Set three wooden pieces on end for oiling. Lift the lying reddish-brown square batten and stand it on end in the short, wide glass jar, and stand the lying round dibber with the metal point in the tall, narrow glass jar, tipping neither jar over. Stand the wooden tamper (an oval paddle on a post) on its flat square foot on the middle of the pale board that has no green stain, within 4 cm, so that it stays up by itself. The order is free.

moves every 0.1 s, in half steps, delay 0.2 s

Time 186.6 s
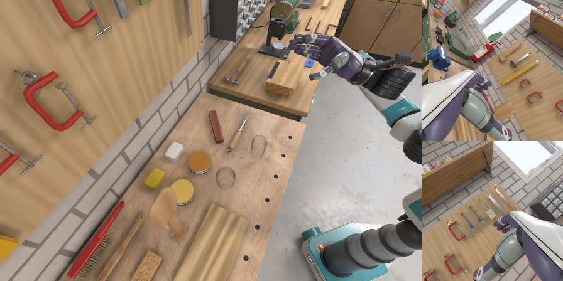C555 R553580367403498474476471593093t515490622i521603619m504605623r487605619l472601598e630630422 L560617235437495577577492563093t515510622i521397619m504395623r487394619l472399598e646688190

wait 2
Ri501500500r500493502l500498501
Ri502500500m501500500r500464501l501481507
Rm502500500r501441485l504457503
Ri502500500m502500500r503437465l509439482
Rr505459461l509450468
Rr503483470
Rr501497490l503492483
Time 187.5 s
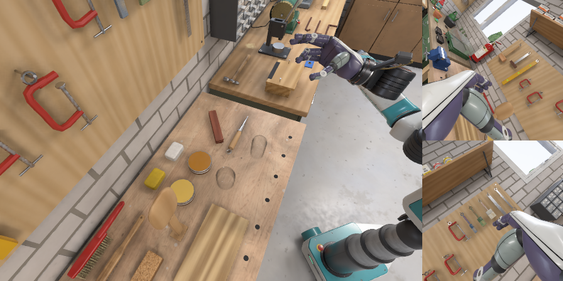C555 R553580367403498474476471593093t515490622i524603619m506605623r490541600l477549597e630630422 L560617235437495577577492563093t515510622i521397619m504395623r487394619l472399598e646688190

Rr500499497l502498494
R496504497r500499497
R490512494501496497500r500499496l501499498
R477528487500494496500t500503500i500499500m500499500
R465544480501490493500t500511502i499496502m500494501r500499497l501500497 L503498501
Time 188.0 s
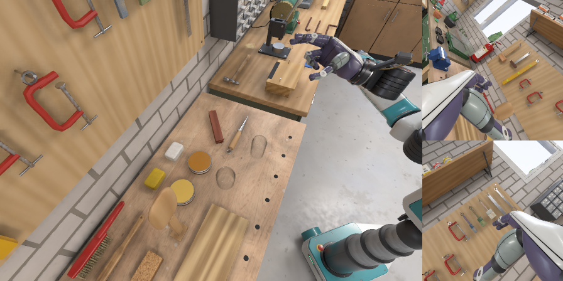C555 R553581367404498473475471592093t515490622i524603619m506605623r491532581l482533572e630630422 L560618235437495577577492563093t515510622i521397619m504395623r487394619l472399598e646688190

R451556472502486490500t500503500i500498501m500497500r500500499l500501500
R443564469502486490500t500509501i500496501m500495500r500500498l500500499
R439572467501484488500t500518501i500492502m500491501r500499496l501499498
R437574468501484488500t500499499i500499500m500499499r500500499l500500501
R437572468501484488500t500496499i500501500m500499500r500500501
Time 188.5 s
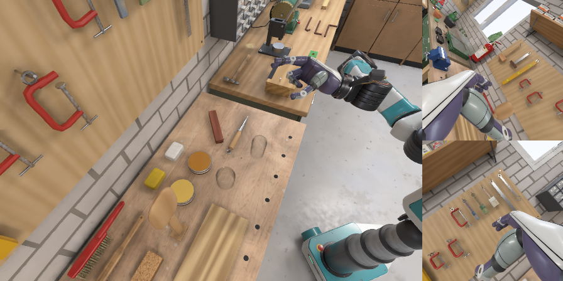C555 R540596359407507463462473589086t515498623i524599620m506600623r491531578l482532569e627631421 L560617235437495577577492563093t515510622i521397619m504395623r487394619l472399598e646688190

R439570467502484487500t500493498i500499500m500500499
R439570467502484487500t500498499i500498501
R438572465501482488500t500498500i500501500m501500500
R438572465501484488500t500501500i500502500m500498500
R439572467501484488500t500502500i500498501m500498500
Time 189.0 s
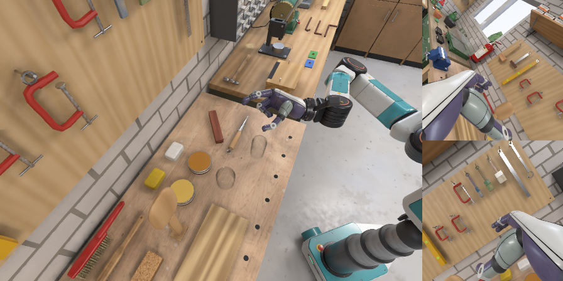C555 R522616349416518449446477581082t515499622i524596621m506596623r491531578l482532570e618637418 L560617235437495577577492563093t515510622i521397619m504395623r487394619l472399598e646688190

R437572468502484490500t500504500i500496501m500496500
R437572468503484489500t500504500i500495501m500497500
R439572467502484487500t500504500i500495501m500496500
R438570465501484488500t500505500i500498500r500500499
R436570466501484488500t501518499i499491501m500490499r500499496l501500498e459530465
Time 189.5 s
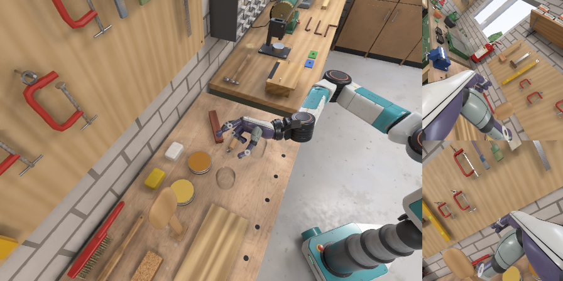C555 R505638339428527437431483571076t515502622i524593622m506593623r491531578l482532570e607647411 L560617235437495577577492563093t515510622i521397619m504395623r487394619l472399598e646688190

R437572468501484488500t500501500i500497501m500498500r500500499l500500501
R437568468501484488500t500501500i500497501m500497500
R436570466501484488500t499500500i500494500m500497500r500500499l501500500
R436570466502484490500t501515498i500488500m500490499r500499496l501500497
R436570466503486489500t500499500i500499500m500498500r500500501l500500501
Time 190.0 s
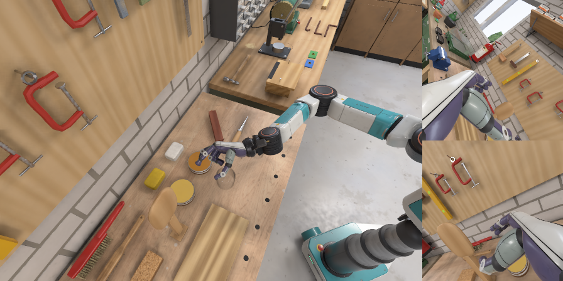C555 R488659329442535426419491559063t515509622i523587623m506587623r491531578l482532570e596656400 L560617235437495577577492563093t515510622i521397619m504395623r487394619l472399598e646688190

R442564468502486487500t500498500i500503500m500500501r500500501e456502447
R448556471502488490500t499492501i500504500m500503501e457492448
R460540480501492493500t500498500i500502500m500499500
R473526487500494496500t500507499i500498500m500496499r500500498l501500499
R486510494t500501500i500501500m500500499r500501500l501501500
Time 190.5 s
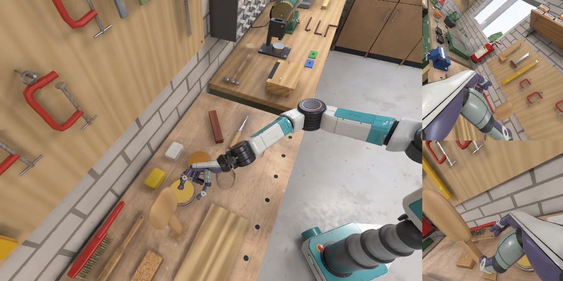C555 R472678319457542420412499547057t515511622i523584623m506583623r491531578l481532570e585657387 L560618235437495577577492563093t515510622i521397619m504395623r487394619l472399598e646688190

R496502500t500502500i500502500m500499500r500501500
Rt500497500i500500499m500502500r500500501
Ri500499500
hold
hold
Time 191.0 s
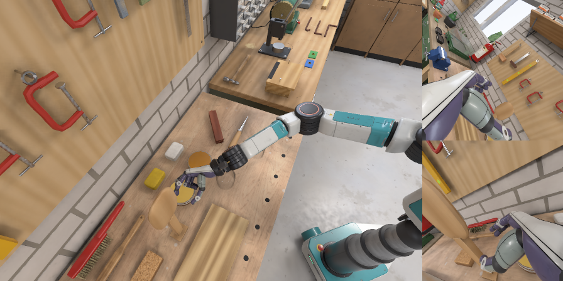C555 R470680319459542419411500545055t515513622i523584623m506582623r492532578l482533570e584657384 L560617235437495577577492563093t515510622i521397619m504395623r487394619l472399598e646688190

R502498499
hold
R502498499
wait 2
R500498500t500499500i500502499
R497500495t500501500i500500499
R492502486t500503500i500501500m500499500r500500499
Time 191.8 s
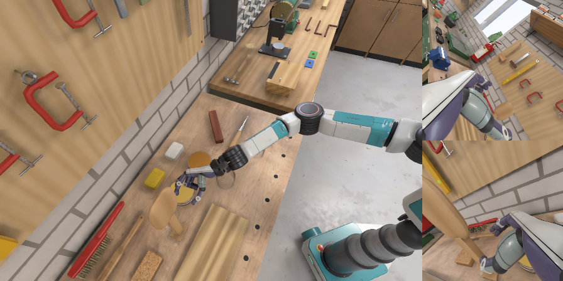C555 R470680318459542419411500545056t515512622i523584623m506583622r492531579l482533570e584657384 L560618235437495577577492563093t515510622i521397619m504395623r487394619l472399598e646688190

R488504473t501512499i500495501m500493500r500499497l501499498
R481506465500498500500t500501500i500494500m500497500r500500499l500500501
R476508456t500502500i500497499m500496500l500500501
R476508454i500499499m500497500
R480506458i500498500
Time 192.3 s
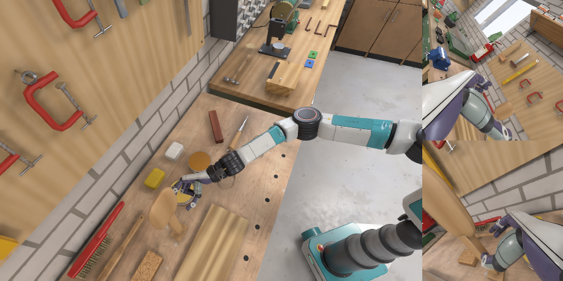C555 R465682310460542419410500544047t515517622i523579623m506579623r492531578l482532570e579658376 L560617235437495577577492563093t515510622i521397619m504395623r487394619l472399598e646688190

R484504466t500501500i500495500
R488504477t500502500
R492502484i500499500m500499500
R494500489t500510498i500496500m500494499r500499497l501500498
R496500493t499501500i500499500m500499500r499500500l501500500
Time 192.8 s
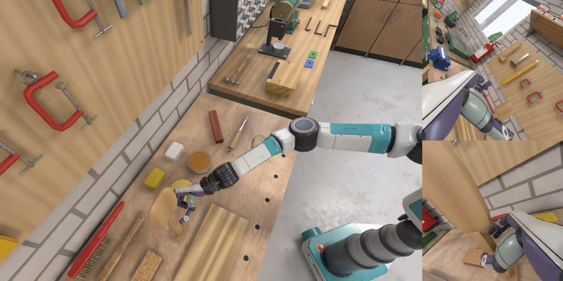C555 R461684302460542419410500544041t516519622i523575623m506575622r492532578l482532570e575659366 L560618235437495577577492563093t515510622i521397619m504395623r487394619l472399598e646688190

Rt500505499i500497500m500498500r500500499
Rt500497501i500501500m500503501r500500501
Rt500499501i500500501m500500501
Rt500502501i500497500m500496500
Rt500504500m500495500
Rt500505500i500493500m500495500
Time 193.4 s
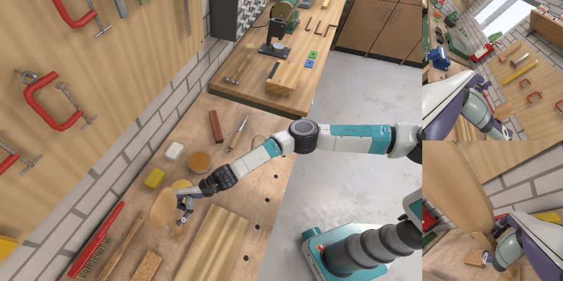C555 R461684301460542419410500544037t515522622i523574623m506574623r492531578l482532570e575659365 L560617235437495577577492563093t515510622i521397619m504395623r487394619l472399598e646688190

Rt500504500m500495500
Rt500504500i500496500m500495500
Rt500504500i500494499m500495500
Rt500504500i500493499m500495500
Rt500504500i500495500m500499500
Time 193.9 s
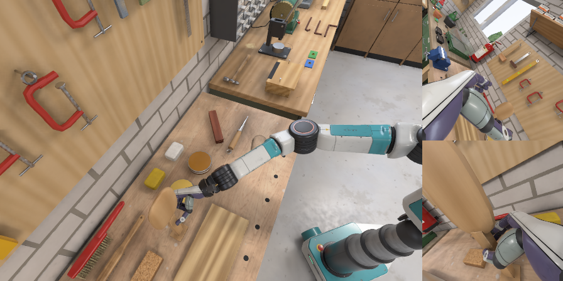C555 R461684301460542419410500544023t515528622i523566623m506565623r492531578l482532570e575659365 L560618235437495577577492563093t515510622i521397619m504395623r487394619l472399598e646688190

Rt500504499i499500500m500498499
Rt501515495i499496499m500493497r500499497l501500498
Rt502524490i498490497m499488495r500499496l501499496
Rt503525489i499487496m499486494r500499496l502499496
Rt503525489i499486496m499485494r500499496l502499496
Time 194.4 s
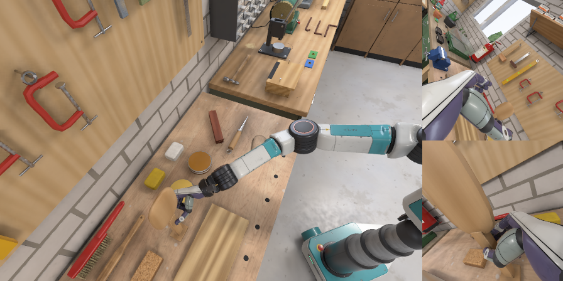C555 R461684301460542419410500544018t515531622i523564623m506564623r492531577l482532569e575659365 L560618235437495577577492563093t515510622i521397619m504395623r487394619l472399598e646688190

Rr500499496l502500496
Rr500499496l501499496
Rt503525489r500499496l501499496
Rr500499496l500499496
hold
Rr500499496
R502494499r500499496l500501499
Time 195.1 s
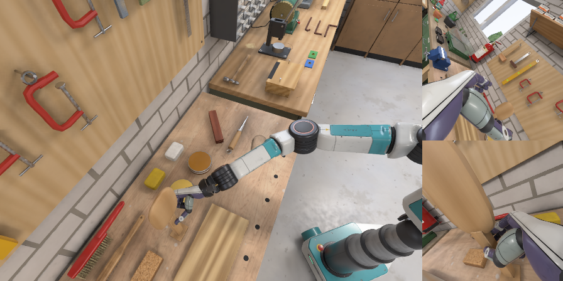C555 R461684301460542419410500544016t516532622i524563623m506563623r492529569l483530559e575659365 L560617235437495577577492563093t515510622i521397619m504395623r487394619l472399598e646688190

R502490499
R501482502500500500500
R503474501r500500497l501501499
R508472498
R512470496e500486513
R519468492
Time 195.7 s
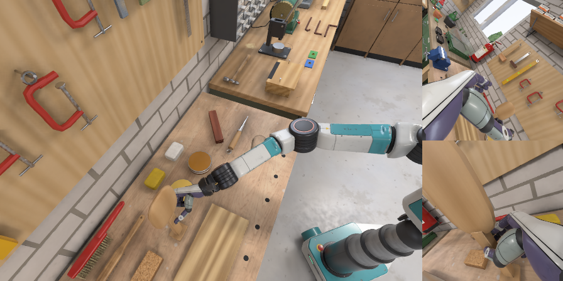C555 R461680300460542419410500544016t515532622i524563623m506563623r492528566l483531557e575657366 L560618235437495577577492563093t515510622i521397619m504395623r487394619l472399598e646688190

R526468489
R534472484
R540470481
R547474477
R550482475
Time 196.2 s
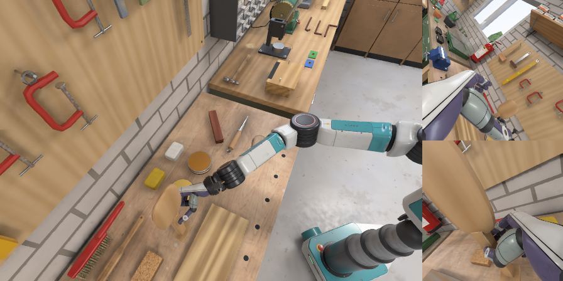C555 R468672297460542419410500545016t515532622i524563623m506563623r492528565l484531556e577656372 L560618235437495577577492563093t515510622i521397619m504395623r487394619l472399598e646688190

R556492473
R557498472
R556500473e510510515
R550502475e509508513
R543506479e506508508
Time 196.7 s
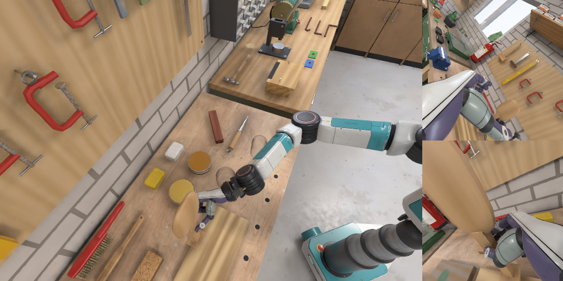C555 R482670290460542419411500545016t515532622i524563623m506563623r492528565l484531556e580660377 L560618235437495577577492563093t515510622i521397619m504395623r487394619l472399598e646688190

R535506481
R526504486
R522504490
R517502493
R509500495
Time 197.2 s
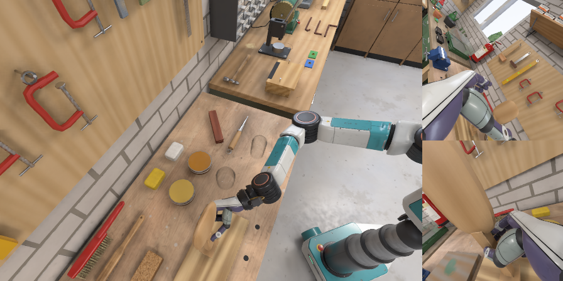C555 R492671285460542419410500544016t515532622i524563623m506563623r492528565l484531556e582662378 L560618235437495577577492563093t515510622i521397619m504395623r487394619l472399598e647688190

hold
R502498499
hold
Rt505525489i497486496m499485493r500501498
hold
R503498501
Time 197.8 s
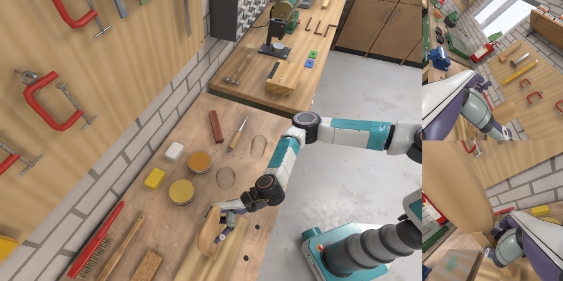C555 R494672284460542419410500544016t515532622i524563623m506563623r492528565l484531556e582663378 L560618235437495577577492563093t515510622i521397619m504395623r487394619l472399598e647688190

R503500501
R501504502
R500506500
R502508499t501525489m500487494l500500501
R503508501
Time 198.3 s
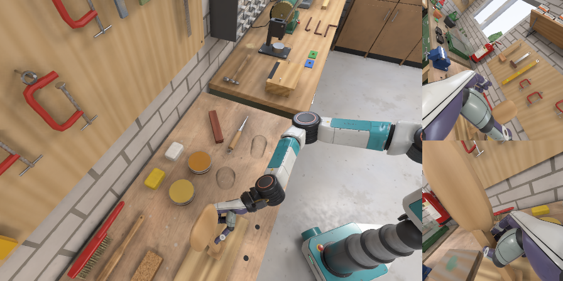C555 R494673284460542419410500544016t517531622i523563623m506562622r493529564l484531556e582663378 L560618235437495577577492563093t515510622i521397619m504395623r487394619l472399598e646688190

R501508502
R501508502
R502508499
R502508499
R501510502
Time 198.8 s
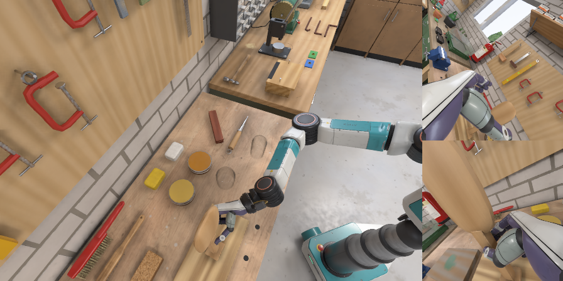C555 R494676284460542419410500544016t516531622i523563623m507562623r493529564l483531556e583665378 L560618235437495577577492563093t515510622i521397619m504395623r487394619l472399598e646688190

R501512502
R500498500
R499496498
hold
hold
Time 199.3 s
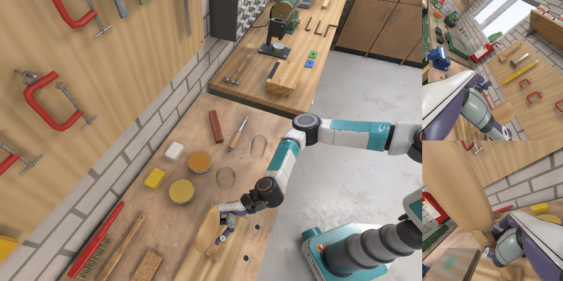C555 R494676284460542419410500544016t517531622i523563623m507562623r493529564l483531556e583666378 L560618235437495577577492563093t515510622i521397619m504395623r487394619l472399598e647688190

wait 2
Rt500518493i499490497m499491496
Rt500505498i500497499m500497499r500500499
Rt500499500i500501500m500501500r500500499l499500500
Rr499500500l499500500
Ri500501500m500501500r499500500l501500500
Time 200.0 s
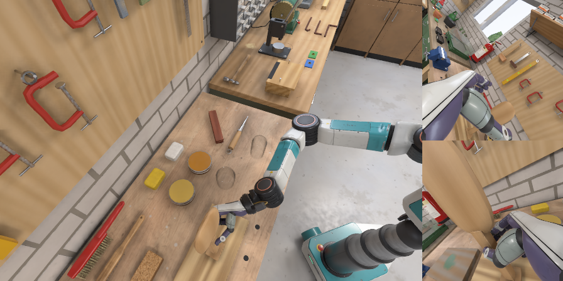C555 R494676284460542419410500544018t516529622i523563623m507563623r493529564l483531556e583666378 L560617235437495577577492563093t515510622i521397619m504395623r487394619l472399598e646688190

Rt500500499i500501500m500501500r500500501l501500500
Rt500498500i500504500m500504500r501500500
Rt500493500i500507500m500507500r500500503l500499504
Rt499490500i500510500m500510500r499501506l500500504
Rt499490500i500512500m499511500l500501507
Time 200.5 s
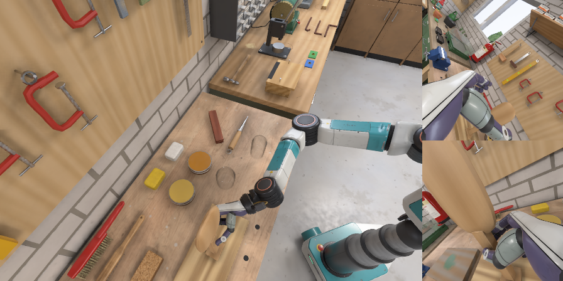C555 R494676284460542419410500544026t516526622i523568623m507567623r493529565l483531557e583666378 L560617235437495577577492563093t515510622i521397619m504395623r487394619l472399598e647688190

Rt499492500i500510500m499510500r499503507l500501505
Ri501505500r500502507l500501509
Rr500501506
hold
Rr500500502
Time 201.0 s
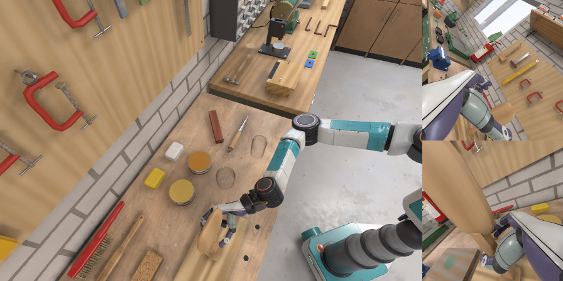C555 R494676284460542419410500544049t515515622i524580623m506580623r492531576l482531567e583666378 L560618235437495577577492563093t515510622i521397619m504395623r487394619l472399598e647688190

Rl500501502
hold
hold
R505498509
R509498518
R517494532
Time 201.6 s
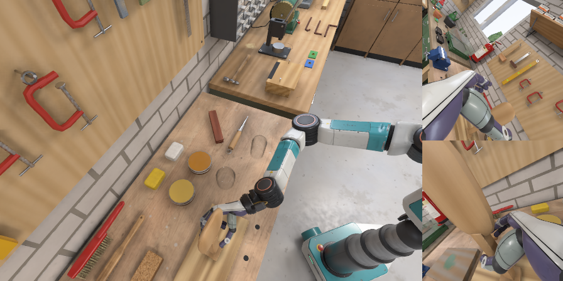C555 R494676285460542419410500544050t515515622i524580623m506580623r492531578l482532570e583665379 L560618235437495577577492563093t515510622i521397619m504395623r487394619l472399598e646688190

R522492545
R527492558502500499500
R529492566504498500500i500501500
R522494570509496500500
R514500574517494498500t500499500m500501500e534458555
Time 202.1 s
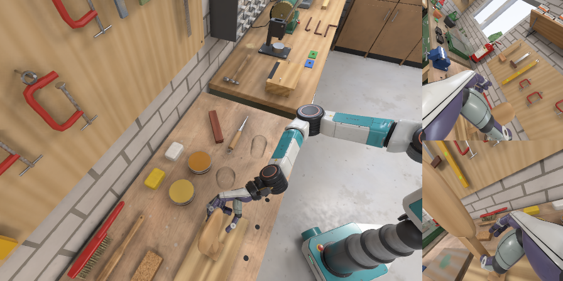C555 R500675298460544419410500544050t515515622i524580623m506580623r492531578l482532570e590662391 L560617235437495577577492563093t515510622i521397619m504395623r487394619l472399598e647688190

R507506578523492497500e530452548
R501508579528490497500i500501500e529456541
R500510581531490495500t500499500m500501500e524460532
R497512583534490496500t500499500i500502500m500501500
R494512582534490496500
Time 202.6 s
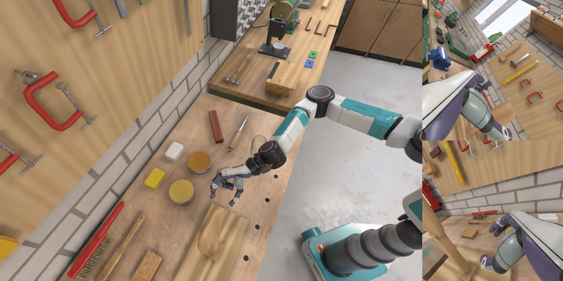C555 R502677320468562429407493536052t515514622i524581623m506581623r492531578l482532570e598651404 L561617235436495577577492563093t515510622i521397619m504395623r487394619l472399598e647688190

R493512585534490496500t500498500m500502500
R497512583534490496500
R499512582534490496500i500501500
R494512578534488496500
R492514574534488496500t500499500i500502500m500501500
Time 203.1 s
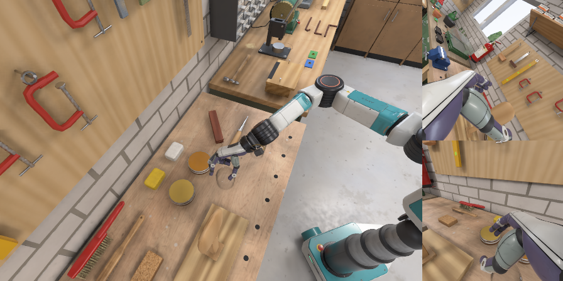C555 R501682345476583450404487524056t515512622i524583623m506583623r492531578l482532570e604645410 L560617236437495577578492563093t515510622i521397619m504395623r487394619l472399598e646688190

R495514575534490496500
R496514577534490496500t500498500m500502500
R495514580534490496500
R496514582534490496500i500501500
R498514581534490496500
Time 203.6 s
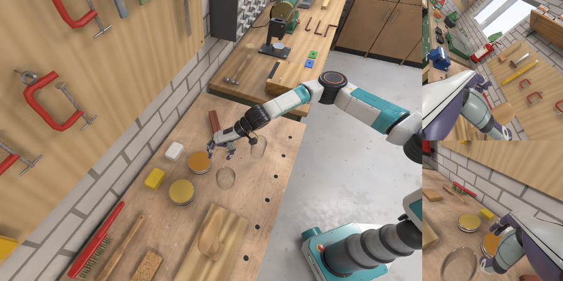C555 R500687367484596477401486509059t515510622i524584623m506585623r492531578l482532570e606643411 L560617235437495577577492563093t515510622i521397619m504395623r487394619l472399598e647688190

R497516579534490496500t500499500i500502500m500501500
R497516579534490496500
R497516579534490496500t500498500m500502500
R497516579534490496500
R497516579534490496500i500501500e497492499
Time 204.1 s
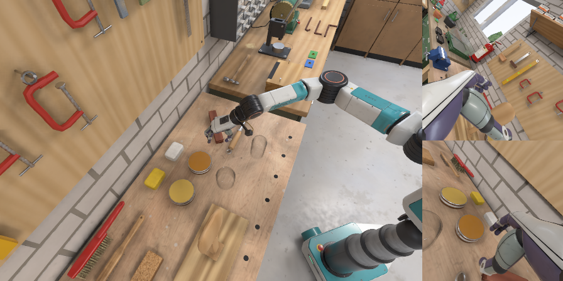C555 R499691391490599508401490495062t515509622i524586623m506586623r492531578l482532570e607643411 L560618235437495577577492563093t515510622i521397619m504395623r487394619l472399598e646688190

R497516579534490496500e499496498
R496514577532490496500t500499500m500501500e499502498
R498518569529492496500
R498512560526494498500
R499508541518494500500
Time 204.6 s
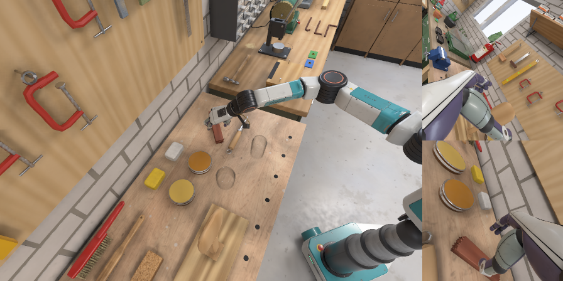C555 R498696413492593537401498484064t515508622i524587623m506587623r492531578l482532570e606643411 L560618235437495577577492563093t515510622i521397619m504395623r487394619l472399598e646688190

R500504525512496501500
R500502513
hold
hold
hold
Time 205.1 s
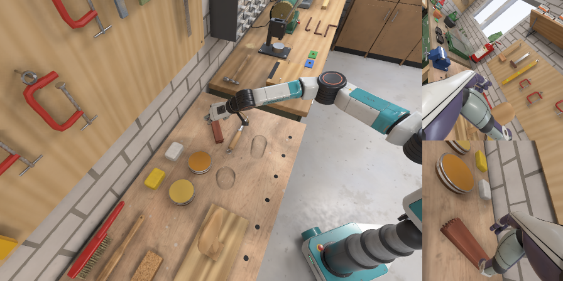C555 R497697420491589545402500481065t515508622i524587623m506588623r492531578l482532570e606643411 L560618235437495577577492563093t515510622i521397619m504395623r487394619l472399598e646688190

R501506502
R500516504t500502500i499498500m500498500
R499528507t501503500i499497500r500500499
R498540508t501508500i499495501m500496500r500499497l501500498
R496548509t500502500i500497500m500498500r500500499l500500501
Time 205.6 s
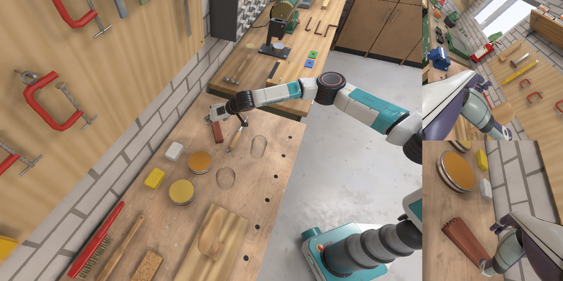C555 R497701421491589545402500481062t515509622i524586623m506586623r492531578l482532570e605644410 L560617235437495577577492563093t515510622i521397619m504395623r487394619l472399598e646688190

R497552511t500503500i500497500m500496500
R498546510i500501499
R498536508500500500500t500502500m500497500 L502498499
R500526504i500499500
R502516504t500502500m500497500
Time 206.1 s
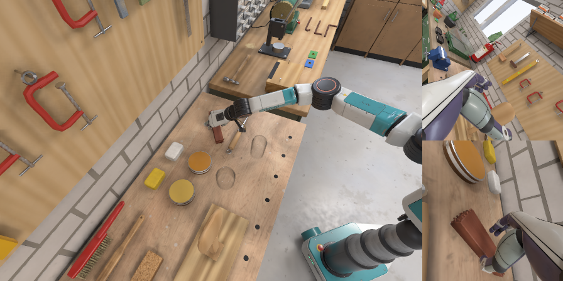C555 R496714424491589545402500481054t515514622i523583623m506582623r492531578l482532570e602649407 L560617235437495577577492563093t515510622i521397619m504395623r487394619l472399598e646688190

R503510501t500508499i500495500m500495499r500499497l501500498
R498506496t500499500i500501500m500499500r499500500l500500501 L502500499
Rt500505499i500498500m500498500r500500499l500500499
Rt500496500i500501500m500503500r500500501l500500502
Rt500498500i500499500m500499500
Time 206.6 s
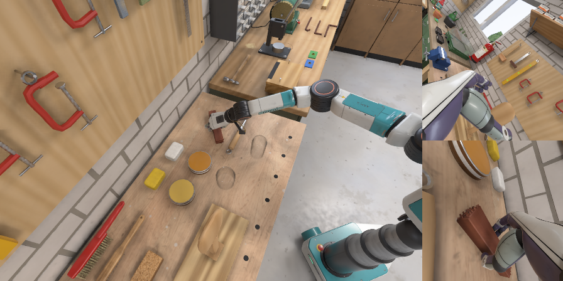C555 R496717424491589545402500481048t515517622i523581623m506579623r491531578l482532570e602650407 L560618235437495577577492563093t515510622i521397619m504395623r487394619l472399598e646688190

R500498500t500501500i500497500m500495500
Rm500496500
R503498501t500503500i500497500m500496500
R502500504t500498500i500496500m500496500
Ri500495500m500496500 L498500501
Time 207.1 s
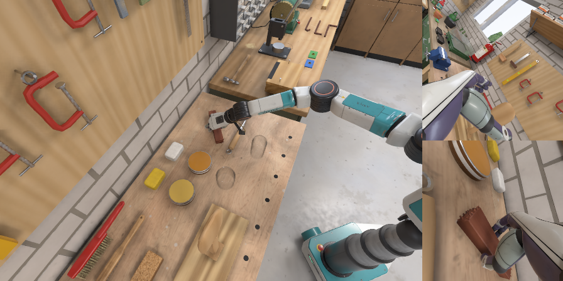C555 R496717424491589545402500481044t515518622i523578623m506575623r492531578l482532571e601650407 L561617235436495577577492563093t515510622i521397619m504395623r487394619l472399598e647688190

Ri500494500m500496500
Ri500494500m500496500 L502498499
Rt500499500i500493500m500501500
Ri500493500m500501500
hold
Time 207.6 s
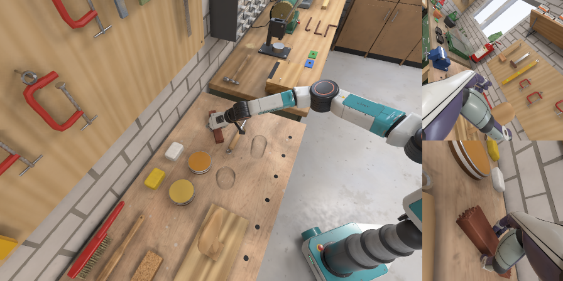C555 R496717424491589545402500481040t515515622i523570623m506570623r492531578l482532571e602650407 L560617235437495577577492563093t515510622i521397619m504395623r487394619l472399598e646688190

Rt500505499i500497499m500496499r500500499l501501499
Rt500512498i500495498m500493498r500499496l501500497
Rt501518497i499492498m500490498l502499496
Rt501515497i499490498r500499496l502499496
Rt501516497i499489498m500492498r500499496l502499496
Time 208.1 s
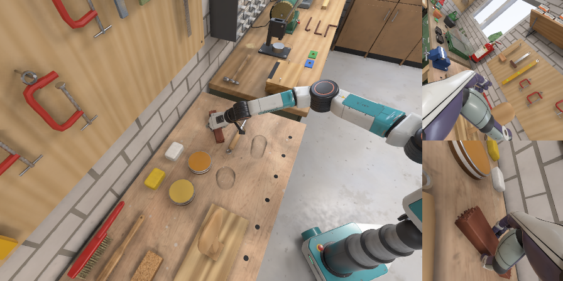C555 R496717424491589545402500481036t515517621i524567623m506568622r492530576l482532568e602650407 L560617235437495577577492563093t515510622i521397619m504395623r487394619l472399598e646688190

Rt501517497i499489498r500499496l501499496
Rr500499496l501499496
Rr500499496l501499496
Rr500499496l501500497
Rr500499496
R500498500r500499496l500501498
R500492500
R500482500497500499500r500500496l500501498
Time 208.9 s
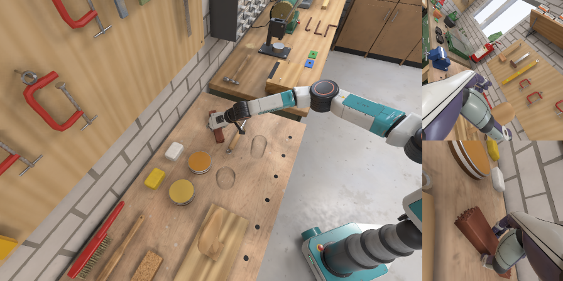C555 R496717424491589545402500481035t515517622i524567623m507567622r492528569l484530560e602650407 L560617235437495577577492563093t515510622i521397619m504395623r487394619l472399598e646688190

R502468499495500498500
R501456497493500499500
R502448490487500498500
R503446485482500496500t502517497r500501498
R504450473475500495500
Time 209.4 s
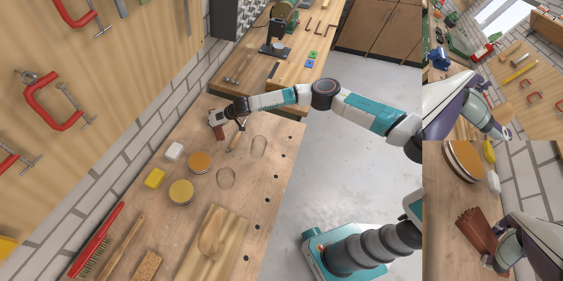C555 R496710423492591541402500481035t515517622i524567623m507567622r492528565l483531557e603647408 L560617235437495577577492563093t515510622i521397619m504395623r487394619l472399598e646688190

R504454464469500494500
R506456460469500494500
R505458459468500495500
R505460459467500493500
R505460459467500493500
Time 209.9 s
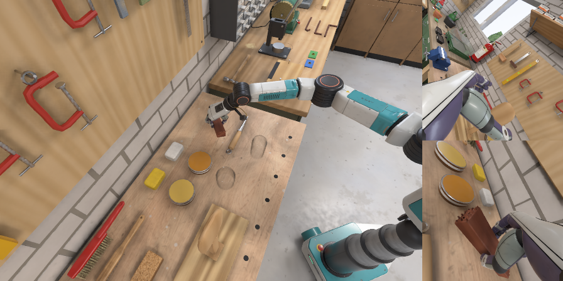C555 R497697414497599516402500481035t516517622i524567623m507567622r492529565l483531557e603644408 L560617235437495577577492563093t515510622i521397619m504395623r487394619l472399598e646688190

R504460457467500493500
R505460459465500494500e493486495
R505462459465500494500e494490494
R506460460468502495500
R506464456467500493500
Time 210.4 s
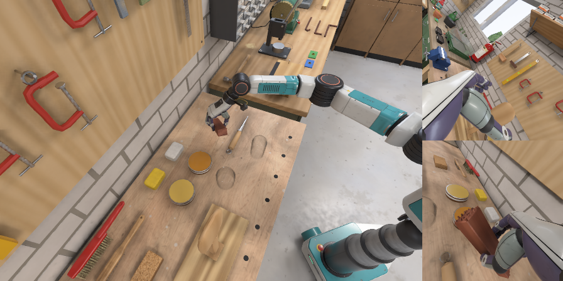C555 R498686401503598483402500481035t516517622i524567623m507567622r492529565l483531557e601642407 L560617235437495577577492563093t515510622i521397619m504395623r487394619l472399598e647688190

R505464454467500493500
R506470452467500493500t503518496r499500498
R508474446467500493500
R507480442465500494500
R507484437465500494500
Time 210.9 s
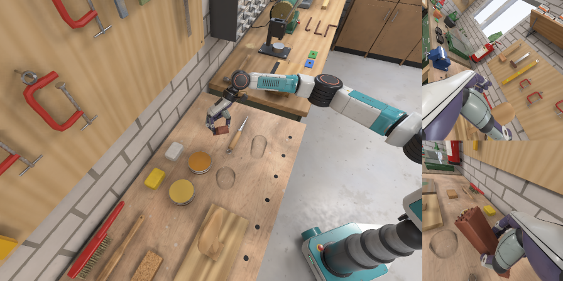C555 R500677387509588453402500481035t516517622i524567623m507567622r492529565l483531557e599643406 L560618235437495577577492563093t515510622i521397619m504395623r487394619l472399598e647688190

R509488436467500493500
R508488434468500495500
R508488434466500496500
R509488436465500494500e504508503
R509490441469500494500
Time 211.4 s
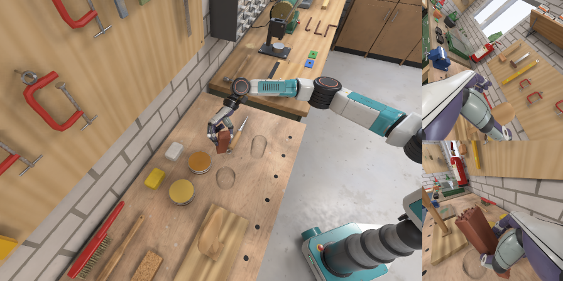C555 R502672368514567427402500481035t516517622i524567623m507567622r492529564l483531556e601647406 L560617235437495577577492563093t515510622i521397619m504395623r487394619l472399598e647688190

R508490451475500495500
R506494465482500496500
R502496478489500497500
R502496490495500498500
hold
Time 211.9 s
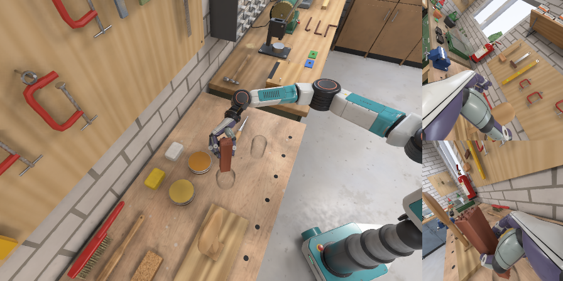C555 R504670354517548414402501481035t516517622i524567623m507567622r492529564l483531556e601649406 L560617235437495577577492563093t515510622i521397619m504395623r487394619l472399598e647688190

hold
hold
R502504499
R503510496
R504520495
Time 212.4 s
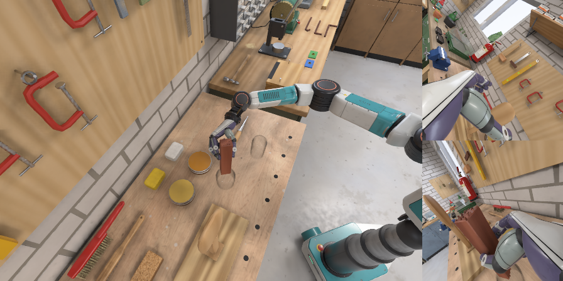C555 R504670353517546413402501481035t516517622i524567623m507567622r492529564l483531556e601649406 L560617235437495577577492563093t515510622i521397619m504395623r487394619l472399598e647688190

R504532495
R505544497
R504552498503500501500
R500552500
R500548500
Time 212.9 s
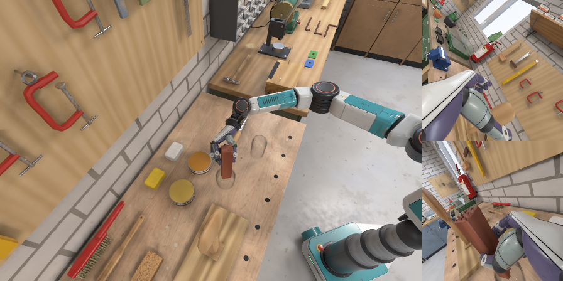C555 R505680352517547413402501481035t516517622i524567623m507567622r492529564l483531556e601652406 L560617235437495577577492563093t515510622i521397619m504395623r487394619l472399598e647688190

R502540499e498528492
R500530500e502528492
R502520499e499520494
R500512500e500512496
R500506500e503510496
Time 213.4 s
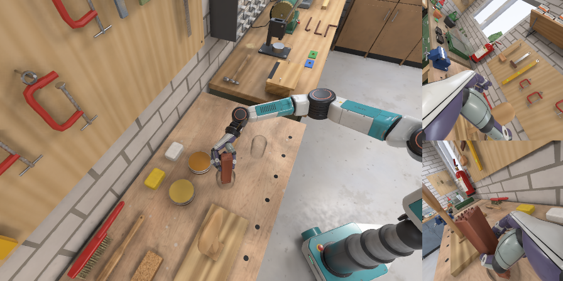C555 R505691352517547413402501481035t516517622i524567623m507567622r492529564l483531556e601659404 L560617235437495577577492563093t515510622i521397619m504395623r487394619l472399598e647688190

R500504500
hold
R503498501
hold
hold
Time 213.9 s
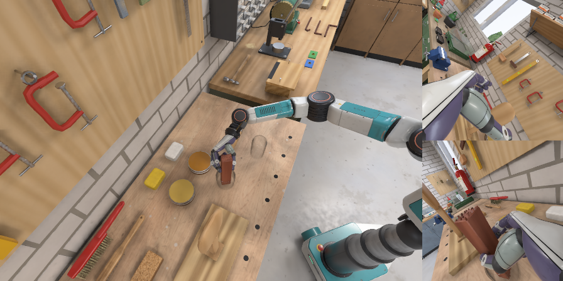C555 R505692352517547413402501481035t516517622i524567623m507567622r492529564l483531556e601660403 L560617235437495577577492563093t515510622i521397619m504395623r487394619l472399598e647688190

R500498500t501513497i498492498m499494498r500500499
Rt500505499i499497499m500498499
Rt500499500i500501500m500501500r499500500
Rr499500500
Rt501499500i501501500m500501500r500500499
Ri500501500m500501500r500500499
Rt501497500i500503500m500503500
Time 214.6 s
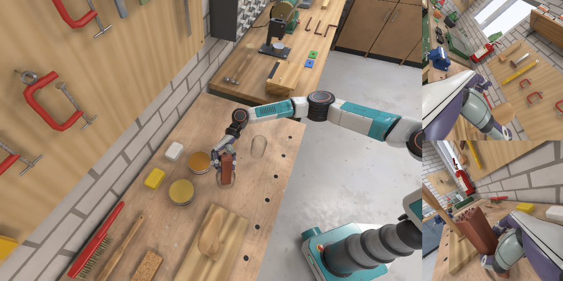C555 R505692352517547413402501481038t516515622i524568623m507569622r491529565l483531557e601660403 L560617235437495577577492563093t515510622i521397619m504395623r487394619l472399598e647688190

Rt500494500i500508500m500509500r500500503l500499504
Rt499493500i500513500m500512500r500501507l499500505
Rt499492500i500515500m500514500r500501505l499501510
Rt499496500r500501503l500501508
Rt499499500r500501503l500501505
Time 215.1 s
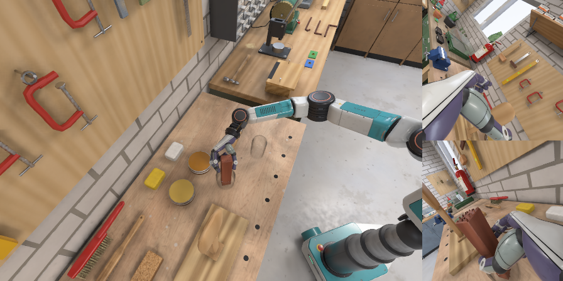C555 R505692352517547413402501481055t516509622i524579623m507579623r492529569l482531560e601660403 L560617235437495577577492563093t515510622i521397619m504395623r487394619l472399598e647688190

Rt499502500r500501503
Rt500503500i499500500r499501503l500501502
Rr499501503l500501502
Rr499501503l500501502
Rt500501500l500501502
Rr500500502
Rl501500501
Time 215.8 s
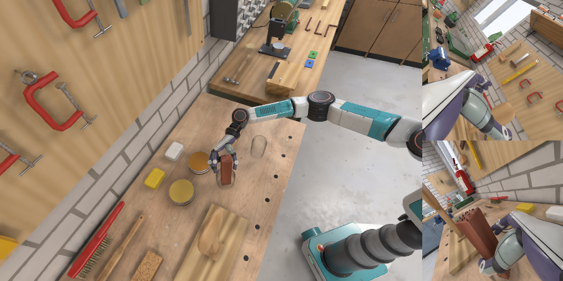C555 R505692352517547413402501481062t515509622i523586623m507586623r491531578l481533569e601660403 L560617235437495577577492563093t515510622i521397619m504395623r487394619l472399598e647688190

hold
R499494507l501500502
R498488517l500500501
R495478532l500500501
R494472544l500500501
R495466550504502500500
R499466553512504498500i500501500
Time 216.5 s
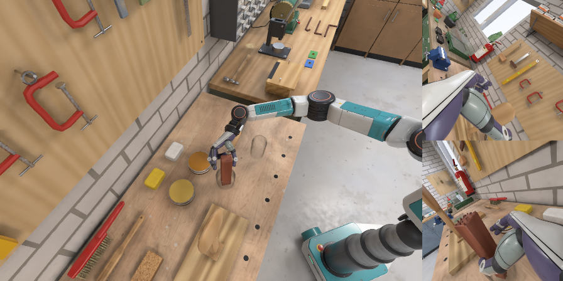C555 R504688357517547413402501481062t515509622i523586623m507586623r491531579l482532570e600659403 L560617235437495577577492563093t515510622i521397619m504395623r487394619l472399598e647688190

R508468548519506497500t500502500i500502500m499499500
R515474544525510496500t500507500i500499500m499497500r500500497l501500499
R517476541531512495500t500501500i500499500m499500500r500500499l500500501
R518476538534512496500t500502500i500501500m500499500l500500501
R519478535534510496500t500497500i500499500m500501500
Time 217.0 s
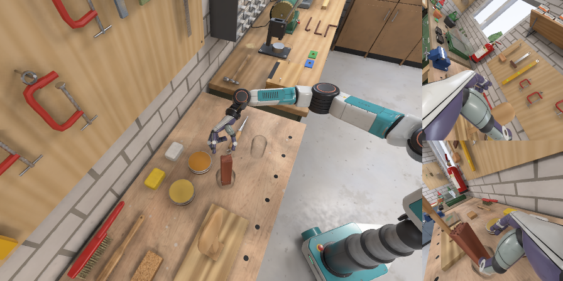C555 R505681371513561422401506489058t515512622i523587623m506584623r491531578l482532570e605649409 L560617235437495577577492563093t515510622i521397619m504395623r487394619l472399598e647688190

R519478535534510496500i501500500
R517478536534512496500t500500499i501500500m500499500
R517480536534512496500t500506499i500498500m500496500r500499497l501500499
R518490534534512496500t500499500m501500500r500500499l501500500
R517502532534512496500t500498501i499500500
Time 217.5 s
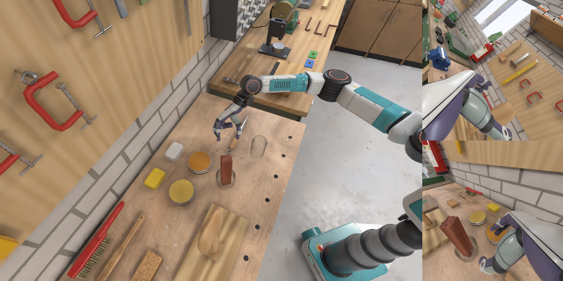C555 R510676382508583444401512503059t515511622i524587623m506584623r491531578l482532570e612641415 L560617235437495577577492563093t515510622i521397619m504395623r487394619l472399598e647688190

R515514528534512496500t500498500i500502500m500501500
R513524525534510496500t500499500i500500499m500501500
R513530525535510493500t500503500i500499500m500498500
R514532526533512494500t500507499i500497500m500496500r500499497l501500498
R513534525534512496500t499500500i500499500m500500501r500499500l500501501
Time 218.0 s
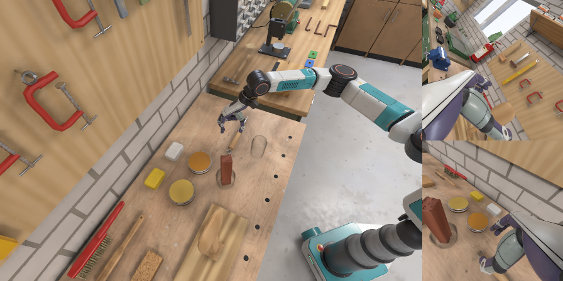C555 R514680391508596473403513518058t515511622i523586623m506584623r491531578l482532570e615640416 L560617235437495577577492563093t515510622i521397619m504395623r487394619l472399598e647688190

R513534525536512495500t500498500i500499500m500501500r500500501
R512534523534512496500r500500501
R513534525534512496500
R513536525536512495500i500499500
R512536523534512496500
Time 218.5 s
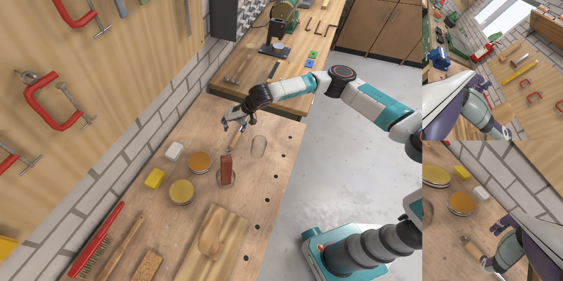C555 R517689400511599504406509534056t515512622i523584623m507583623r491531578l482533570e614641416 L560617235437495577577492563093t515510622i521397619m504395623r487394619l472399598e647688190

R512538523531510495500
R512542523527508495500i500501500
R510546519519506497500i501500500
R508544516512504498500
R506534511i500499500
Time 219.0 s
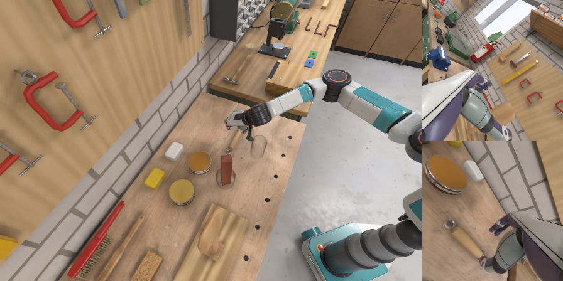C555 R521700407517594531410502544057t515512622i523584623m507584623r491531578l482533570e611645414 L560617235437495577577492563093t515510622i521397619m504395623r487394619l472399598e647688190

R503522505
R501510502
hold
hold
hold
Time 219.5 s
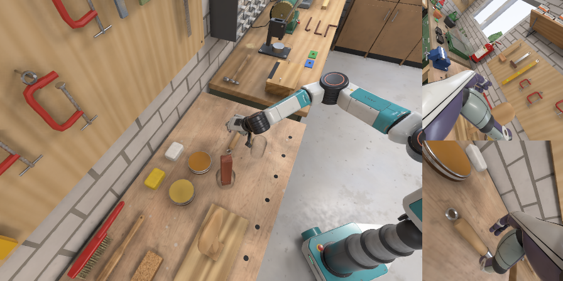C555 R522707409518592534411500545056t515512622i524583623m507584623r491531578l482533570e611647413 L560617235437495577577492563093t515510622i521397619m504395623r487394619l472399598e647688190

hold
R502500499
R501502502t500502500m500499500r500500499
R501506502t500507500i500497500m500496500r500500498l501499499
R501508502t500501500i500499500m500499500r500500499l501500500
R501508502t500505500i500497500m500497500r500500498l501500499
R501510502t500497500i500501500m500501500r500500501l500500501
R500510500501500502500t500498500l500500501
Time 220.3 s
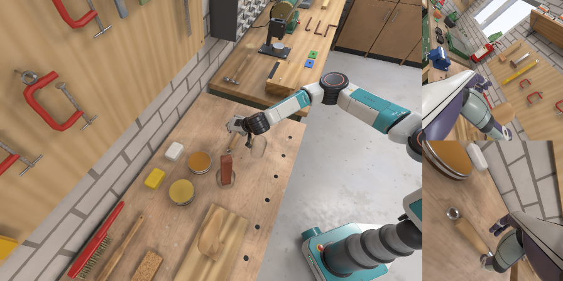C555 R522709410518592534411501545051t515515622i524581623m507581623r491531578l482532570e611647413 L560617235437495577577492563093t515510622i521397619m504395623r487394619l472399598e647688190

R500510500t500498500i500501500m499500500
R503510501m500499500
R503508501i500501500m500500501r500500499
R501508502t500505500i500498500m500498500r500500498l501500500
R500510500t500501500i500499500m500499500r500500499
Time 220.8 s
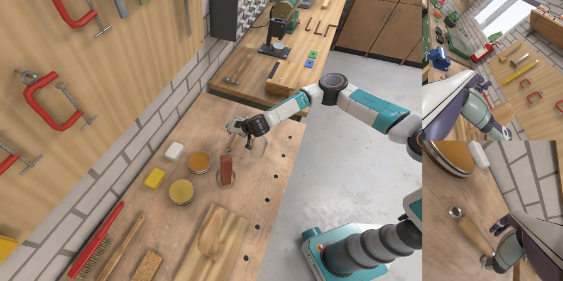C555 R522712410517592535411500545052t515514622i524582623m506581623r491531579l482532570e611648413 L560617235437495577577492563093t515510622i521397619m504395623r487394619l472399598e647688190

R500510500t500502500i500496500m500497500l500500501
R500510500t500502500i500499500m500497500r500500499l500501500
R503510501t500499500m500499500r499500500l500501501
R503510501t500502500i500497500m500497500r500500499
R500508500t500502500i500496500r499500500
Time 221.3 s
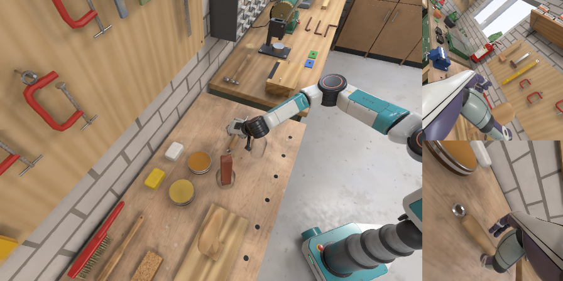C555 R522715410517592535411500545046t515517622i524579623m506578623r491531578l482532570e610649413 L560617235437495577577492563093t515510622i521397619m504395623r487394619l472399598e647688190

R500508500t500503500i500496500m500497500r501500500
R500510500r500500499l501500500
R500510500t500508499i500496500m500495499r500499497l501499498
R500510500t499501500i500499500m500499500r500500499l501500500
R502512499m500501500l500500501
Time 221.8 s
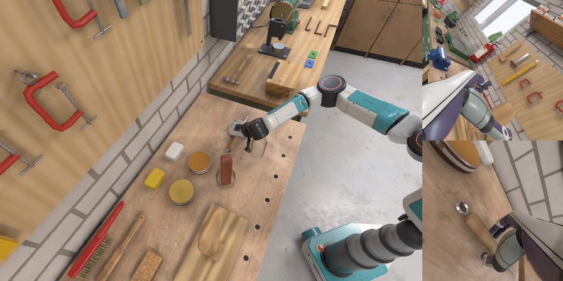C555 R522718410517592535411500545041t516519622i523575623m506575623r491532578l482532570e610650412 L560617235437495577577492563093t515510622i521397619m504395623r487394619l472399598e647688190

R502500499i501501500r500500501
hold
Rt500499500
hold
hold
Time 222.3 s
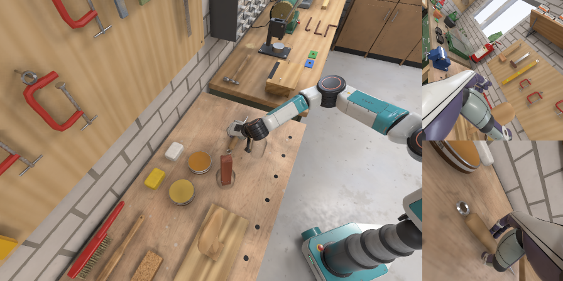C555 R522718410517592535411499545040t515520622i524575623m506575623r491531578l481532570e610650412 L560617235437495577577492563093t515510622i521397619m504395623r487394619l472399598e647688190

R500500500
Rt500503500i500497500m500498500
R502500499t500505500i500494500m500495500
R502498499t500505500
Rt500505500i500493500m500495500
Rt500504500i500493500m500495500
Rt500504500i500494500m500495500
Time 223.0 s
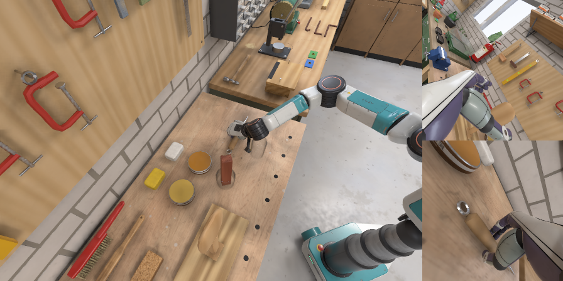C555 R522718410517592535411500545030t515525622i524569623m506570623r491531578l481532570e610650413 L560617235437495577577492563093t515510622i521397619m504395623r487394619l472399598e647688190

Rt500504500i500493499m500495500
Rt500504500i500498500m500495500
Rt500499500m500495500
Rt500505498i499497499m500499499r500500499
Rt501511497i499493499m500497498r500499497l501500498
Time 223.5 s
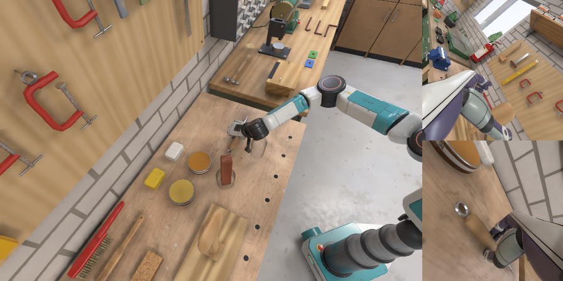C555 R522717410517592535411500545023t515527623i524565623m506565623r491531578l481532570e610650413 L560617235437495577577492563093t515510622i521397619m504395623r487394619l472399598e647688190

Rt502517495i499491498m500494497r500499496l502499496
Rt502517495r500499496
Ri499491498m499493498r500499496l502500496
Rr500499496l502500496
Rr500499496
Ri498491498m500493497r500499496l501499496
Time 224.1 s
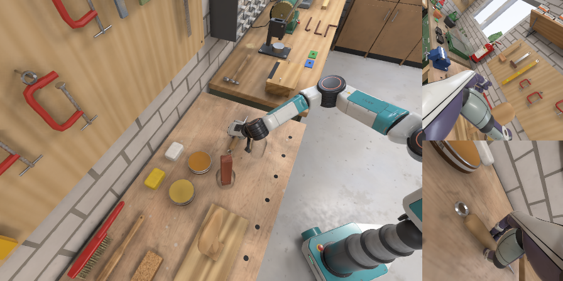C555 R522717410517592535411500545020t515528622i524563623m506564623r492530573l483531564e610650413 L560617235437495577577492563093t515510622i521397619m504395623r487394619l472399598e647688190

Rr500499496l500499496
hold
Rr500499496l500500497
R501490502r500499496
R501478502498500501500
R502460499494498501500r500500497l500501499
R504446498489496501500
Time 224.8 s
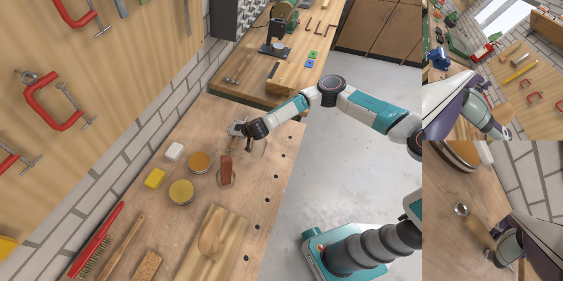C555 R522716410517592534411500545020t515528622i524563623m506564622r492528567l483530558e610649413 L560617235437495577577492563093t515510622i521397619m504395623r487394619l472399598e647688190

R504438495484494504500
R510436493478494505500r500501497
R514438488472492506500
R515440485469490505500
R515438485467488506500
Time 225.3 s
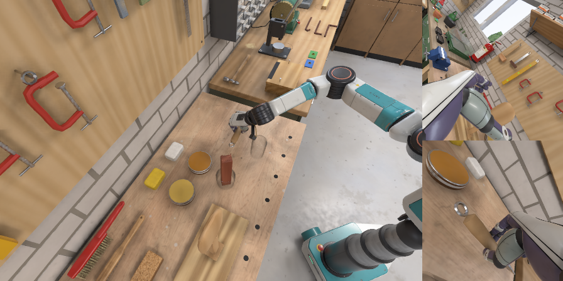C555 R524700408512598518408504540020t515528622i524563623m506564622r492529565l483531557e618640418 L560617235437495577577492563093t515510622i521397619m504395623r487394619l472399598e647688190

R517440484465488507500
R517440484465488507500
R517440484465488507500
R515442485465490507500
R514444484465490507500
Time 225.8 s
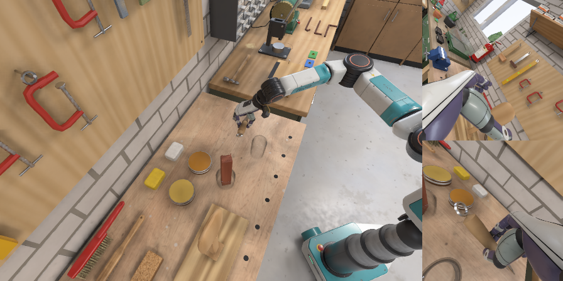C555 R528684402505599487404508526020t515528622i524563623m506564622r492529564l483531557e629631422 L560617235437495577577492563093t515510622i521397619m504395623r487394619l472399598e647688190

R516442483465488507500
R517442484465488507500
R517446484465488507500
R520450478465488507500
R523452472465490507500e523508506
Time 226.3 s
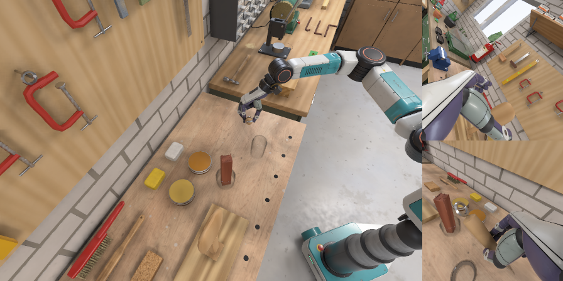C555 R532668396502590456401508513020t515528622i524563623m506564622r492529564l483531557e637627424 L560617235437495577577492563093t515510622i521397619m504395623r487394619l472399598e647688190

R529458464465490507500e523510506
R532462458467488506500e530504505
R534468457467488506500
R530472459469490505500
R527476465475492504500
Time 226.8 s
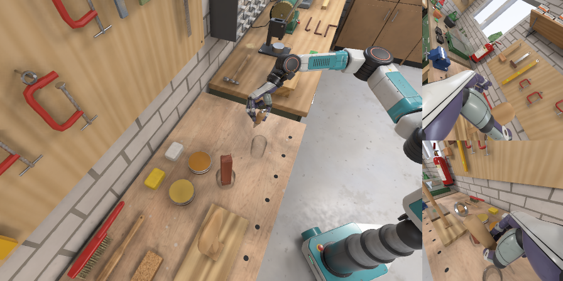C555 R540656385502571430400503500020t515528622i524563623m506564622r492529564l483531557e645629425 L560617235437495577577492563093t515510622i521397619m504395623r487394619l472399598e647688190

R519482476483494502500
R510490485489496501500
R505496493
hold
hold
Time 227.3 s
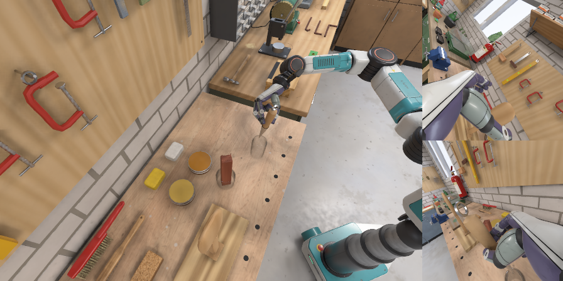C555 R544652379504560420400501496020t515528622i524563623m506564622r492529564l483531557e648630426 L560617235437495577577492563093t515510622i521397619m504395623r487394619l472399598e647688190

R500506500
R501514502
R500528504
R501540506
R499550507501500502500
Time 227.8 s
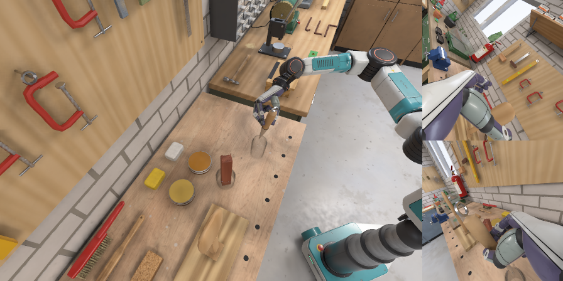C555 R544656379504560420400501495020t515528622i524563623m506564622r492529564l483531557e648630426 L560617235437495577577492563093t515510622i521397619m504395623r487394619l472399598e647688190

R500558509
R500560509
R500560509
R500556509
R502552508
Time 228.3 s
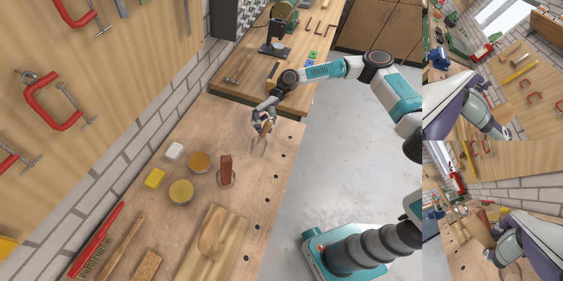C555 R544672381504560420400500495020t515528622i524563623m506564622r492529564l483531557e647633426 L560617235437495577577492563093t515510622i521397619m504395623r487394619l472399598e647688190

R501542506
R500532504e496516500
R500522504e498520501
R501514502e500510500
R501508502
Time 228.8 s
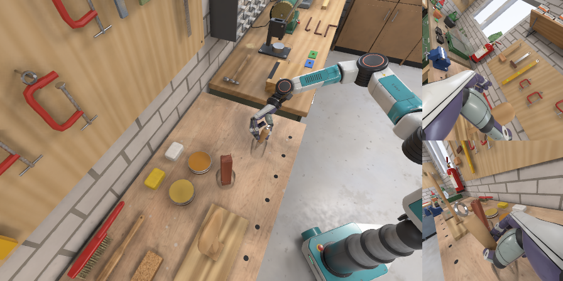C555 R544683383504560420400500495020t515528622i524563623m506564622r492529564l483531557e645637426 L560617235437495577577492563093t515510622i521397619m504395623r487394619l472399598e647688190

R501506502502500499500
hold
Rt500517494i499492498m499495498
hold
hold
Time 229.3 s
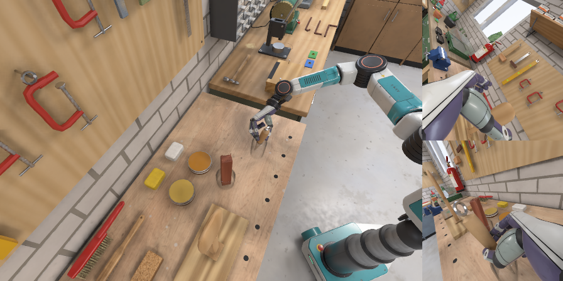C555 R544684383504561421400500495020t516528622i524563623m506564622r492529564l483531557e645637426 L560617235437495577577492563093t515510622i521397619m504395623r487394619l472399598e647688190

R500498500500500500500
hold
R501500502
hold
R500498500
Rt500515495i499491498m500493498
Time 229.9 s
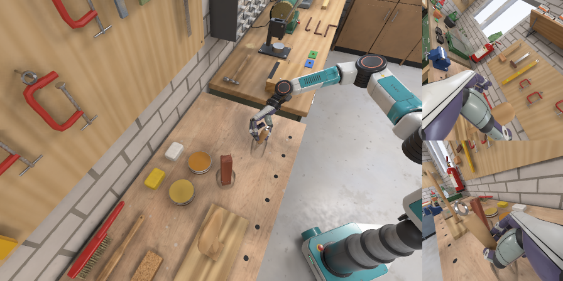C555 R544684383504561421400500495020t515529622i524564623m506565623r492529564l483531557e645637426 L560617235437495577577492563093t515510622i521397619m504395623r487394619l472399598e647688190

hold
hold
R502500499t500511497i499493499m500495499
R503502501t500503499i500498499m500499499r500500499
R502504504t500499500i500501500m500501500r500500499
R502504504r499500500
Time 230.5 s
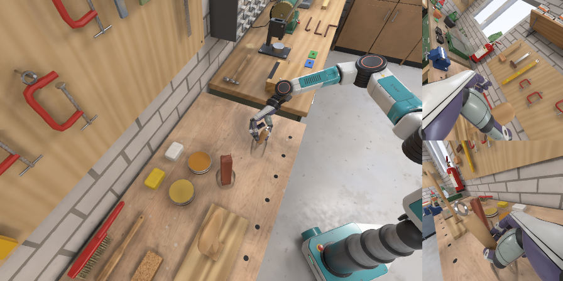C555 R544684383504561421400500495021t515528622i524564623m506565623r492529564l483531557e645637426 L560617235437495577577492563093t515510622i521397619m504395623r487394619l472399598e647688190

Ri500501500m500501500r499500500
R500500500t500499500i500502500m500501500r500500499
Rt500497500i500506500m500503500r500500499
Rt500493500i499509500m500507500r500500503l500500502
Rt500491500i499510499m500510500l500500508
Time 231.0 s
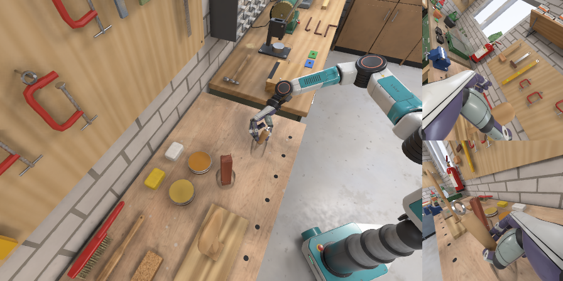C555 R544684383504561421400500495026t515526622i525567624m506567623r492529565l483531557e645637426 L560617235437495577577492563093t515510622i521397619m504395623r487394619l472399598e647688190

Rt500489500i499510499m500512500r500502509l500499508
Rt500493500l500500506
Rr500501505
Ri500502500r499501503l500500504
Rr499501504l500502506
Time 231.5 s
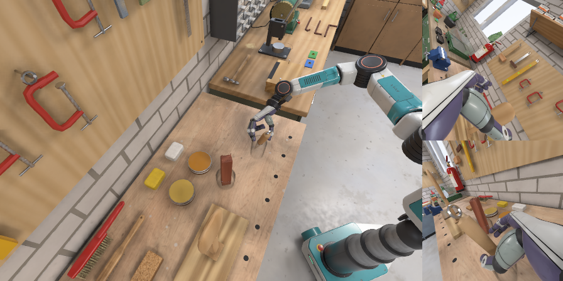C555 R544684383504561421400500495051t515515622i523580623m506581623r492530574l482531565e645637426 L560617235437495577577492563093t515510622i521397619m504395623r487394619l472399598e647688190

hold
Rl500501502
Rl500500502
Rl500500501
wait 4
R501498502
R499492507
R500484516
R501474531
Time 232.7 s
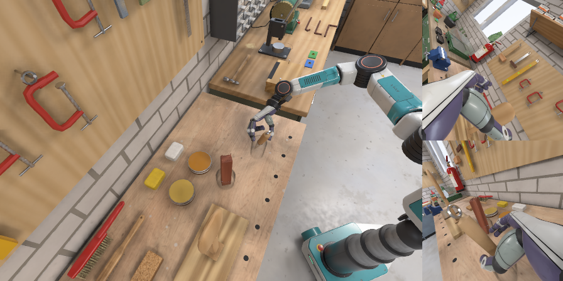C555 R544684384504561421400500495051t515514622i524581623m506581623r491531578l482532570e645637426 L560617235437495577577492563093t515510622i521397619m504395623r487394619l472399598e647688190

R502462542t500498500i500502500m500502500
R508450553t500497500i500503500m500503500
R514444556t500498500i500502500m500502500
R520444555t500496500i500504500m500504500
R523450547t500498500i500501500m500502500
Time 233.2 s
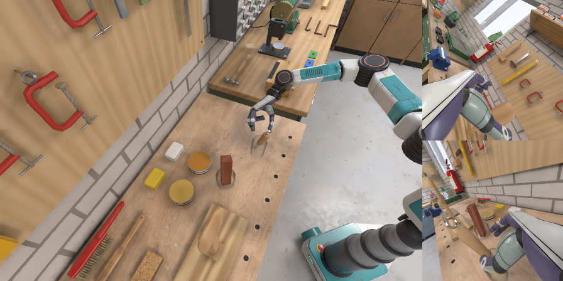C555 R545674395504561421400500495055t515512622i524583623m506583623r491532578l482532570e648636426 L560617235437495577577492563093t515510622i521397619m504395623r487394619l472399598e647688190

R520464533t500495500i500504500m500505500
R515478519t500495500i500505500m500505500
R506490508
R501496502
hold
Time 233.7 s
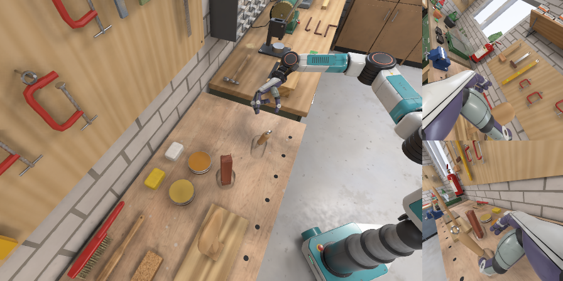C555 R550664404504561421400500495066t515507622i524589623m506589623r491532578l482532570e651635426 L560617235437495577577492563093t515510622i521397619m504395623r487394619l472399598e647688190

hold
hold
hold
hold
hold
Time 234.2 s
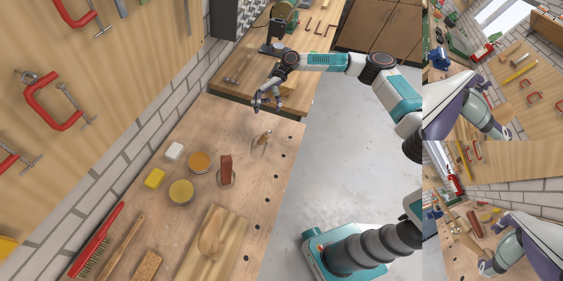C555 R550664404504561421400500495069t515506622i524590623m506590623r491532578l482532570e651635426 L560617235437495577577492563093t515510622i521397619m504395623r487394619l472399598e647688190

hold
hold
hold
hold
hold
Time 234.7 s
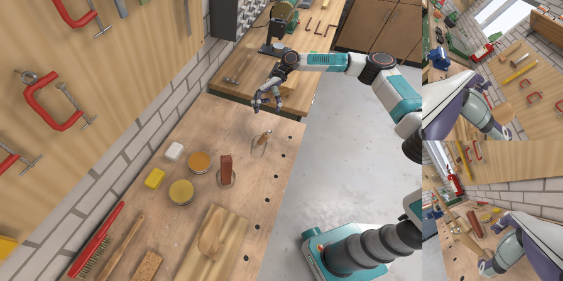C555 R549664404504561421400500495069t515506622i524590623m506590623r491532578l482532570e651635426 L560617235437495577577492563093t515510622i521397619m504395623r487394619l472399598e647688190

done
